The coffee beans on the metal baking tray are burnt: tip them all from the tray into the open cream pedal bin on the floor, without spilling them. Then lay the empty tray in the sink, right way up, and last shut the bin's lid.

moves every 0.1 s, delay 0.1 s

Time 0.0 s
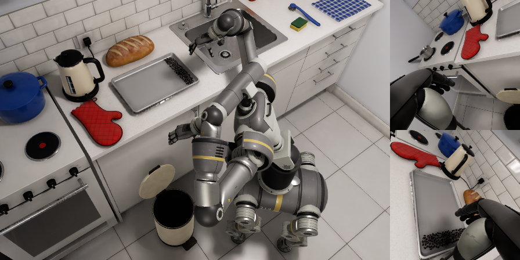C554 R512754545500600500402500518081t513490603i518589604m503590605r489590602l476588586e566758597 L494756426500600500598500483081t513510603i518411604m503410605r489410602l476412586e515752352

hold
R499502501496503500500t500503501i500497501m500496500r500496500l500497501 L494497504502501503500t500497501i500503501m500504500r500504500l500503501
R498505501491507499500t500507501i500493501m500493500r500493500l500495503e502508502 L484493511505502508500t500493501i500507501m500507500r500507500l500505503e489504505
R497510503484513498500t500510501i500490501m500490500r500490500l500493504e506512504 L471486521508504515500t500490501i500510501m500510500r500510500l500507504
R496514505478520497500t500511500i500490500m500489500r500490500l500494503 L460479529511506522500t500489500i500510500m500511500r500510500l500506503
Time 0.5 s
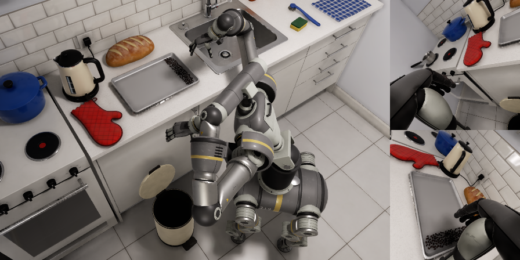C554 R511756545501599487404505527073t513497605i518581606m503583605r490583602l476583588e567761597 L487752431489599507597512480073t513503605i518419606m503417605r490417602l476417588e511753354

R497514507474525496500t500511500i500490500m500489500r500490500l501494503 L455468535512509529500t500490500i500510500m500511500r500511500l500506503e481508512
R498515509471529495500t500511500i500490500m500489500r500490500l501493502 L453459539512512535500t500490500i500510500m500510500r500510500l500507502e477511514
R496516511471532494500t500511500i500489500m500489500r500489500l500491502 L457456541510515539500t500489500i500505500m500503500r500506500l500508502
R497515512472534493500t500511500i500489500m500489500r500489500l500490501 L467454541507517542500t500499500i500499500m500501500r500501500l500501500
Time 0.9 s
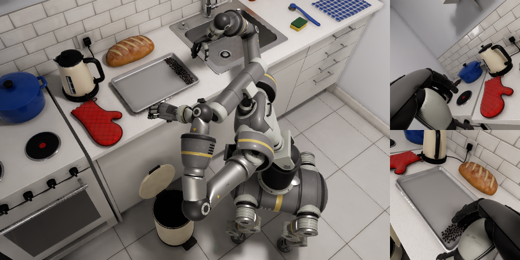C554 R509763547494586449424529558046t513510605i518568606m503568605r490569602l478572593e577768599 L467736447448581528575559471048t513491605i518430606m503429605r490429602l477428592e503756360

R498512512474535492500t500501500i500500499m500499500r500494500l499493499 L479455539504517542500t500499500i500501500m500502500r500501500l500499499
R499511513475536491500t501511498i500495499m500497499r500494500l500493498 L490459537501518542500t500491499i500506500m500503500l500500499e486512511
R499512515477537490500t500499500i500497500m500498500r500498500l500506499 L500467536497518542500t501478496i500513499m500506499l499500499e488512509
R499511515478537490500t500502500m500495500r500498500l500504500 L509475535494518542500t500502500i500500499m500501500r500501500l499498499e489512509
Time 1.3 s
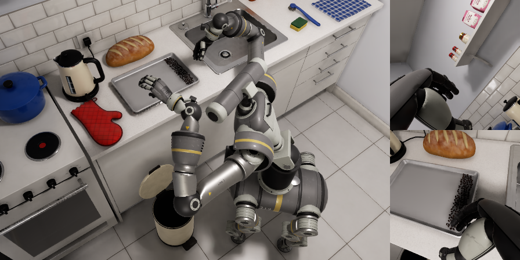C554 R508767552470565430465561571031t513519604i518562605m503563605r490561602l477565592e585772598 L461717464420539546519589458034t513481604i518436605m503432605r490430602l478431593e496761365

R500510515480538490500t500504500i500498500m500499500r500499500l500499500 L517485535491518541500i500496500l499498499
R500508514481539489500t501521495i500491498m500496499l500493500 L522494534489518540500l499497499
R500508513483540488500t500501500i500499500m500499500l500499500 L526506533487517539500l499497499
R499508512485540488500t500506499i500495500m500496500l500499500 L527516532485516539500
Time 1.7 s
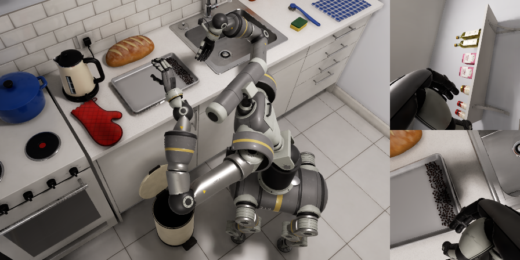C554 R507770559441553439515582556016t513529602i518556604m503559605r490560602l477563592e588773598 L469713479423500564457573448045t513489605i518432605m503432605r490431602l478432593e492765369

R498508510486540488500t499490502i500504501m500500501l500498500 L528526530482515539500
R497507507487541488500 L528534529481514538500
R495508503489542487500 L524544527480513537500
R493509499490542487500m500501500 L519553525478511537500
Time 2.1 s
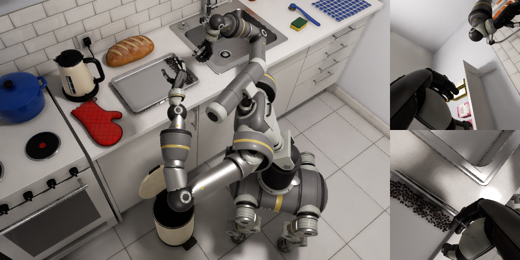C554 R505774563423557471554582518027t512520604i518559605m503559606r490560602l477562592e584772599 L482727492444482581417521448046t513490605i518432605m503432605r490431602l478432593e492761370

R491511493491542486500 L513558522476510536500e502472509
R489513487493541486500e465490500 L508561521475509536500e501468512
R487518480494540485500e461488498 L500565519475507536500
R486522474495540485500e459489496 L494566517475505536500
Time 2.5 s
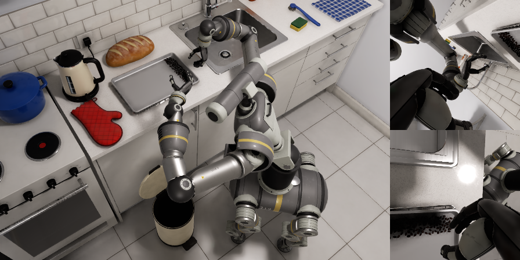C554 R501780559431571510567569471028t512519604i518560605m503560605r490560602l477562592e569768599 L486753502464488593417458463046t513490605i518432605m503432605r490431602l478432593e492749376

R486528466496538484500 L486565515474503535500e502457532
R488532459496536484500 L480562513473501535500e503456540
R492529462497529486500 L477552510476500532500e502465540
R496520472498519490500 L477537507481499526500
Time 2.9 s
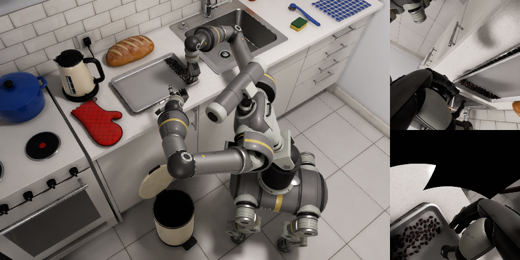C554 R497793544461585535557552436028t512519604i518560605m503560605r490560602l477562592e549766595 L478780507469506595451414490046t513490605i518432605m503432605r490431602l478432593e492733391

R499514480499513493500 L479529506484498521500
R499511484499510495500 L480525506486497521500
R500507491 L480523509486497521500e495494533
R500503497499502499500 L481518511488497518500e493499529
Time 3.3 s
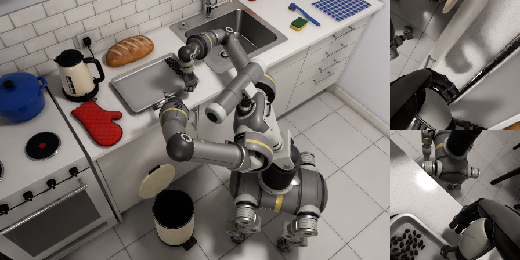C554 R497798537473588539551547428028t512519604i518560605m503560605r490560602l477562592e543767593 L469792510463516591480402509046t513490605i518432605m503432605r490431602l478432593e491729403

L489509508493498511500e495501517
R500500500500500500500 Le498501505
hold
L500500500
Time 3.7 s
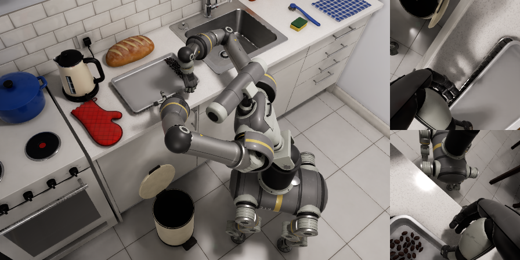C554 R497798537474588539550547427028t512519604i518560605m503560605r490560602l477562592e543767593 L466794512459518590489402515046t513490605i518432605m503432605r490431602l478432593e489729408

hold
hold
L500500499
hold
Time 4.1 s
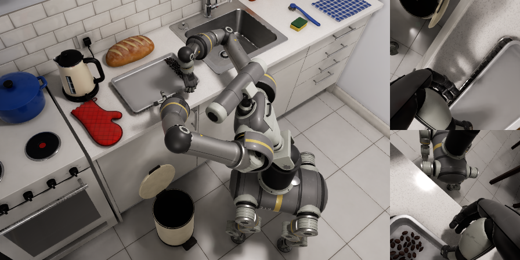C554 R497798537473588539550547427028t512519604i518560605m503560605r490560602l477562592e543766593 L466794512459518590489402515046t513490605i518432605m503432605r490431602l478432593e489729408

hold
R500500500
R498504501
R497508503 L500500500
R495512505
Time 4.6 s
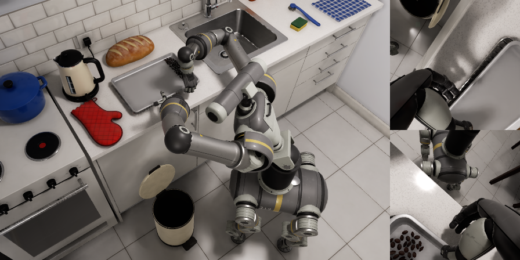C554 R496799538473588539550547427028t512519604i518560605m503560605r490560602l477562592e543767593 L466794512459518590489402515046t513490605i518432605m503432605r490431602l478432593e489729408

R494514506
R495513505500499501500
R496509504
R498505502
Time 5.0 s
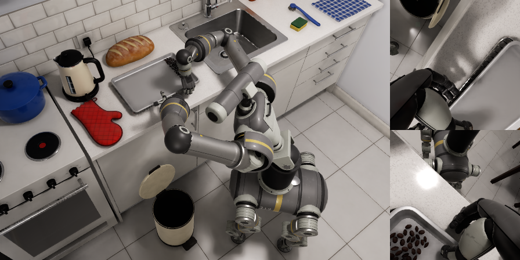C554 R494805540473588538551547428028t512519604i518560605m503560605r490560602l477562592e544770593 L466794512459518590489402515046t513490605i518432605m503432605r490431602l478432593e489729408

hold
hold
hold
Rt500503500i500497500m500496500r500496500l500497500
Rt500505500i500495500m500495500r500495500l500496500
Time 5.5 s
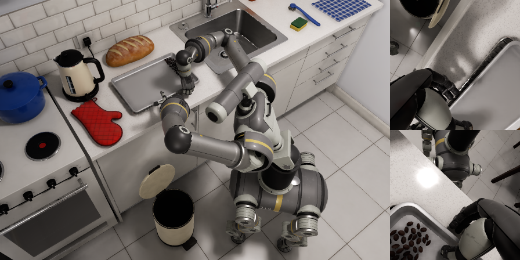C554 R494805540472588538551547428027t512520604i518559605m503559605r490559602l477561592e544770593 L466794512459518590489402515046t513490605i518432605m503432605r490431602l478432593e489729408

Ri500495500m500495500r500495500l500495500
Rt500504500i500495500m500494500r500495500l500495500
Rt500504500i500495500m500494500r500495500l500494500
Ri500495500m500494500r500495500l500494500
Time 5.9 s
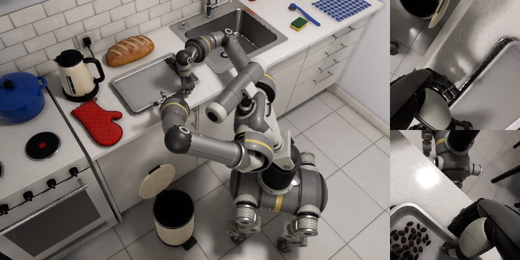C554 R494805540472588538551547428014t512525604i518553605m503551606r490553602l477554592e544770593 L466794512459518590489402515046t513490605i518432605m503432605r490431602l478432593e489729408

Rt500504500i500495500m500494500r500495500l500494500
Rt500504500i500495500m500494500r500495500l500494500
Rt500504500i500494500m500494500r500494500l500494500
Rt500504500i500494500r500499500l501495500
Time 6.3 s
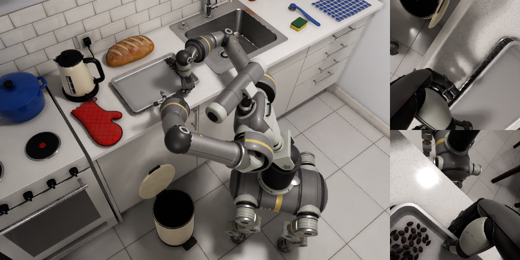C554 R494805540472588538551547428004t513529605i518547606m503545606r489548603l476547592e544770593 L466794512459518590489402515046t513490605i518432605m503432605r490431602l478432593e489729408

Rt501506498i500496498m500497498r500497499l501495500
Rt502520492i499490495m500495496r501495498
Rt504531483i498484491m501492494r501494497
Rt505533481i499483491m501491495r501493497l501497499
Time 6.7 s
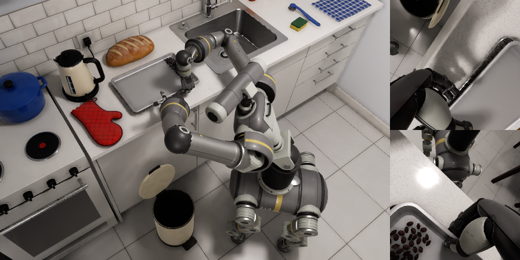C554 R494806540472588538551547428000t513531604i519544605m503543605r490546603l477543593e544770593 L466794512459518590489402515046t513490605i518432605m503432605r490431602l478432593e489729408

R500497500499501499500i498483491m501490495
R500494501498501498500m500491496r501495498l501496498
R499490502497501497500
R499487503496501497500
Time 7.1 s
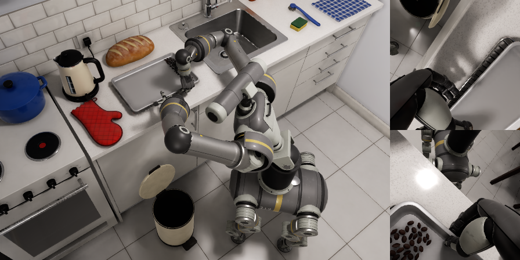C554 R494804541474590536552544427000t512532604i517544605m503542605r490546602l476543592e544769593 L466794512459518590489402515046t513490605i518432605m503432605r490431602l478432593e489729408

R498484503494501496500
R498480503493501495500
R498480503493501495500
R498483503494502495500
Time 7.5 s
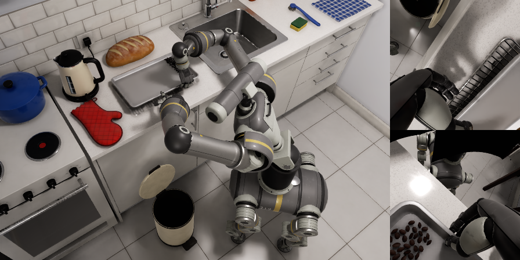C554 R493796542480594528555534424000t512532604i517544605m502542605r490546602l476543592e543768593 L466794512459518590489402515046t513490605i518432605m503432605r490431602l478432593e489729408

R499489502496501497500
R500495501498501499500
hold
Rl504496498
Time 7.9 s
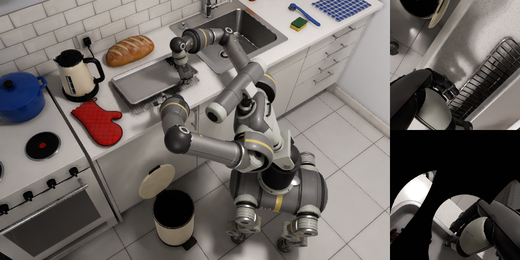C554 R493793542483595524555530422000t512532604i517544605m502542605r490546602l476543592e543768593 L466794512459518590489402515046t513490605i518432605m503432605r490431602l478432593e489729408

hold
hold
Rt505531482l502497499
hold
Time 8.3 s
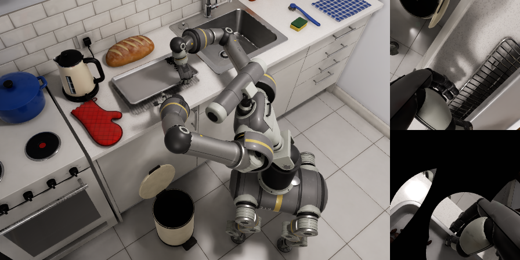C554 R493794542483595525555530422000t512532604i517544605m502542605r490546602l477543592e543768593 L466794512459518590489402515046t513490605i518432605m503432605r490431602l478432593e489729408

R500499500500502499500
hold
hold
hold
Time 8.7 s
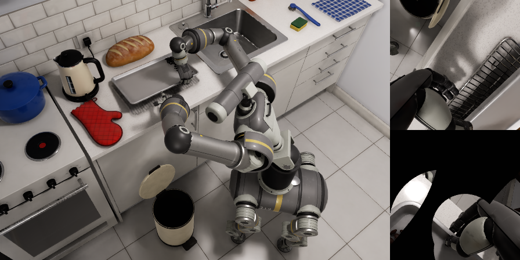C554 R493793542483595525554530422000t512532604i517544605m502542605r490546602l477543592e543768593 L466794512459518590489402515046t513490605i518432605m503432605r490431602l478432593e489729408

hold
hold
hold
hold
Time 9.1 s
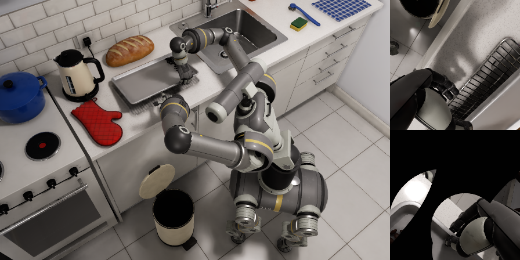C554 R493793542483595525554530422000t512532604i517544605m502542605r490546602l477543592e543768593 L466794512459518590489402515046t513490605i518432605m503432605r490431602l478432593e489729408

hold
hold
hold
hold
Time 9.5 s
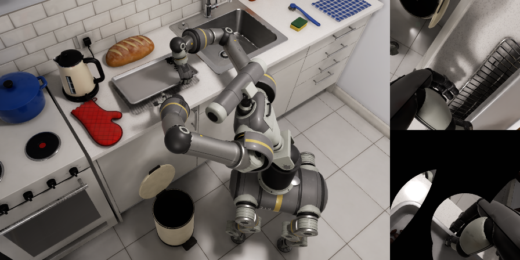C554 R493793542483595525554530422000t512532604i517544605m502542605r490546602l477543592e543768593 L466794512459518590489402515046t513490605i518432605m503432605r490431602l478432593e489729408

hold
hold
hold
hold
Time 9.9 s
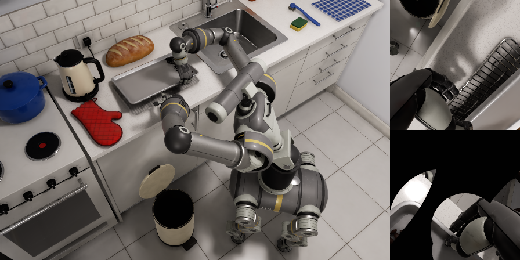C554 R493793542483595525554530422000t512532604i517544605m502542605r490546602l477543592e543768593 L466794512459518590489402515046t513490605i518432605m503432605r490431602l478432593e489729408

hold
Rt504531482i500484492m502491495r500495497
hold
hold
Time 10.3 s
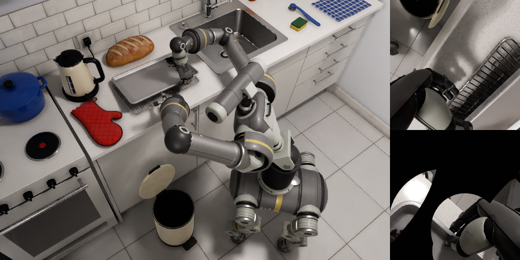C554 R493793542483595525554530422000t512532604i516544605m501542605r489546602l476543592e543768593 L466794512459518590489402515046t513490605i518432605m503432605r490431602l478432593e489729408

hold
hold
hold
hold
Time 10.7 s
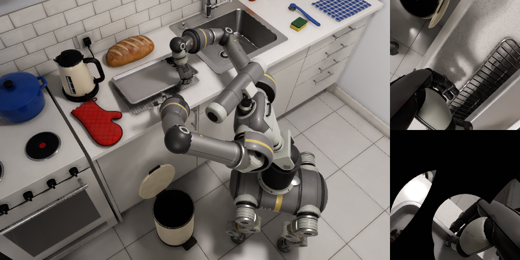C554 R493793542483595525554530422000t512532604i516544605m501542605r489546602l476543592e543768593 L466794512459518590489402515046t513490605i518432605m503432605r490431602l478432593e489729408

hold
hold
hold
hold
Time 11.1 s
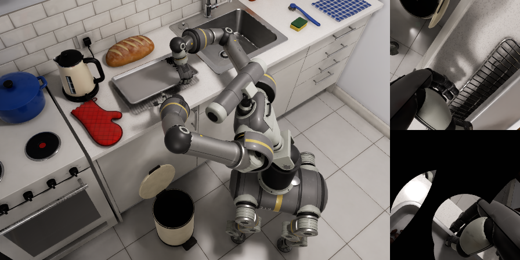C554 R493793542483595525554530422000t512532604i516544605m501542605r489546602l476543592e543768593 L466794512459518590489402515046t513490605i518432605m503432605r490431602l478432593e489729408

hold
hold
Rm503490494r501496498l501496498
hold
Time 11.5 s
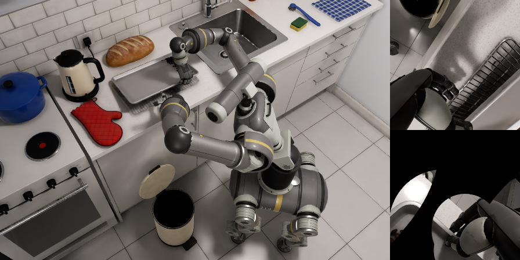C554 R493793542483595525554530422000t512532604i516544605m501542605r489546602l476543592e543768593 L466794512459518590489402515046t513490605i518432605m503432605r490431602l478432593e489729408

hold
hold
R500500500499501500500
hold
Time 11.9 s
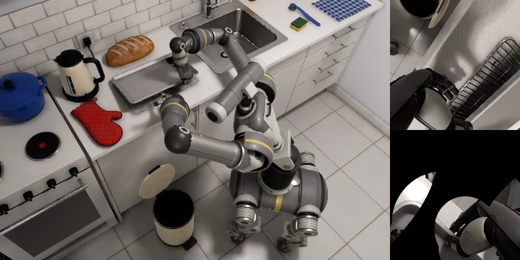C554 R493794542483595525555530422000t512532604i516544605m501542605r489546602l476543592e543768593 L466794512459518590489402515046t513490605i518432605m503432605r490431602l478432593e489729408

hold
L500500501t500499500
L496501507t500496500i500504500m500504500r500504500l499496498e493509504
L492503515500502500500t500495500i500505500m500505500r500505500l499500498e487518506
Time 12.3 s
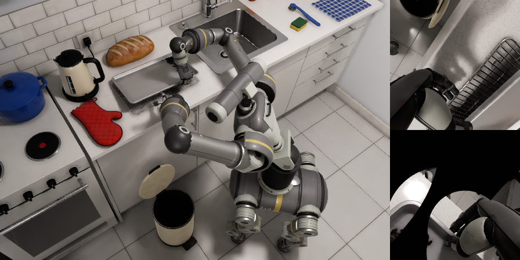C554 R493794542483595524554530422000t512532604i516544604m501542605r489546602l476543592e543768593 L466794513459518590489402515044t513489605i518433605m503433605r490432602l478431593e488731408

Re501497500 L488505523t500495500i500505500m500505500r500505500l499504498e483526512
L486505528500502500500t500496500i500505500m500505500r500505500l500506498e481531516
L487505531t500497500i500502500m500501500l500504499e483531522
L487506531t501486497i500508499m500504499e485531523
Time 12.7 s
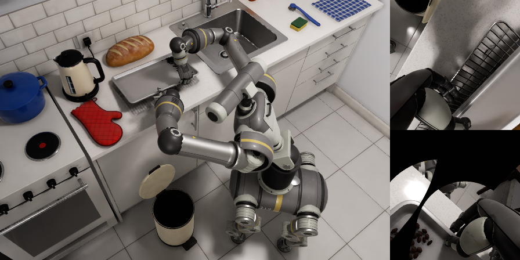C554 R493794542483595524554530422000t512532604i516544605m501542605r489546602l476543592e543767593 L460796524462519591490402516032t513484605i518439605m503439605r490438602l477437591e481743415

L489505527t500498500i500501500m500501500e491521521
L492504519i500499500
L496501510501500500500
hold
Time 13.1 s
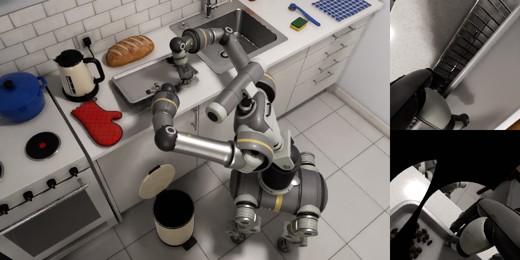C554 R493794542483595524554530422000t512532604i516544605m501542605r489546602l476543592e543767593 L457798533462518591489402515029t513481604i518440605m503440605r490439602l477437591e478749423

hold
L501500500t500501500
hold
hold
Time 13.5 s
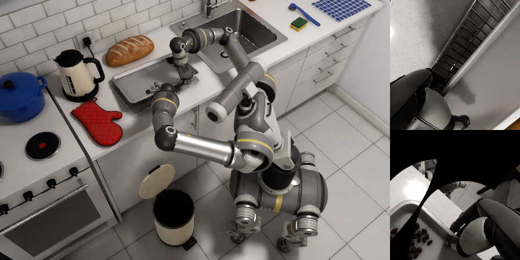C554 R493794542483596524554530422000t512532604i516544605m501542605r489546602l476543592e543767593 L457798533462518591489402515030t513482605i518439605m503440605r490439602l477437591e478749423

Lt500498500i500502500m500502500r500502500l500502500
Lt500495500i500505500m500505500r500505500l500506500
Lt500495500m500505500r500505500
Lt500495500i500505500m500505500r500505500l500505500
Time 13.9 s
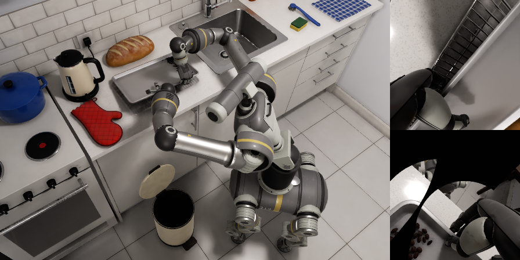C554 R493794542483596524554530421000t512532604i516544605m501542605r489546602l476543592e543767593 L457798533462518591489402515022t513478605i518443605m504444605r490443602l477442591e478749423

Lt500496500i500505500m500505500r500505500l500505500
Lt500496500i500505500m500505500r500505500
Lt500496500i500505500m500505500r500505500l500504500
Lt500495500i500505500m500505500r500505500l500504500
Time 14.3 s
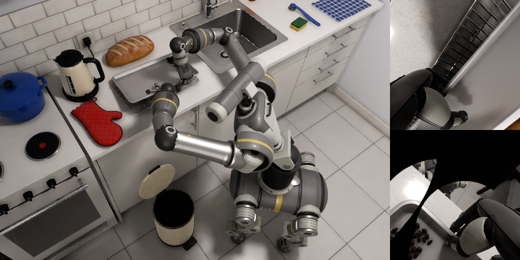C554 R493794542483596524554530421000t512532603i516544605m501542605r489546602l476543592e543767593 L457798533462518591489402515012t513473605i518449605m504449605r490449602l477447591e478749423

Lt500495500i500505500m500501500r500505500l500504500
Rt504531482i500485493m503490495r500497499l503496499 Lt500495500i500501500r500501500l500504500
Lt500495498i500504498m500503498r500502499l500505500
Lt502483492i499512495m500507497r500505498l500505500
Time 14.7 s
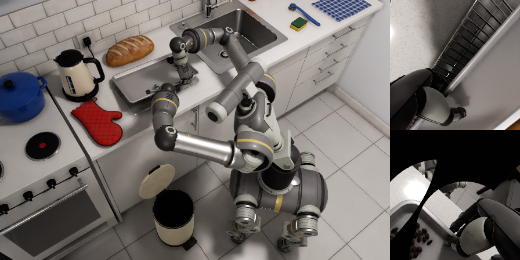C554 R493794542483596524554530421000t512532603i517544605m501542605r489546602l476542592e543767593 L457798533462518591489402515005t513468604i518451606m503450605r489451603l477451592e478749423

Lt504473485i499519491m500511495r501507497l500502500
Lt504473484i499520490m501511495r501507497l501503499
Ll501504499
hold
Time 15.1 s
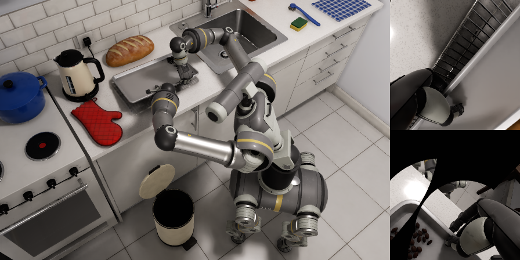C554 R493793542483596524554530421000t512532603i517544605m501542605r489546602l476542592e544767593 L457798533462518591490402516000t513464602i516453605m504453605r490452602l477453592e478749423

Lt504475485
Ll502504499
hold
hold
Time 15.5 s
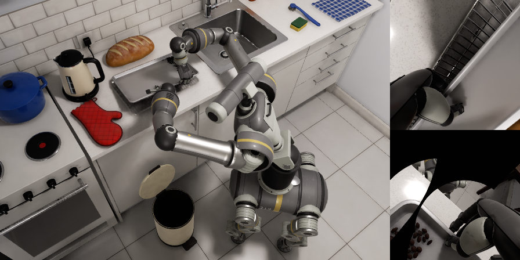C554 R493793542483596524554530421000t512532603i517544605m501542605r489546602l476542592e544767593 L457798533462518591490402516000t513464602i517453605m505453605r490452602l477453592e478749423

hold
L499499500
hold
hold
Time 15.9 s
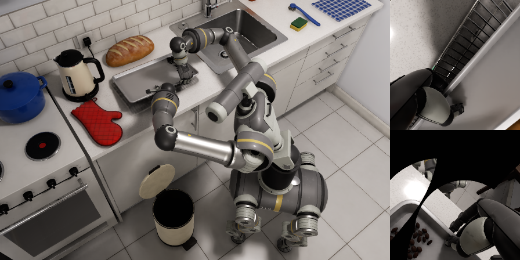C554 R493793542483596524554530421000t512532603i517544605m501542605r489546602l476542592e543767593 L457798533462518591490402516000t513464602i517453605m505453605r490452602l477453592e478749423

Lt503475486
hold
hold
hold
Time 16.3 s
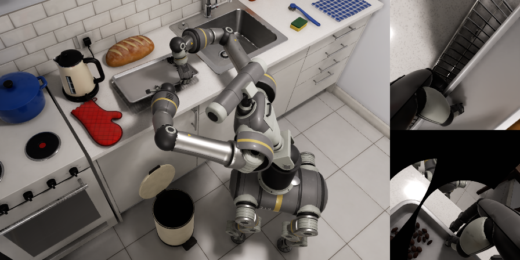C554 R493793542483596524554530421000t512532603i517544605m501542605r489546602l476542592e543767593 L456798533462518591490402516000t513464602i517453605m505453605r489452602l477453592e478749423

hold
hold
Lt503476486i500519491l502505498
hold
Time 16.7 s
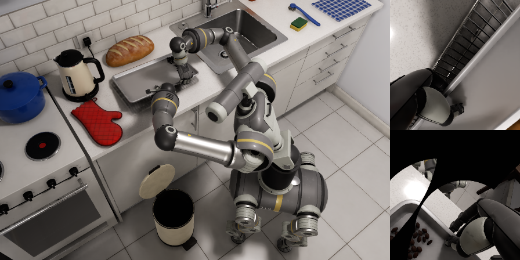C554 R493793542483596524554530421000t512532603i517544605m501542605r489546602l476542592e543767593 L456798533462518591490402516000t513464602i517453605m505453605r489453602l477453592e478749423

hold
R500499500
L500498500
hold
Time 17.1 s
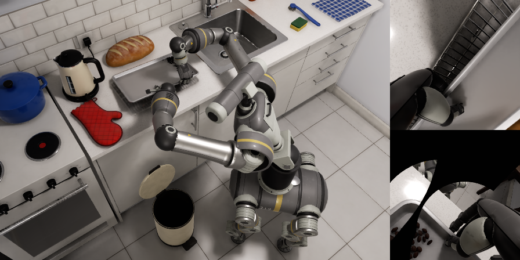C554 R493793542483596524554529421000t512532603i517544605m501542605r489546602l476542592e543767593 L456798533462518591490402516000t513464602i517454605m505453605r490453602l477454592e478749423

hold
R501501500500500500500t502527486i499487494
Rt501512496i500494498m501496498r500499499l501498499
Rt500499500i501500500m500501500r500501500l500501500
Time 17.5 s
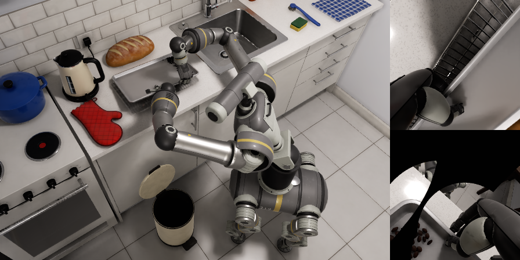C554 R493793542483595524555530422000t511532604i515544605m501542605r489546602l476541592e543767593 L456798533462519591490402516000t513464602i517454605m505453605r490453602l477454592e478749423

Ri502501500
Rm500501500r500501500
R500500500t500500499i500501500m500501500r500501500l500502500 Lt503476487m499509496
Rt500499500i500502500m500503500r500503500l500503500
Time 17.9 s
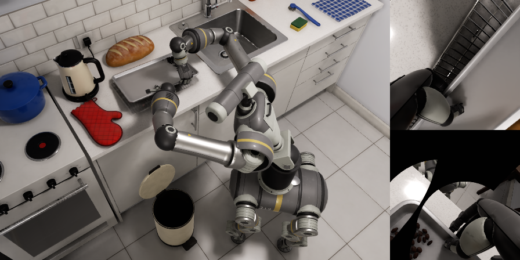C554 R493793542483596524554530421003t511529604i517546605m501543605r489547602l476543592e543767593 L456798533462519591490402516000t513464602i517454605m504453605r490453602l477454592e478749423

Rt501495500i500506500m499508500r500506500l501507500
Rt501490500i500509500m499509500r500506500l501513500
Rt501489500i500512500m500511500r500509500l501515500
Rt500489500i500512500m502513500r500511500l500512500
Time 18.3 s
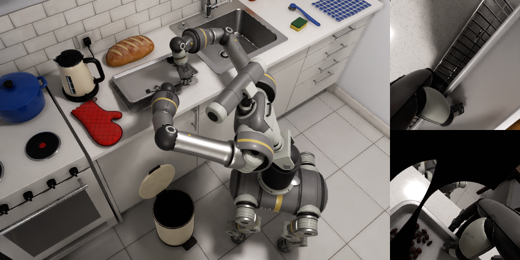C554 R493794542483596524554529421020t512521604i517555605m501553605r488555602l476556592e543767593 L456798533462519591490402516000t513464602i516454605m503453605r490453602l477454592e478749423

Rt500490500i500512500m502513500r501508500l500511500
Rt500492500i500509500m502511500r501510500l501509500
Rt500496500l501507500 Lt503477488m501508496l502505498
hold
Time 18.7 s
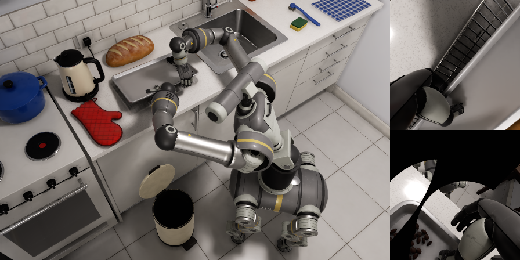C554 R493793542483596524554529421044t512511604i517567605m503567605r489567602l477568592e543767593 L456798533462519591490402516000t513464603i516454605m503453605r490453602l477454592e478749423

hold
hold
hold
hold
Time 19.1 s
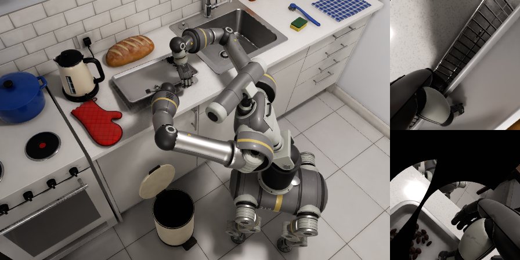C554 R493793542483596524554529421045t512511604i517568605m503568605r489568602l477569592e543767593 L456798533462519591490402516000t513464603i516454605m503453605r490453602l477454592e478749423

L500498500502499501500
L500497499503499503500
R502492498 L501496499504499506500
R504482496501499500500 L500495499506498508500t502478489
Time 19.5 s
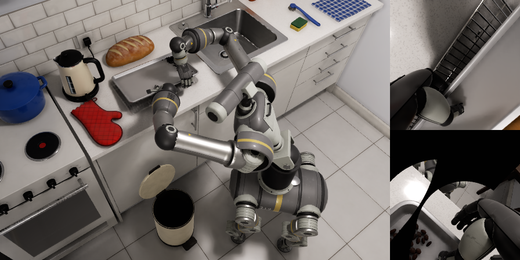C554 R493792542483596524554529421045t512511604i517568605m503568605r489568602l477569592e543767593 L456798533460515590495401514000t513464602i516453605m503453605r490453602l477455591e479748423

R510477499503494505500 L501494499507498509500
R517477505505487510500 L500494498507498509500t501480489i500522489m501510495
R522480511508481515500 L498493488506498509500e498506485
R523484515509478517500 L495491475506498508500e499505472
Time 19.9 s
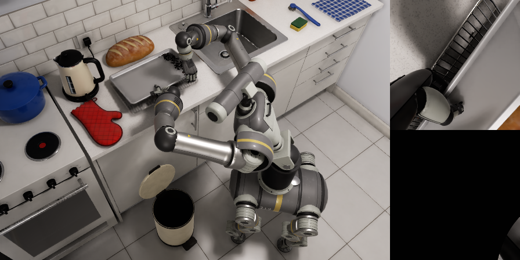C554 R498783544466590527562543434045t512511604i517568605m503568605r489568602l477569592e548763594 L456795531456503590507401507000t513463602i517452606m502453605r490454602l478456591e478749420

R524487516510478518500 L492491463e501504461
R524489517510478518500 L490492457504499502500e504503454
R523489517510477517500 L489493455e508500453
R523489517510477517500 L489492455502500501500t501480490l500503499e511502453
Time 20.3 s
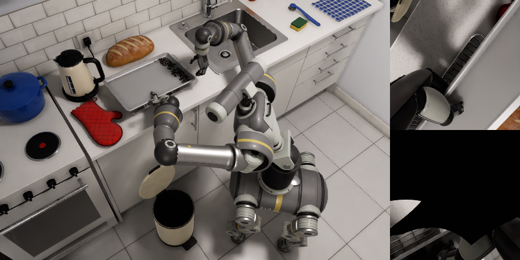C554 R507777551436573522565567464045t512511604i517568605m503568605r489568602l477569592e564765598 L452792513455499589511401504000t513463602i517452606m502453605r490454602l478456591e480749402

R523489518509477518500 L491494461e509511459
R522489518509477518500 L494495470
R519491516508481515500 L497497483
R514493512507485511500 L498497494
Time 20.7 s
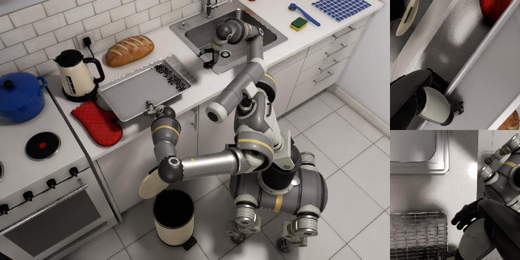C554 R516772558415552506552585493045t512511604i517568605m503568605r489568602l477569592e586772598 L449791500455499589511401505000t513463602i517452606m502453605r490454601l477457591e484751389

R509496507504491507500
hold
L500499500503500501500
hold
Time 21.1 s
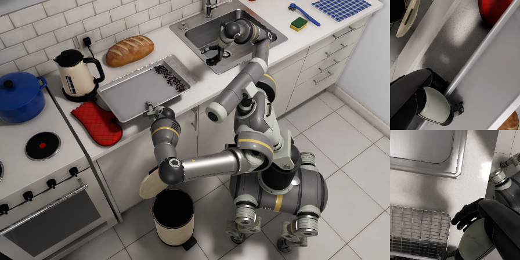C554 R518771559412547501547588500045t512511604i517568605m503568605r489568602l477569592e593774597 L449791500455499589512401504000t513463602i517452606m502453605r490454601l477457591e484751389

hold
R501499500
hold
hold
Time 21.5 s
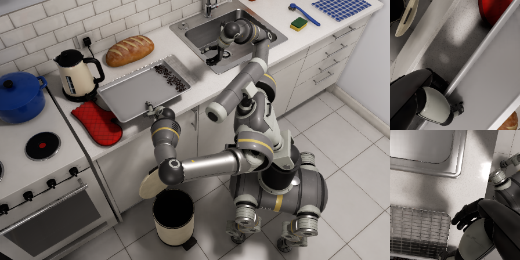C554 R518771559412547501547588500045t512511604i517568605m503568605r489568602l477569592e592774597 L449791500455498589512401504000t513463602i517452606m502453605r490454601l477457591e484751388

Le499505499
Le496519496
Le494534493
L499498500503500500500e493544494
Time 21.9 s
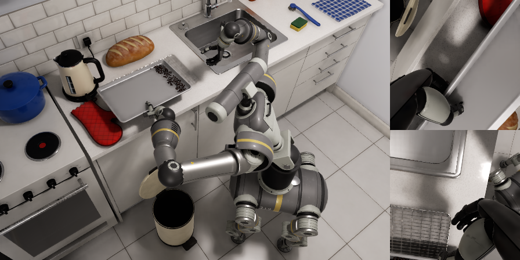C554 R518771559412547501547588500045t512511604i517568605m503568605r489568602l477569592e592774597 L449791500455498589512401504000t513463602i517452606m502453605r490454601l477457591e482758387

R500500499501500500500 Le494545496
R500500500 Le495545499
Le497545502
L501497500e499545505
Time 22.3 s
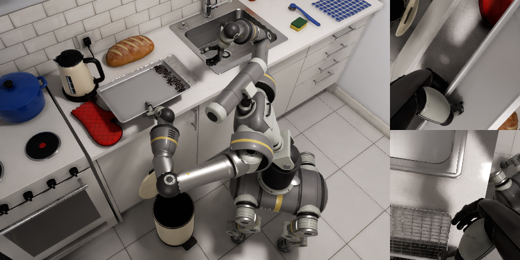C554 R517771559412547501547588500045t512511604i517568605m503568605r489568602l477569592e592774597 L449791500455498589511401504000t513463602i517452606m502453605r490454601l477457591e480776387

Le500545508
Le502545511
Le503556516
Le505553519
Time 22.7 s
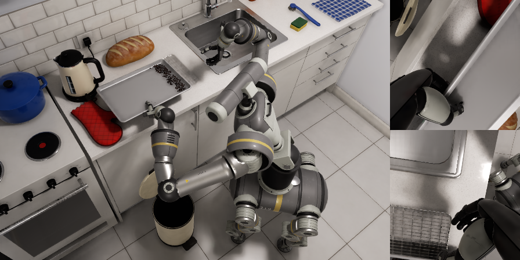C554 R518771559412547501547588500045t512511604i517568605m503568605r489568602l477569592e592774597 L449791500455499589511401504000t513463602i517452606m502453605r490454601l477457591e481794391

Le507544521
L502495500e509550527
Li499523488m502510495r500504499l500503499e516573542
Le518560541
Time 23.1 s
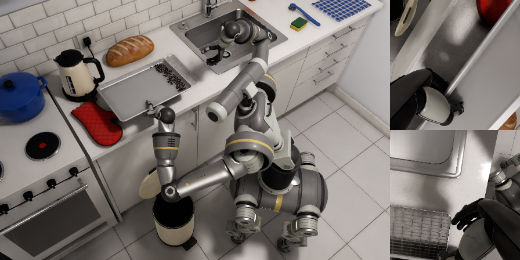C554 R518771559412547501547588500045t512511604i517568605m503568605r489568602l477569592e592774597 L449791500455498590511401504000t513464603i517452605m503453605r489454601l477457591e484812400

Le516540537
Le517536539
L501499501e519533542
Le521529545
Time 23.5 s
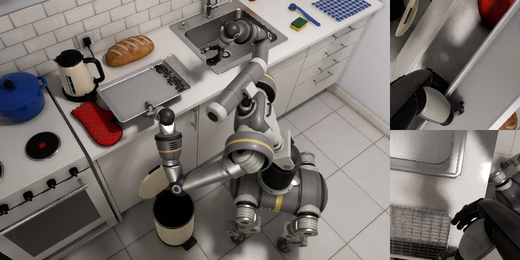C554 R518771559412547501547588500045t512511604i517568605m503568605r489568602l477569592e592774597 L449791500455498589511401504000t513464603i518452605m504453605r489454602l476457591e490827416

Le523524547
Le530525560
Le527518551
Le514507526
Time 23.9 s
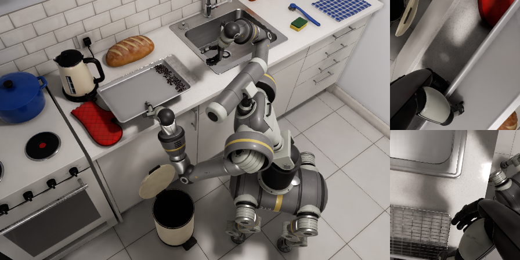C554 R518771560412547501547588500045t512511604i517568605m503568605r489568602l477569592e592774597 L449791500455498589511401503000t513464603i518452605m504453605r489454602l476457591e500835435

hold
Li498522488r501505498l502503499
hold
hold
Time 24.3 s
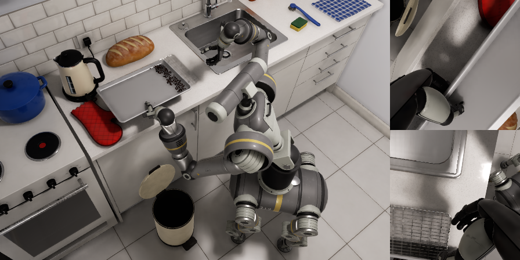C554 R518771559412547501547588500045t512511604i517568605m503568605r489568602l477569592e592774597 L449791500455498589511401503000t513464603i518452605m504453605r489455602l477457591e501836437

hold
hold
hold
hold
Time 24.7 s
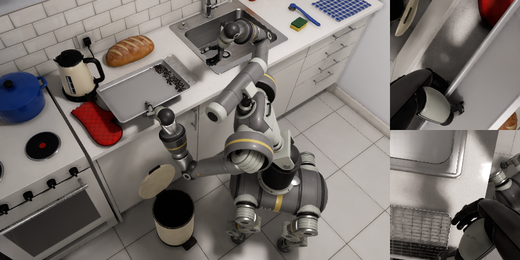C554 R518771559412547501547588500045t512511604i517568605m503568605r489568602l477569592e592774597 L449791500455498589511401503000t513464603i518452605m504453605r489455602l477457591e501836437

L501499490e498501488
L501499479502499501500e495501472
L501499465e492499454
L502498455502499501500e493497439
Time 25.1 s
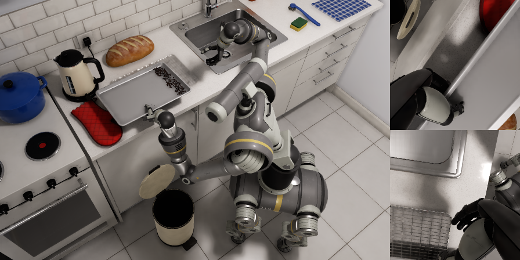C554 R517771559412547501547588500045t512511604i517568605m503568605r489568602l477569592e592774597 L449791492454498589512401504000t513464603i518452605m504453605r489455602l477457591e498836426

L502499444502498501500e499495429
L502500436e510497435
L503499432502498501500e518503447
L503499433e523503452
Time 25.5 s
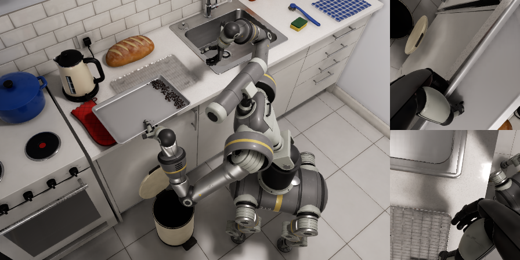C554 R518771559412547501547588501045t512511604i517568605m503568605r489568602l477569592e592774597 L450791466452498588512401504000t513464603i518452605m504453605r489455602l477457591e501835399

L503500432502498501500e528497444
L503500431e532496447
L505500431502498501500e533499459
L506500433502498501500e533502470
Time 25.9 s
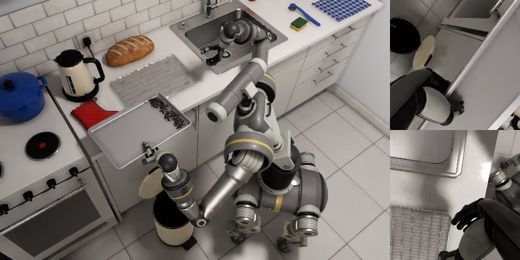C554 R518771559412547501547588501045t512511604i517568605m503568605r489568602l477569592e592774597 L451791437450497586513401505000t513464603i518452605m504453605r489455602l477457591e513834377

L506502433502497500500e533502476
L507504433e538497471
L508509434502498501500e539499475
L509514435502497501500
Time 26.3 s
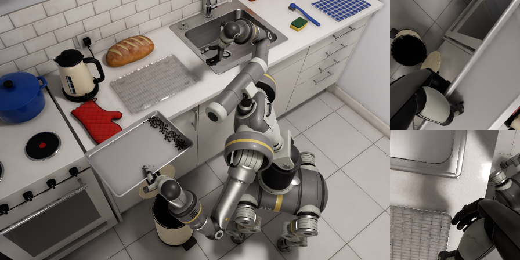C554 R518771559412547501547588501045t512511604i517568605m503568605r489568602l477569592e592774597 L454794408447497585513401505000t513464603i518452605m504453605r489455602l477457591e529833365

L511522439e539504488
L513529442502498500500e539506494
L515538449501498501500e535513505
L516546457501497501500e532519514
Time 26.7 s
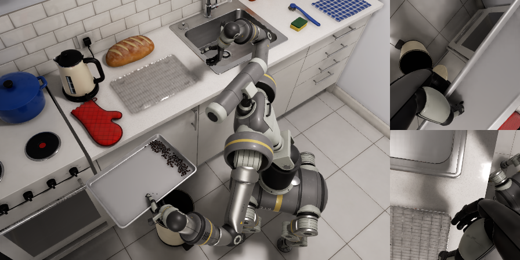C554 R518771559412547501547588501045t512511604i517568605m503568605r489568602l477569592e592774597 L460806383445497583513401506000t513464603i518452605m504453605r489455602l477458591e545836362

L518555467e532521519
L519558474501498500500e531520521
L520560479501498500500e530517522
L519561480501498500500e527514521
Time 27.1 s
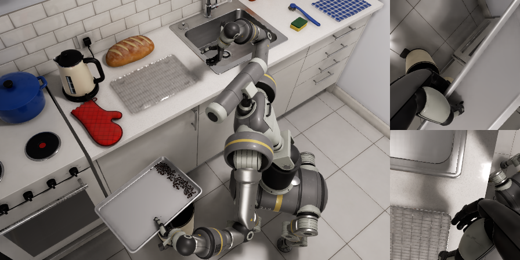C554 R518771559412547501547588501045t512511604i517568605m503568605r489568602l477569592e592774597 L467830371442499581512401507000t513464603i518452605m504453605r489455602l477457591e559844370

L519560480e523511518
L519559480501499500500e518509515
L517552482e513506512
L515544485501498500500e509504509
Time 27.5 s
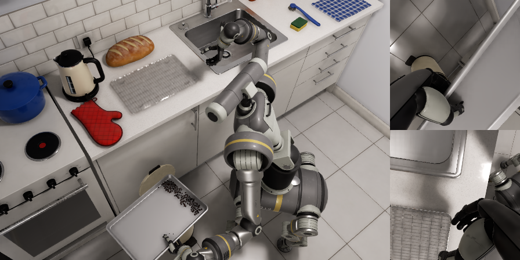C554 R517771559412547501547588501045t512511604i517568605m503568605r489568602l477569592e592774597 L475856362441500580512401508000t513464603i518452605m504453605r489455602l477457591e567847376

L511533489e506503506
L508523493501499500500e503502504
L503511497t501479489l502503498e500501502
L501502499e499500501
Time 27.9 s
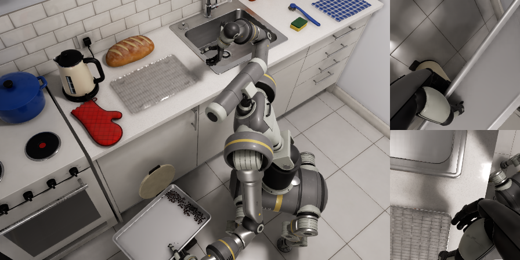C554 R517771559412547501547588501045t512511604i517568605m503568605r489568602l477569592e592774597 L478867358439501580511401509000t513464603i518452605m504453605r489455602l477457591e569848378

Le499500501
hold
hold
hold
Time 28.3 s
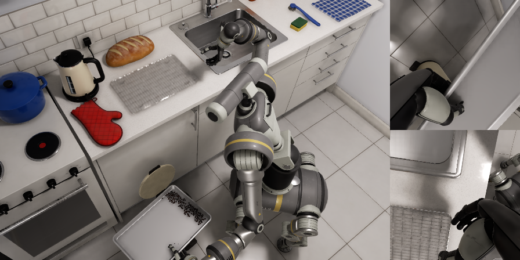C554 R518771559412547501547588501045t512511604i517568605m503568605r489568602l477569592e592774597 L478867358439501579511401509000t514464603i518452605m504453605r489455602l478457591e569848378

L500511500501500501500
L499525500500500501500
L499539500500500501500e493506507
L498547500499500501500e489506508
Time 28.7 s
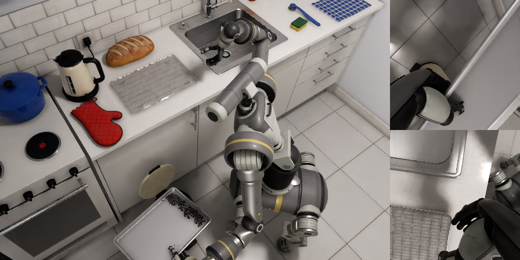C554 R518771559412547501547588501045t512511604i517568605m503568605r489568602l477569592e592774597 L478877358439502579511401511000t514464603i518452605m504453605r489455602l478457590e567849379

L498552500498500500500e487505507
L497552500498499500500e484504505
L497552501497499500500e482504505
L497549502496500499500e480502504
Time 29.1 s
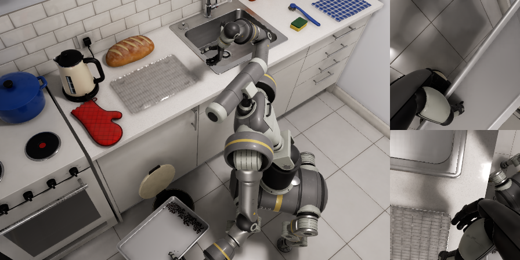C554 R518771559412547501547588501045t512511604i517568605m503568605r489568602l477569592e592774597 L477900358439507579511402517000t514464603i518452605m504453605r489455602l478457590e561851382

L498535503495500498500
L499520504493499497500
L500508506492499497500
L501501507492499496500
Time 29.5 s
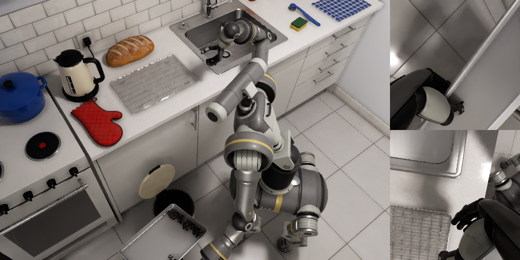C554 R518771559412547501547588501045t512511604i517568605m503568605r489568602l477569592e592774597 L476912360439519577506404528000t514464602i518452605m504453605r489455602l478457590e559852384

L500496507493500496500
L500493506494499497500
L500492507495499497500
L501491507496499497500
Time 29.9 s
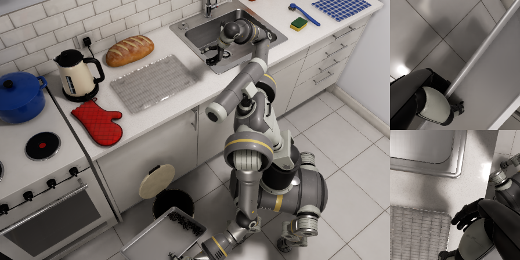C554 R518771559412547501547588501045t512511604i517568605m503568605r489568602l477569592e592774597 L476911362440532573500408540000t514464603i518452605m504453605r489455602l478457590e564853386

L500491507496499497500
L500491507495499497500
L500490507495499497500e507501506
L500489508495499497500e506502507
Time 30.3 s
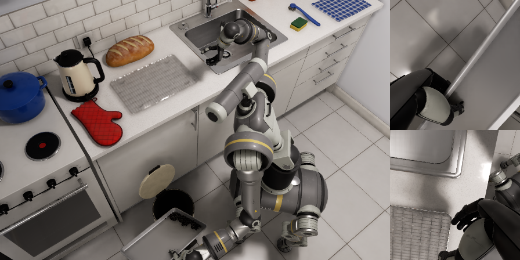C554 R518771559412547501547588501045t512511604i517568605m503568605r489568602l477569592e592774597 L476908365441542569494413549000t514464603i518452605m504453605r489455602l478457590e568853388

L500488509494499497500
L500487510493499497500
L499485512493499496500
L498484514493498495500
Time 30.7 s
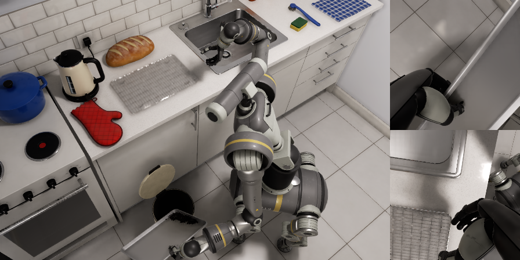C554 R518771559412547501547588501045t512511604i517568605m503568605r489568602l477569592e592774597 L476903369443554562488420559000t514464603i518452605m504453605r489455602l478457590e571853390

L498484514492498495500
L498484515492498495500
L498483515492498495500e498500499
L498483515492498495500e498497492
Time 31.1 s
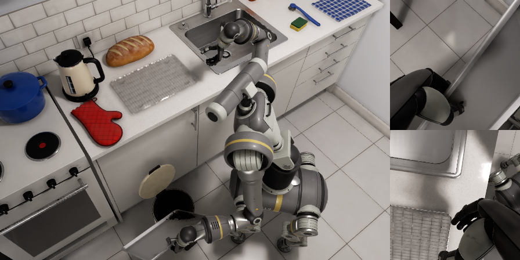C554 R518771559412547501547588501045t512511604i517568605m503568605r489568602l477569592e592774597 L475897375446567551479430569000t514464603i518452605m504453605r489455602l478457590e571854391

L498483516491499495500e496495487
L497483518491498495500e492495486
L496482521490498495500e486487468
L496483522490498494500e478477452
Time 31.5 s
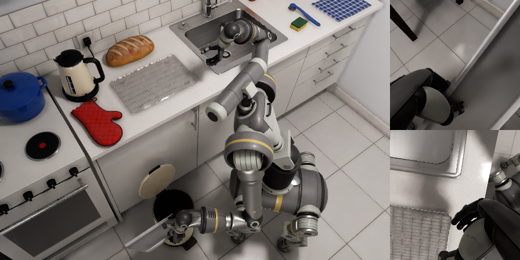C554 R518771559412547501547588500045t512511604i517568605m503568605r489568602l477569592e592774597 L474891383451579538472444578000t514464603i518452605m504453605r489455602l478458590e568851383

L497484522490498494500i498523488r501505498l501502499e468474453
L497484523490497494500e461478467
L496485523490497494500e456484482
L494486522490497494500e454490493
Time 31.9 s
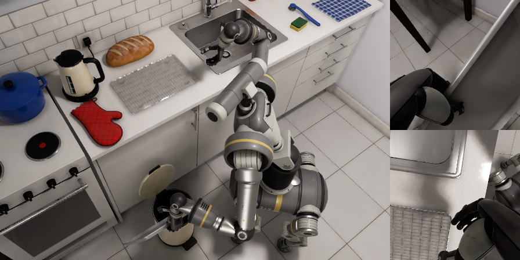C554 R518771559412547501547588501045t512511604i517568605m503568605r489568602l477569592e592774597 L473885392458588522464462585000t514464603i517453605m504454605r490456602l478458590e553842368

L492487523489498493500e450492501
L489489526489498493500e442486502
L488491525492499494500e436472496
L492494516493498495500e439460491
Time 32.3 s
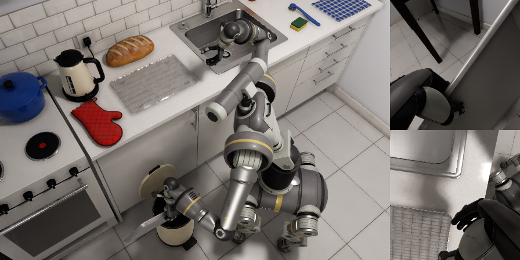C554 R518771559412547501547588501045t512511604i517568605m503568605r489568602l477569592e592774597 L469882402467594506458480589000t513465603i517454605m504455605r490456602l478458590e529835367

L495495510494498495500e447461496
R501500500 L495495511494498495500t501477488i499522488e452466506
L492495516492498494500e448468517
L489494519491497493500e447468527
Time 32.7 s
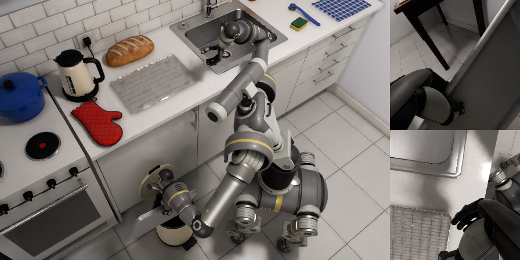C554 R518771559412547501547588501045t512511604i517568605m503568605r489568602l477569592e592774597 L466881407474596493454494589000t513465603i517454605m504455604r490457601l478459590e507820369

L488493521490497492500i499522487l499500500e448470537
L487492524488497492500e452472545
L487492522489498493500e461478545
L489493517491498494500t501476487m500508495r500504498l500498502e473484538
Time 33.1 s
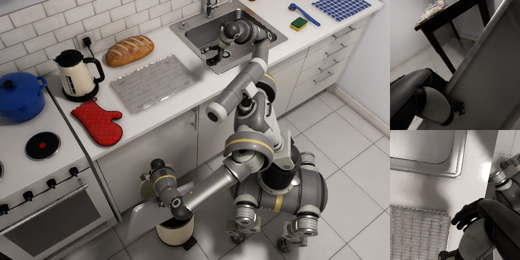C554 R517771559412547501547588501045t512511604i517568605m503568605r489568602l477569592e592774597 L461879416486596476451514586000t513466603i517455605m504456604r490457601l477459590e488809385

L494495510495499496500e485491525
Le494497512
L501497501500500500500
Lm500506496r501504498
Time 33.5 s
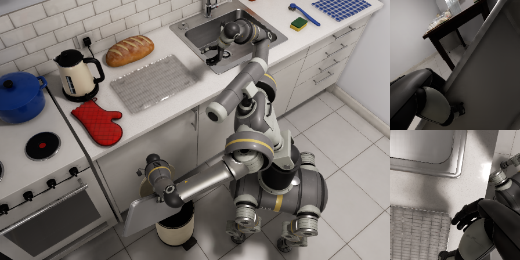C554 R518771559412547501547588501045t512511604i517568605m503568605r489568602l477569592e592774597 L460878418490595471450520585000t513466603i517455604m504456604r489458601l477457592e485806391

L500498500499500500500
hold
hold
L500498501499500500500
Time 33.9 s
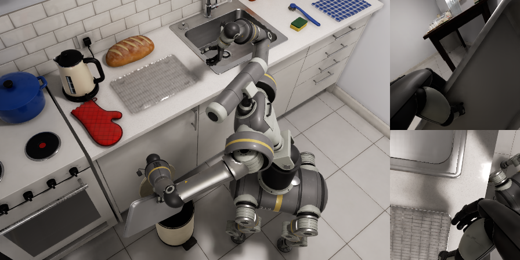C554 R518771559412547501547588501045t512511604i517568605m503568605r489568602l477569592e592774597 L460878418490595471450521584000t513466603i517455604m503456603r490458601l477457592e485806391

hold
hold
hold
hold
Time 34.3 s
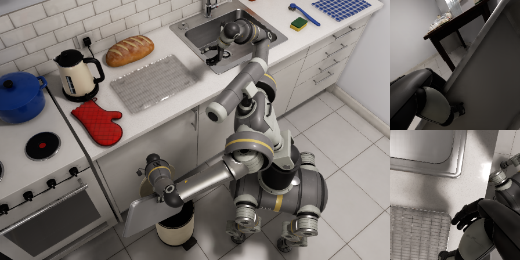C554 R518771559412547501547588501045t512511604i517568605m503568605r489568602l477569592e592774597 L460878418490595470450521584000t513466603i517455604m503456603r490458601l477457592e485807392

hold
Lt500475487m501505498r501503499
hold
hold
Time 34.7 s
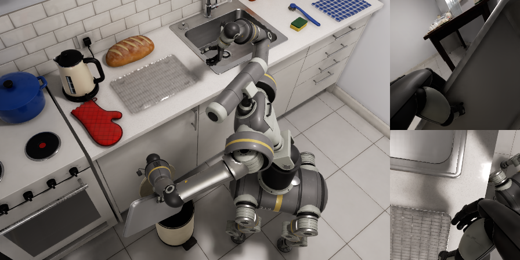C554 R518771559412547501547588501045t512511604i517568605m503568605r489568602l477569592e592774597 L460878418490595470450521584000t513466603i517455604m504456604r490458601l477457592e485807392

hold
hold
hold
hold
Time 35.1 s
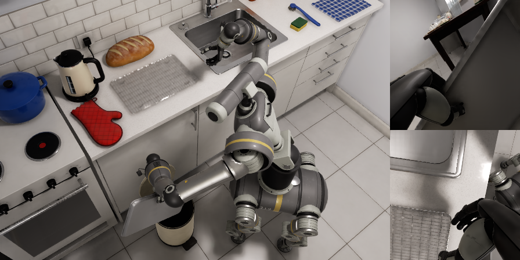C554 R518771559412547501547588501045t512511604i517568605m503568605r489568602l477569592e592774597 L460878418490595470450521584000t513466603i517455604m504456604r490458601l477457592e485807392

hold
hold
hold
hold
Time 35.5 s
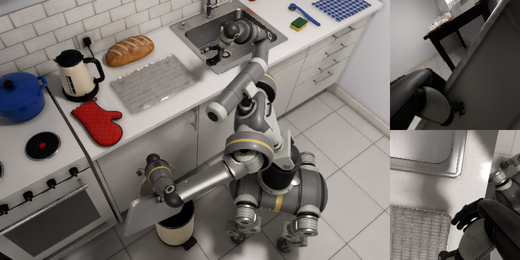C554 R518771559412547501547588501045t512511604i517568605m503568605r489568602l477569592e592774597 L460878418490595470450521584000t513466603i517455604m504456604r490458601l477457592e485807392

hold
hold
hold
hold
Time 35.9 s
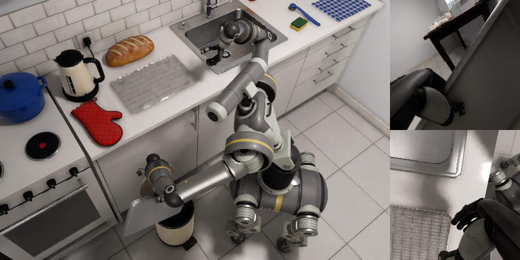C554 R518771559412547501547588501045t512511604i517568605m503568605r489568602l477569592e592774597 L460878418490595470450521584000t513466603i517455604m504456604r490458601l477457592e485807392

hold
hold
L500497501
L497496507501500501500e495494505
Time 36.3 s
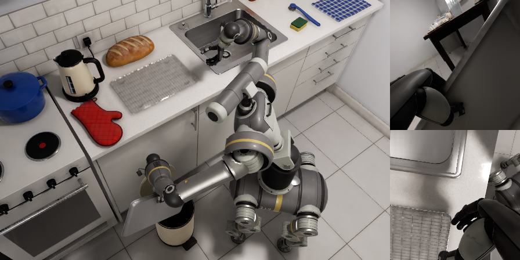C554 R518771559412547501547588501045t512511604i517568605m503568605r489568602l477569592e592774597 L460878418490595470450521584000t513466603i517455604m504456604r490458601l477457592e485807392

L493494514503500503500i499520489r500504498e491489511
L490493518504500504500e490486512
L493494515504501503500e492486510
L503499496499500499500e494487504
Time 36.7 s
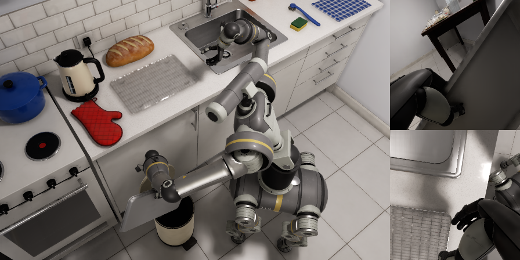C554 R518771559412547501547588501045t512511604i517568605m503568605r489568602l477569592e592774597 L456877424485596475450515585000t513466603i517455605m504456604r490458601l477457592e481802396

L511502480494499495500e496487501
L507501488496499497500e495488503
L497496506502500502500t501475487i499521488r501504498e495490507
L492494517505501504500
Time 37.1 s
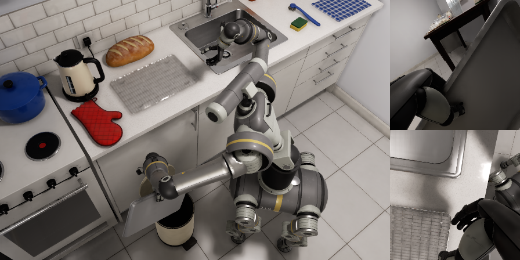C554 R518771559412547501547588500045t512511604i517568605m503568605r489568602l477569592e592774597 L458877421488595471450519584000t513466603i517454605m504455604r490458601l477457592e479797397

L492493515505501503500
L502499496499500499500
L511503480493499496500
L508501487496499497500
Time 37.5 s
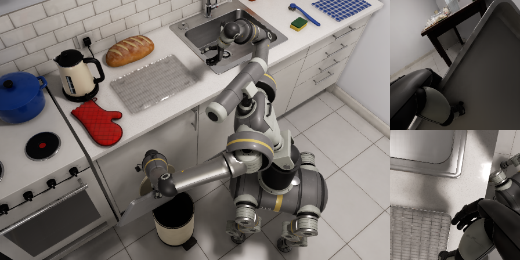C554 R518771559412547501547588501045t512511604i517568605m503568605r489568602l477569592e592774597 L458878420488595471450520584000t513466603i518455605m504456604r490458601l477457592e479797397

L497496506502500501500
L491493517505501504500
L492494516505501504500i498519489
L503499496499500499500
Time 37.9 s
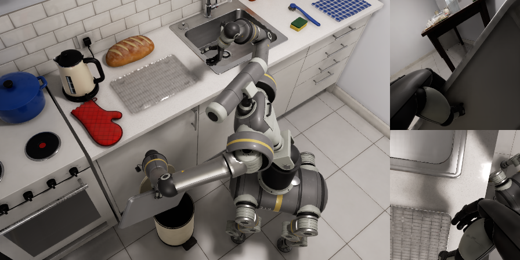C554 R518771559412547501547588500045t512511604i517568605m503568605r489568602l477569592e592774597 L456876424485596475450515585000t513466604i518455604m504456604r490458601l477457592e479796398

L512503479493499495500
L511503480493499495500
hold
hold
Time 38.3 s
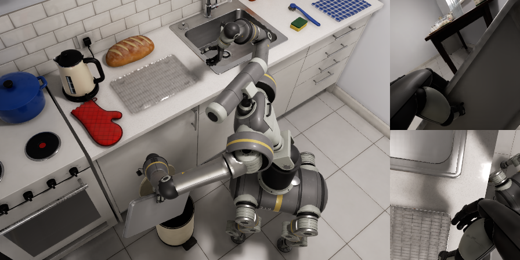C554 R518771559412547501547588501045t512511604i517568605m503568605r489568602l477569592e592774597 L460878418491594468450524583000t513466604i518455604m504456604r490457602l477457592e480797397

L500498502
Lt501474486i498518490m499505497
hold
hold
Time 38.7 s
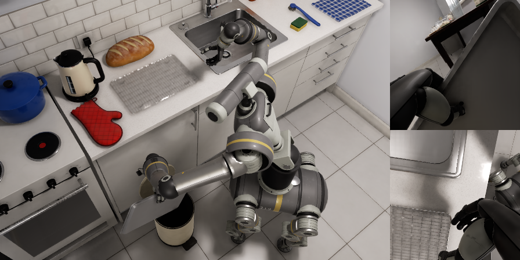C554 R518771559412547501547588500045t512511604i517568605m503568605r489568602l477569592e592774597 L460878418491594468450523583000t513466603i517455604m503456604r490458601l477457592e480797397

L501499501i499520489m501503498
hold
hold
hold
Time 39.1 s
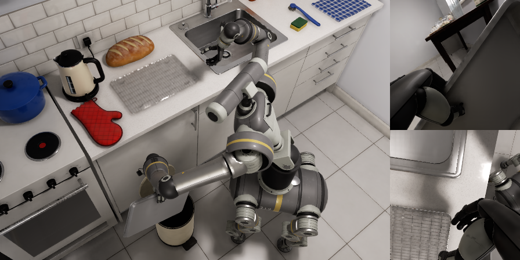C554 R518771559412547501547588501045t512511604i517568605m503568605r489568602l477569592e592774597 L460878418491594468450524583000t513466603i517455604m504456604r490458601l477457592e480798397

R495499498498497501500t500497500i500503500m500503500r500503500l500503500 L502485491505502503500
R490499495497493502500 L504470482510505506500
R485498492497490504500 L506455472515508508500
R481499491496488505500 L508447467518510509500
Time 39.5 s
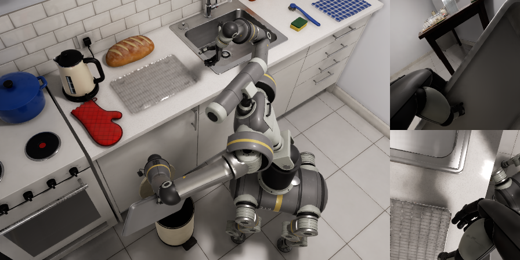C554 R513770557411544492544590502050t512508604i517570605m503571605r489571602l477572592e591774597 L461868412482597482455508589000t513466603i517455604m504456604r490458601l477457592e484788381

R478500490495486505500 L508443463520510511500
R478499490495486505500 L507443464521510511500
R478499490495486505500 L502443466521511509500
R478499491495487505500 L497444467521511508500
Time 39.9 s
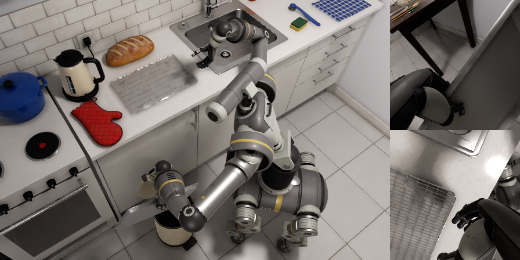C554 R504770552412536470537593503050t512508604i517571605m503571605r489571602l477572592e588773598 L463844398467593515471475592000t513466603i517455604m504455604r490458601l477457592e510776351

R478499491495487505500 L491444471521511507500
R478499490495487505500 L487444474522512506500
R477499490495486505500 L481445478522513504500
R477500490495486505500 L477446480522513503500
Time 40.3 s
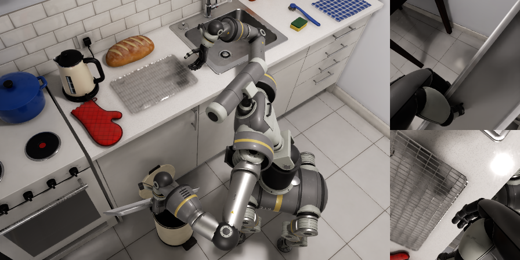C554 R494769547417527451530595503050t512508604i517571605m503571605r489571602l477572592e583772599 L457821387466580549489445583000t512466603i517454605m504455604r490457602l477457592e533776340

R477500490495487505500 L474446483523513502500
R477499490495487505500 L472446484523513502500
R477499490495487505500 L472447486523514502500
R477499490495487505500 L472448491523514501500
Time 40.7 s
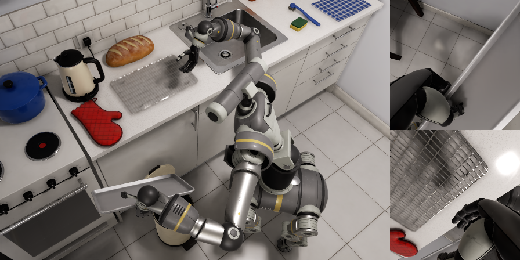C554 R484769542427517434522597501050t512508604i517571605m503571605r489571602l477572592e575771599 L446798381477559577505422562000t512465603i517454605m504454604r490456602l477457592e531773340

R477499490495486505500 L475448505522514500500t503476487m500506497
R477499490496486506500 L478449521521514499500e468482516
R477500490495487506500 L485456539518513498500e468482518
R477500490495487505500 L492463553515511498500e473485517
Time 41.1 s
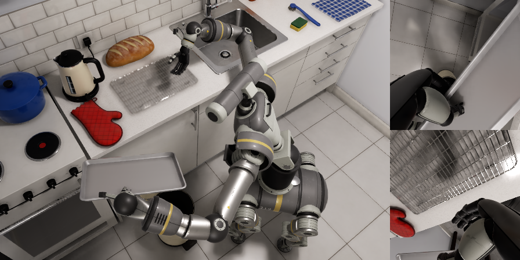C554 R474768537442507419515599498050t512508604i517571605m503571605r489571602l477572592e565772599 L437776390495535594514408535000t513465603i517454605m503454604r490456602l477457592e517766347

R477499490495487505500 L498473562511509497500e477489516
R477499489495487505500 L502479565508508496500e477490517
R477499489495486505500 L504482566507508496500m500505498r500506497e478491518
R477499489495486505500 L504482566507507496500e478490520
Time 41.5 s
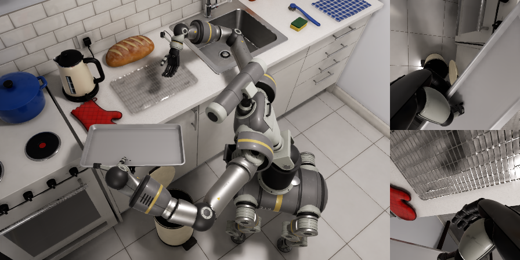C554 R465768532459497409509599493050t512508604i517571605m503571605r489571602l477572592e552773596 L437766417509524597513404523000t513465603i517454605m503454604r490456602l477457592e507761355

R476499489495487505500 L504482566507507496500e477490523
R476499489495487505500 L504483565506507496500e475490527
R476499488495487505500 L504484558506507497500e478491526
R477499489496487505500 L504486549506505497500
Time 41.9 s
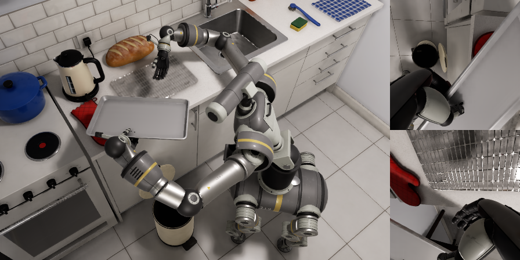C554 R455767527479488403504599487050t512508604i517571605m503571605r489571602l477572592e537775590 L439759445520517596511402516000t513465603i517454605m503454604r489456602l477457592e497756366

R481499490497489504500 L502489537505504497500t502477488
R486498492497492503500 L501492526504503498500
R493499496 L502495513
L501497504
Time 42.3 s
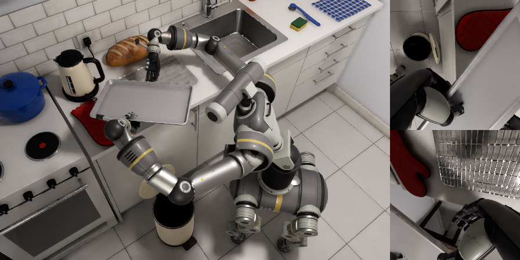C554 R449767524491483402501598483050t512508604i517571605m503571605r489571602l477572592e527776585 L440756457524514596509401512000t513465603i517454605m503454604r489456602l477457592e492754373

R500500500500500500500
L500499500502500499500
hold
R501499498t501503500i500497500m500498500r500498500l500499500 L501498499503500498500
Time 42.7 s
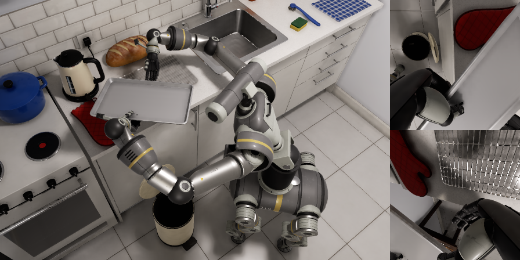C554 R449767524491483402501598483050t512508604i517571605m503571605r489571602l477572592e527776585 L440756457524513596509401512000t512465603i517454605m503454604r489456602l477457592e492755373

R500499491499501501500t501506500i500494500m500495500r500495500l500496500
R499499481498501501500m500492500l500493500e498499498
R497499471498500501500t500505500i500495500m500495500r500495500l500497500e494498495
R497496465t500504500i500495500m500495500r500495500l500497500
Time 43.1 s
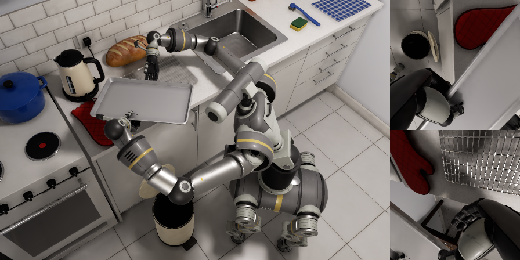C554 R448766516491481402500598481038t513514604i517565605m503564605r489566602l477567592e526776584 L440756457524512596509401511000t512465603i517454605m503454604r489456602l477457592e492755373

R497494461r500495500l500497500
R497492462t500500501i500501500m500501500l500496500
R498493469499501500500t500509499i500496500m500498500
R498495477t499500500i500499500m500499500l500501500 Lm501505498r502507497l499501499
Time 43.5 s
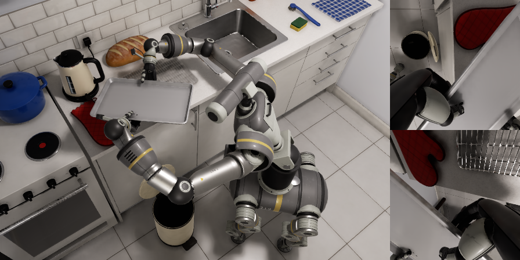C554 R447764501491480402500598480032t513517604i517562605m503562605r489561602l477563592e520775579 L440756457524512596508401511000t512465603i517454605m503454604r489456602l477457592e492755373

R499497488t500502500m500499500l500500499
Rt500498500m500499500
R501499500l500499500
hold
hold
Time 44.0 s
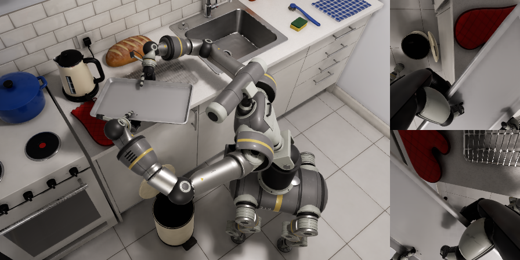C554 R446763498490480403500598480030t513518604i517560605m503560605r489561602l477563592e519774578 L440756457524512596508401511000t513465603i517454605m503454604r490456602l476457591e492755373

hold
Rt500502500i500498500m500497500r500496500l500497500
Rt500504500i500496500m500496500r500495500l500495500 Ll501501500
Rm500495500r500495500
Ri500496500m500495500r500495500l500495500
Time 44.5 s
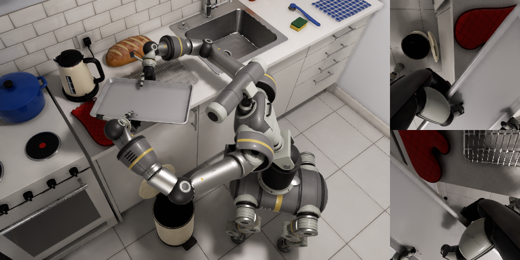C554 R446763498490480403500598480023t513521604i517557605m503556605r489556602l477559592e519774578 L440756457524512596508401511000t513465603i517454605m503454604r490456602l476457591e492755373

Rt500503500i500496500m500495500r500495500l500495500
Ri500496500m500495500r500495500l500495500
Rt500503500i500496500m500495500r500495500l500494500
Rt500503500i500496500m500495500r500495500l500494500
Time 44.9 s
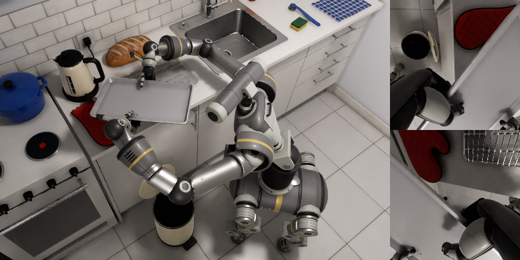C554 R446763498490480403500598480015t513524604i517553605m503551605r489551602l477552592e519774578 L440756457524512596508401510000t513465603i517454605m503454604r490456602l477457591e492755373

Rt500503500i500496500m500495500r500494500l500494500
Rt500503501i500496501m500501500r500494500l500494500
Rt500498500i500496500r500500499
Ri500494500l501499500
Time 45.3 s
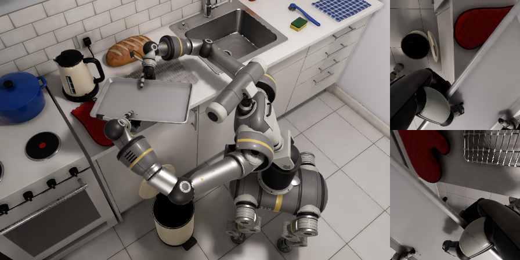C554 R446763498490480403500598480010t513526605i517548606m503549605r489547603l476546592e519774578 L440756457524512596508401510000t513465603i517454605m503454604r490456602l477457591e492755373

Rt500502500i500496500m500499500r500498499l501498499
Rt501517495i500492497m500495498r500498499
Rt503530488i499486493m500491496r501497499
Rt504532483i499480489m501491495r501494498l501497499
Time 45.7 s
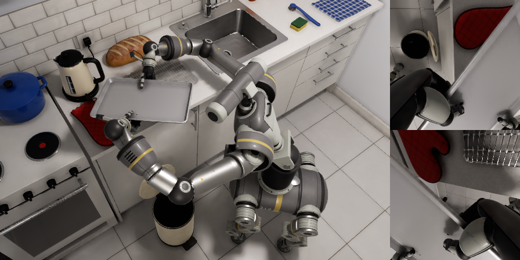C554 R446763498490480402500598480000t513535602i517547606m503547604r489547602l476545592e519774578 L440756457524512596508401510000t513465603i517454605m503454604r490456602l477457591e492755373

Rt503524487i499479489m501491496r501494497
Rt503524487i500478489m501490496r501494497
Rr501494497l501497499
Rr501495498
Rm500491495l501497499
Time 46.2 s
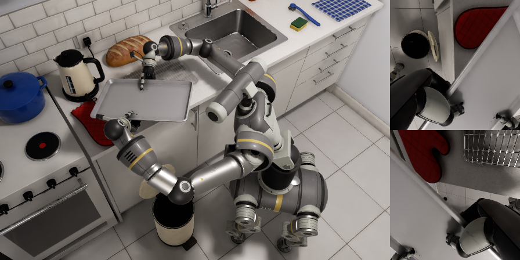C554 R446763498490480402499598480000t513535602i517546606m504546605r490545601l476544592e519774578 L440756457524512596508401510000t513465603i517454605m503454604r490457601l477458591e492755373

hold
hold
hold
R501498500
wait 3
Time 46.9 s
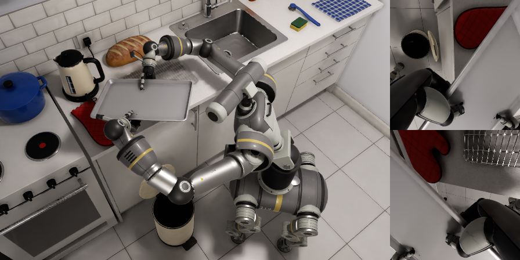C554 R446763498490481402499598481000t513535602i517546606m504546604r490545602l476544592e519774578 L440756457524512596508401510000t513465603i517454605m503455604r490457601l477458591e492755373

Rt503523487i499478488l502497499 L500500500500500501500t501488495i500511495m500502499r500503499
R501499500499500500500 L500500499t501500500i500501500m500501500r500501500
Lt500501500i500499500m500499500r500499500l500499500
Lm500499500
L500500498t499500500i500500499m500499500r500499499l500498500
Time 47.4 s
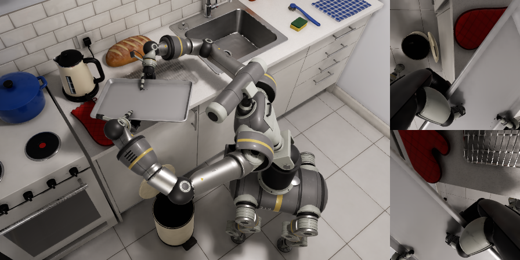C554 R447763498491481402499598481000t514535602i518546606m504546604r490545602l476544592e519774578 L440756457524512596509401510002t513467603i517452605m503453605r490456602l477457591e492755373

Rt502523488r500494497 L500499495t499501500i500500499m500499500r500499500l500498500
L498498488t500505500i499496500m500495500r500495500l499495500
R500498500 L496497481t500510500i500491500m500491500r501492500l499489500
R501497504499502500500 L494497473t500513501i500486500m500489500r500488500l500485501
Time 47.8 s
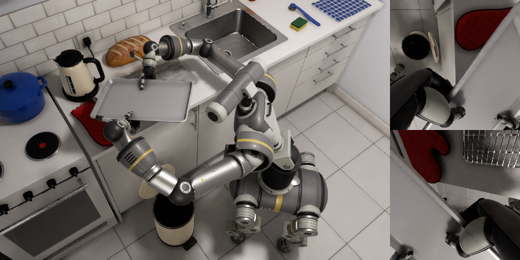C554 R447763498490481402499598481000t514535602i518546606m504546604r489545601l476544592e519774578 L439756453524512596509401510008t513470603i517448605m503450605r490452602l477453591e493755371

R501496508499505501500 L492497467t500513501i500487500m500488500r500486501l500486501
R502495514499509501500t502522489m500490495 L495502466498498500500t500513500i500489500m500488500l500487500
R502493519499512501500 L500510469496495499500t500512500i500491500m500488500r500486500l501489500e513501484
R503492524500516502500 L509524478492491498500t500512500i500490500m500489500r500488500l501489500
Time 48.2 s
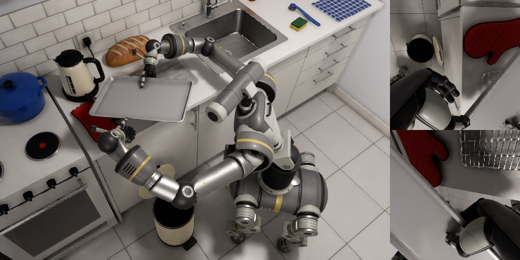C554 R446762502482482403496598482000t514536602i518547606m503546605r489545601l476544592e524773583 L437756440522513597508401512039t513486604i517433605m503435605r490438602l476435592e496756366

R504491528500519503500e531492520 L517538487488486496500t500512500i500490500m500489500r500487500l500487498
R504490533499521503500e535491520 L524549495486482495500r500491500
R504489536499523503500 L528555500484481496500t500505500m500495500
R504490537500524503500 L529558504484481495500
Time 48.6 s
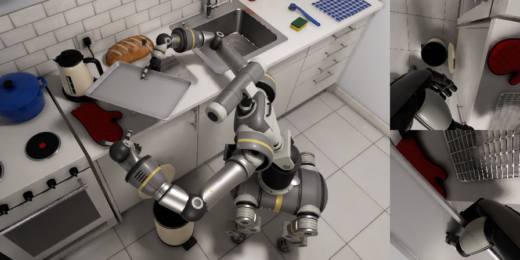C554 R447759516455482412487598487000t514536602i518547606m503546605r489545601l476543592e538769591 L444774435502530595498405530064t513499604i517422605m503423605r490423602l477421590e506761356

R504491537501524503500t501521489m502490494 L529558506484480495500r500499500e510515489
R508492537501524503500 L529557506484480495500e505512494
R514494539500525502500 L529556507484480495500
R521495541500525500500 L528556508484480495500
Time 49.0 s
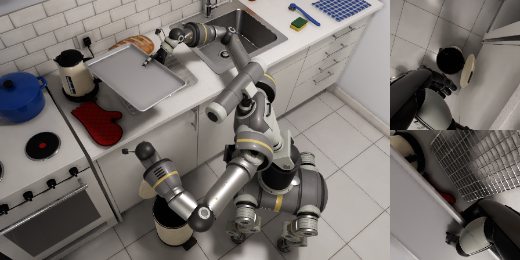C554 R448756532428483433480598496000t514536602i518547606m505546604r489545601l477544592e553767596 L455800437479552583480415548066t513500604i517422605m503421605r490421602l477420590e509766352

R527498542500524499500 L527559509484481495500
R531502543500524498500 L521560511485483495500e476507518
R536502544499524497500 L517560513487484496500e471507524
R541503544499524496500 L511560516490486497500e468511530
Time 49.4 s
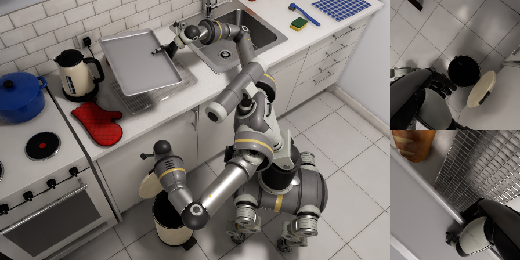C554 R460757552408487463484598505000t514536602i518546606m506546604r489545601l477544592e570769599 L464826441464570561460429558066t513500604i517422605m503421605r490421602l477420590e500769360

R543504544499524495500 L504560519492490498500e468518533
R545506545498524495500t501520490i498477487l502497499 L494559522495494498500e470523536
R546507545498523495500 L486558525e473526537
R546507544499523495500 L483556526e477529537
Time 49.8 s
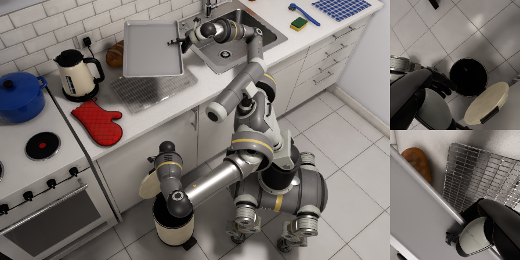C554 R479760572400495497495599509000t514536602i518546606m506546604r489545601l477544592e588774598 L464852449459577549450436559066t513500604i517422605m503421605r490421602l476420590e487778375

R545507544499523495500 L482554526e482530536
R545506544499523495500 L484545522e487526531
R547506544499522495500 L489533516e492520524
R547507542499521495500 L494518508
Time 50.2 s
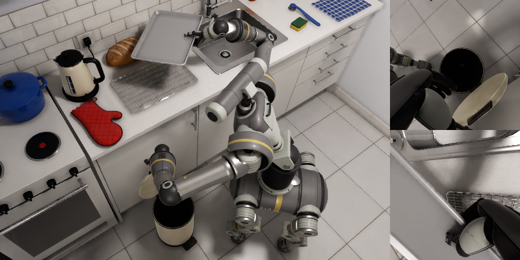C554 R498764593405504531507599508000t514535602i517546605m506546604r489545601l477543592e601780595 L457873459459577549450436559066t513500604i517422605m503421605r490421602l476420590e481789389

R548508541499520495500
R549508540498519495500
R550509539497517495500
R552511536497515495500
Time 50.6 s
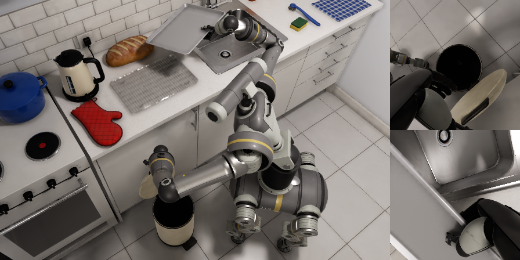C554 R520768611418514556518598501000t514535602i517546605m506546604r489545601l477543592e614783589 L456876461459577549451436559066t513500604i517422605m503421605r490421602l476420590e480790389

R555512532496513495500
R556512529496511495500t501519491m498489494r502493497e531511478 L500499500
R557513528495509495500e529511477
R558513527494508496500e526511477
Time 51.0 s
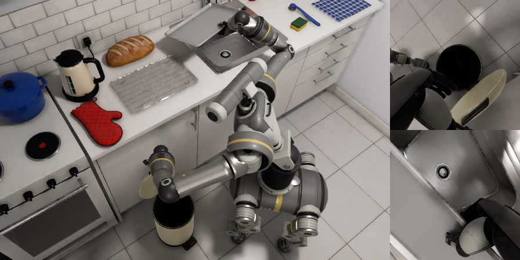C554 R543774625432525569527596491000t514535602i517546605m503546604r490545601l477543592e627786580 L456876461459577549451436559066t513500604i517422605m503421605r490421602l476420590e480790390

R557513525494508496500i499476487m502491496r500494497e523509478
R551511523496507496500e518506482
R543509519497506497500e514504485
R533506514497505498500e509503490
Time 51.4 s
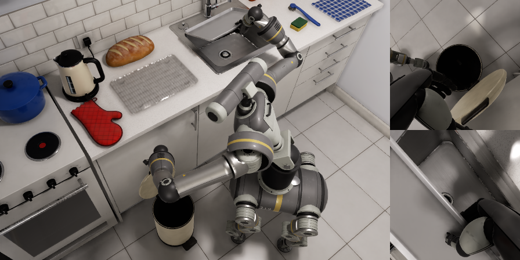C554 R567780636442536573533592480000t514535602i517547606m502545604r489544601l477542591e635788572 L456876461459577549451436559066t513500604i517422605m503421605r490421602l476420590e480790390

R523504510498503499500m502491494r501494497l500498499
R512501505
R504499501501501501500
hold
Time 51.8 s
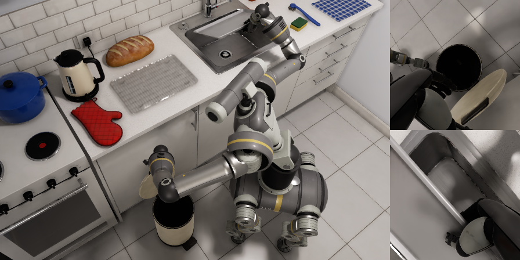C554 R575783640446540574534591475000t514535602i517546606m504545604r489544601l477542591e636788571 L456876461459577549451436559066t513500604i517422605m503421605r490421602l476420590e480790389

hold
R500499499502500502500
hold
hold
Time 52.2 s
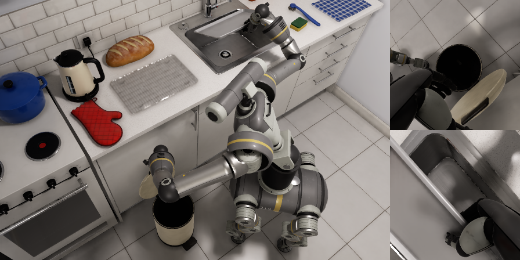C554 R575783640446540574534591476000t514535602i517546606m504545604r489544601l477542591e636789571 L456876461459577549451436559066t513500604i517422605m503421605r490421602l476420590e480790389

R500498499501500502500 L500499499
hold
R501498499502500502500
Ri499475486m500490495l499499500 L500500500
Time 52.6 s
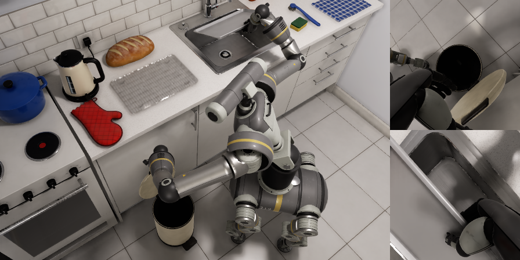C554 R575783640446539574533591477000t514535602i517546606m504545604r489544601l477542591e636789570 L456876460459577549451436559066t513500604i517422605m503421605r490421602l476420590e480790389

hold
R498502501501501501500
R495510503502503500500
R491522507502504499500
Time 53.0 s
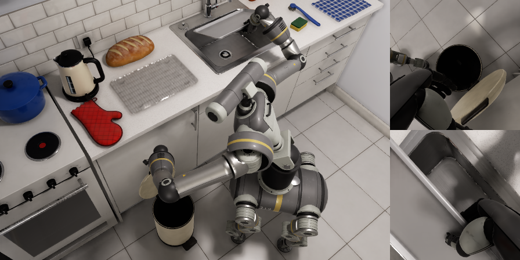C554 R574785641447539576534591477000t513535602i517546605m501545604r489544601l476542591e636789570 L456876461459577549451436559066t513500604i517422605m503421605r490421602l476420590e480790389

R490535511500504498500e497505502
R490542513498502498500t500520490e495506504
R491545513497500498500e495505504
R492543511497500498500e493506505
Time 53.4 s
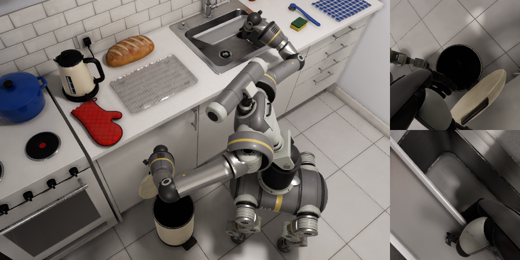C554 R570802647452544576537589472000t513535602i517546605m501545604r489544601l476542591e635791572 L456876461459577549451436559066t513500604i517422605m503421605r490421602l476420590e481790390

R493540509496500498500e493503506
R494535507496500498500e493502506
R496530506497500499500e493503506
R497523504498500499500e494503505
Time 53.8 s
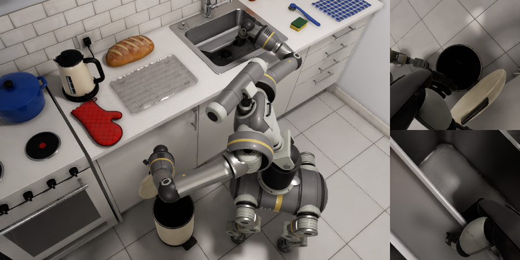C554 R567819650455551573541585466000t513535602i517546605m501545604r489544601l476542591e632792575 L456876461459577549451436559066t513500604i517422605m503421605r490421602l476420590e480790389

R498516503499500500500e495502504
R499510501500500500500e497502502
R499503500
hold
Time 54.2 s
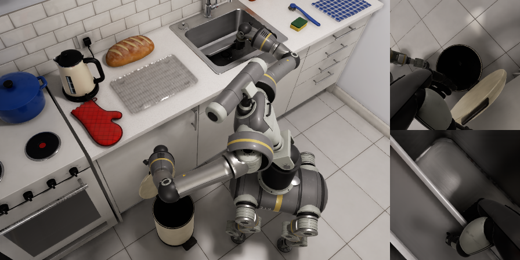C554 R566825651456553572543583465000t513535602i517546605m501545604r489543601l476541591e630792576 L456876461459577549451436559066t513500604i517422605m503421605r490421602l476420590e480790389

hold
R501500498497501501500t500511496i499487494m502495497r501497499
R502501497495502502500t501500500i500499500m500499500r500499500
R503500496494504504500t500499500i501500500m500501500r500501500l500501500
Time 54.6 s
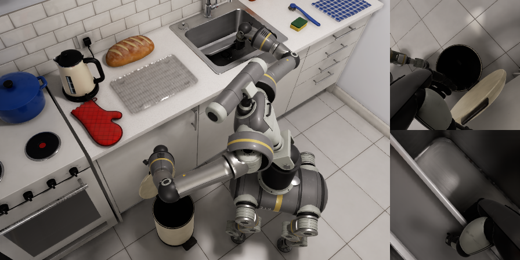C554 R567825651456556570542582461000t513535603i515548606m501546604r490544601l475541591e630792576 L456876461459577549451436559066t513500604i517422605m503421605r490421602l476420590e480790389

R504500495492505505500i501500500
R505504494491505504500t500499499i500500499m500500499r500501499l500502500
R505508493491504502500m500501499r500501499l500502500
R505512492492502499500t500495500i500505500m499505500r500505500l500503499e499503500
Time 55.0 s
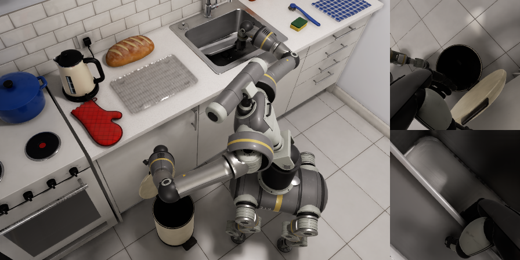C554 R569827648458562566535578448003t513532602i517548605m501547604r489546601l474546592e630792576 L456876461459577549450436559066t513500604i517422605m503421605r490421602l476420590e480790389

R505514492492500497500t499489501i501509500m500509500r500507500l502510499e498503501
R505517493492499496500t499486502i501511500m501510501r500512500l503518499
R505517494493499496500t500486502i501511500m501510501r500514500l506520498
R505518494493499496500t500487501i500512500m502512501r500516500l505518498
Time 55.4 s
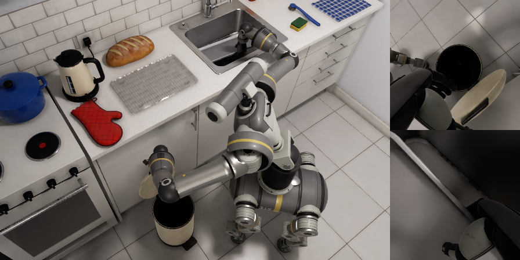C554 R571835645461571559539570440028t512519604i518560605m501558605r489559601l477565591e629792577 L456876460459577549451436559066t513500604i517422605m503421605r490421602l476420590e480790389

R504518494493499496500t500488500i500513499m502512500r501513500l505517496
R503518495493499496500t500488500i500514499m501512500r500509501l500512498e495502504
R503517496494499496500t500491500i500512499m501509500r500506500l499503500
R503514496495499496500t500495500m500506500r499504500l498498502
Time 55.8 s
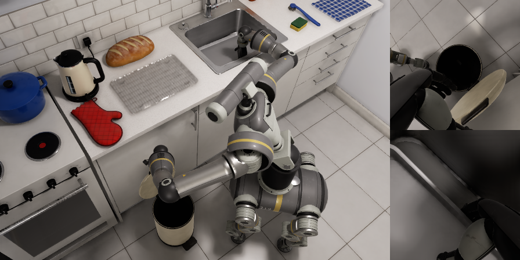C554 R572843643465578551544562435059t512505605i518579605m503573605r490575602l479581589e628793578 L456876461459577549451436559066t513500604i517422605m503421605r490421602l476420590e480790389

R504509494495499496500i500501500
R505504492494499496500i500495501m500501500l499498501
R506501491494499496500
R506499492495500497500i500495501r500498500
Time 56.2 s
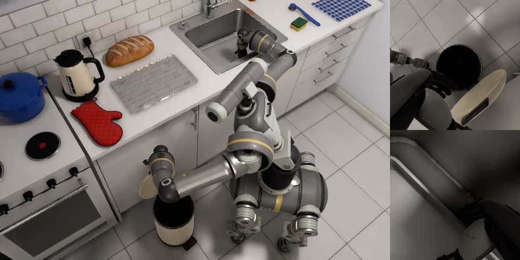C554 R575846640469584544548554431063t512503604i518578605m503578605r489577602l477577591e627791579 L456876461459577549451436559066t513500604i517422605m503421605r490421602l476420590e480790389

R505499494496500497500m500498500
R503500497497500498500
hold
hold
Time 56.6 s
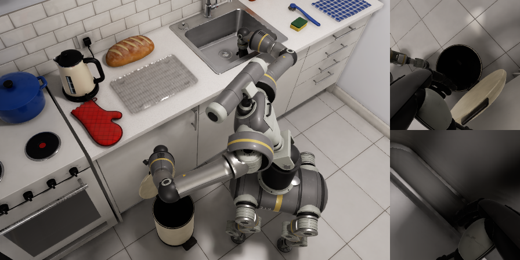C554 R576846638471587540550550429060t512503604i518575606m503576605r489577602l477577591e627790579 L456876460459577549451436559066t513500604i517422605m503421605r490421602l476420590e480790389

hold
hold
hold
R499501500
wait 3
R500488500 L498507502
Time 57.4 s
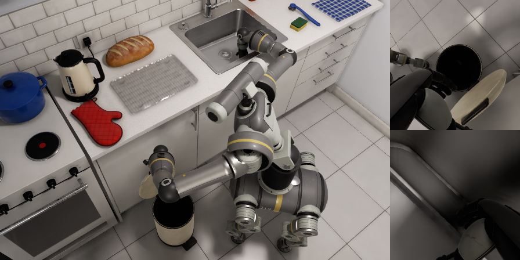C554 R576846638471587540550550429060t512503604i518575606m503576605r489577602l477577591e627790579 L456876460459577549451436559066t513500604i517422605m503421605r490421602l476420590e480790389

R500475500 L495515505
R500463500501500500500e504481500 L493523509
R500455500502500501500e505471500 L492527510500499500500
R500451500503500502500e505468499 L494530508
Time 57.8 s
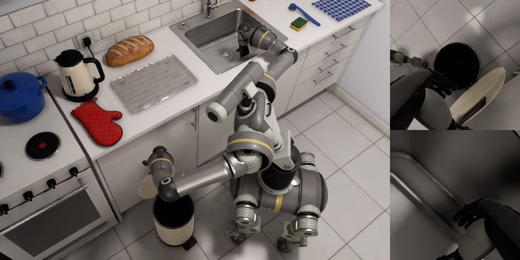C554 R576834638471586541549551429060t512503604i518575606m503576605r489577602l477577591e628783579 L454883463459577549450436559066t513500604i517422605m503421605r490421602l476420590e480796395

R499450501504500503500e504470497 L498530503
R498450502505500504500e505472495 L508523491501501501500
R498451502506500505500e505472494 L518514478
R500450502507500505500e504476494 L524507471501501501500
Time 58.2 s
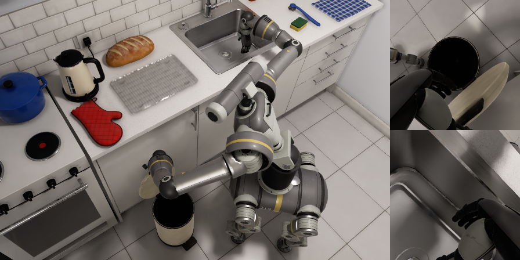C554 R575813639467582547547557433060t512503604i518575606m503576605r489577602l477577591e630770578 L455894462458576549451435558067t513501604i517422605m503421605r490421602l476420590e481801394

R500452502507500504500e503476493 L527507469500502500500
R497461502506500503500e501481495 L527508469501505500500
R498470501504500503500 L529510468503507502500t500496501
R500484501502500502500 L533515467505509504500
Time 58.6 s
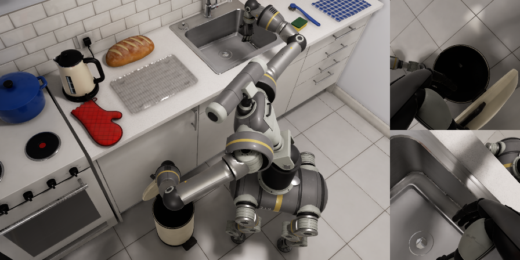C554 R574794640462575554543566438060t512503604i518575606m503576605r489577602l477577591e631762576 L466897449460575552455434560068t513502604i517422605m503421605r490421602l476420590e487801381

R501495501 L535522467507510504500
L533530469507510504500t499498500e532517468
L529537471507508504500
L526540473507506504500t499500500e531524481
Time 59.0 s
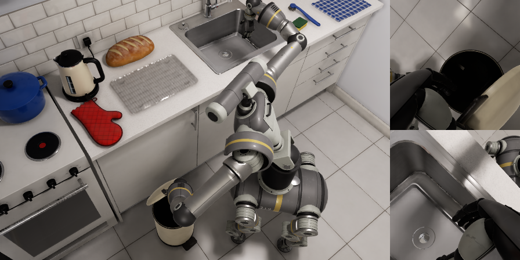C554 R575791640461574555543567439060t512503604i518575606m503576605r489577602l477577591e631762576 L481908436464567565467426559065t513499605i517422605m503421605r490421602l476420590e500808367

L523541474507505504500t500501500e533526484
L519541477507503504500e535529488
L516538481507501503500e535529493
R500500500 L512534485505500502500e530526497
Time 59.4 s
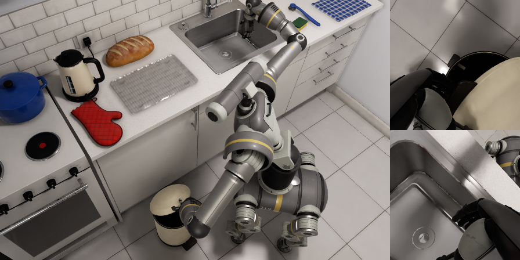C554 R575791640461574555543567439060t512503604i518575606m503576605r489577602l477577591e631762576 L490925426465558573475418552065t512499605i517422605m503421605r490421602l476420590e514820362

L508529488503500502500e524523501
L506525492502500502500e518519504
L505521494e514516506
L504518495501499500500i501500501e511513506
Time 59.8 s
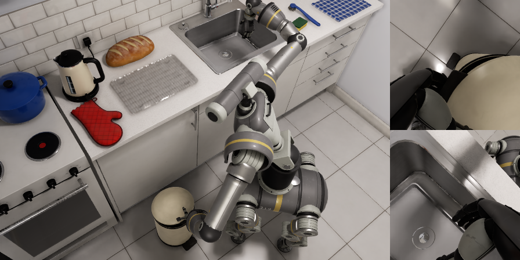C554 R574791640461574555543567439060t512503604i518575606m503576605r489577602l477577591e631762575 L494937421464553576477415548065t512499605i517421605m503421605r490421602l476420590e523828364

L503515496e508511506
L501512497e506509505
L501509498500500501500e504507504
L501507498e503505504
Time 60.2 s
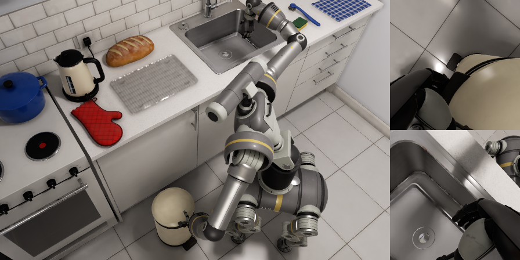C554 R574791640461574555543567439060t512503604i518575606m503576605r489577602l477577591e631762576 L495943420463553576477415547066t512499605i518421606m503421605r490421602l476420590e525832366

L501507498i500501500e503505504
L501507498e502505504
L501508499i500501500e502506504
L500507499e502505504
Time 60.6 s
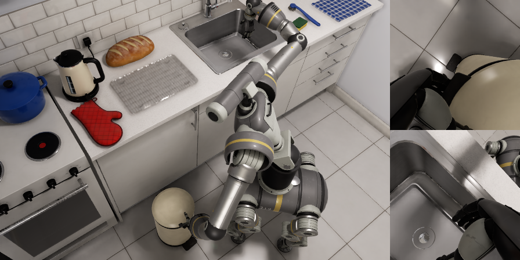C554 R574791640461574555543567439060t512503604i518575606m503576605r489577602l477577591e631762576 L495946419463553576477415547066t512499605i518421606m503421605r490421602l476420590e526834368

L501507499e502505504
L501506499e502504504
L501505499i499501499e502503503
Le501501502
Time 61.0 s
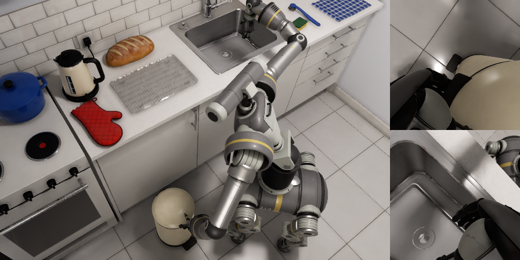C554 R574791640461574555543567439060t512503604i518575606m503576605r489577602l477577591e631762576 L495949418463552577477415547065t512499605i518422606m503421605r490421602l476420590e527836369

hold
hold
Li500499501
L501500499
L503500496
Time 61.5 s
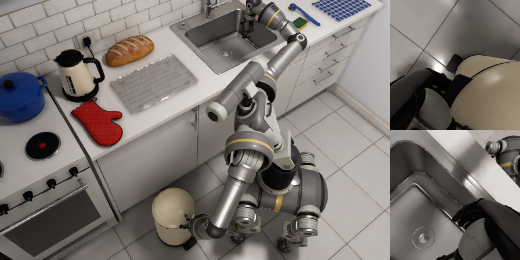C554 R574791640461574555543567439060t512503604i518575606m503576605r489577602l477577591e631762576 L495949418463553576477415547066t512499605i517421605m503421605r490421602l476420590e527836370

L506501493
L510501489
L512500486500500499500
L513496486e513495488
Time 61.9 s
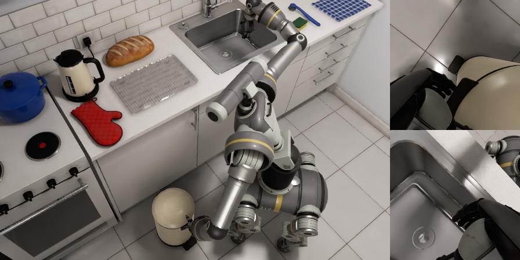C554 R574791640461574555543567439060t512503604i518575606m503576605r489577602l477577591e631762576 L499950414463553576477415548066t512499605i517421606m503421605r490421602l476420590e530835367

L510488488
L511470488
L508451489
L507439491
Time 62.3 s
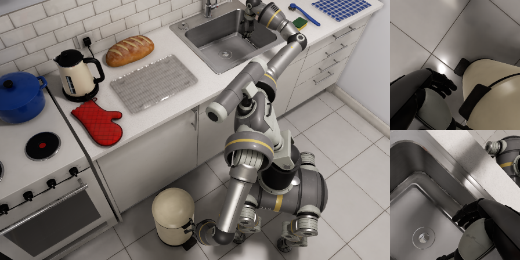C554 R574791640461574555543567439060t512503604i518575606m503576605r489577602l477577591e631762576 L503941409463553576476415548066t512499605i517421606m503421605r490421602l476420590e538827356

L506435493
L505444495e503455474
L504458497
L502477499
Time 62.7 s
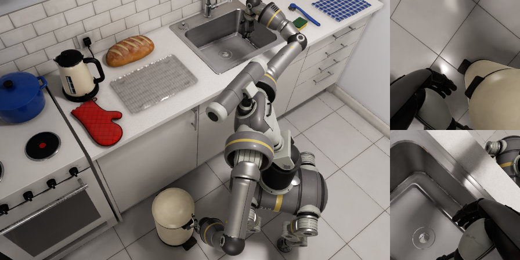C554 R575791640461574555543567439060t512503604i518575606m503576605r489577602l477577591e631762576 L506916406463554576476416548066t512499605i517421606m503421605r490421602l476420590e540809344

L501492499
L500499500
hold
hold
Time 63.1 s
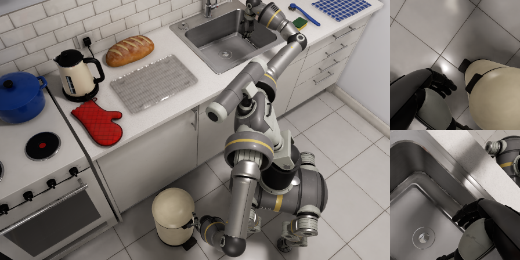C554 R574791640461574555543567439060t512503604i518575606m503576605r489577602l477577591e631762576 L506912406463553576476415548066t512499605i517421606m503421605r490421602l476420590e540807344

hold
hold
L500501500
hold
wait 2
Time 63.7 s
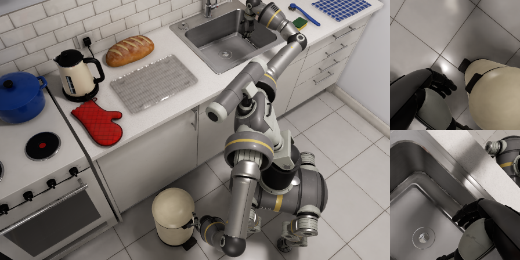C554 R574791640461574555543567439060t512503604i518575606m503576605r489577602l477577591e631762576 L506912406463553576476415548066t512499605i517421606m503421605r490421602l476420590e540807344

hold
hold
hold
hold
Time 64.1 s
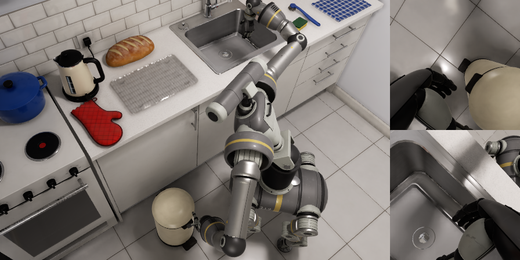C554 R574791640461574555543567439060t512503604i518575606m503576605r489577602l477577591e631762576 L506912406463553576476415548066t512499605i517421606m503421605r490421602l476420590e540807344

hold
hold
hold
hold
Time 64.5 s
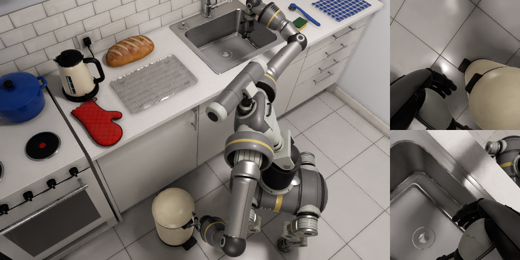C554 R574791640461574555543567439060t512503604i518575606m503576605r489577602l477577591e631762576 L506912406463553576476415548066t512499605i517421606m503421605r490421602l476420590e540807344

done
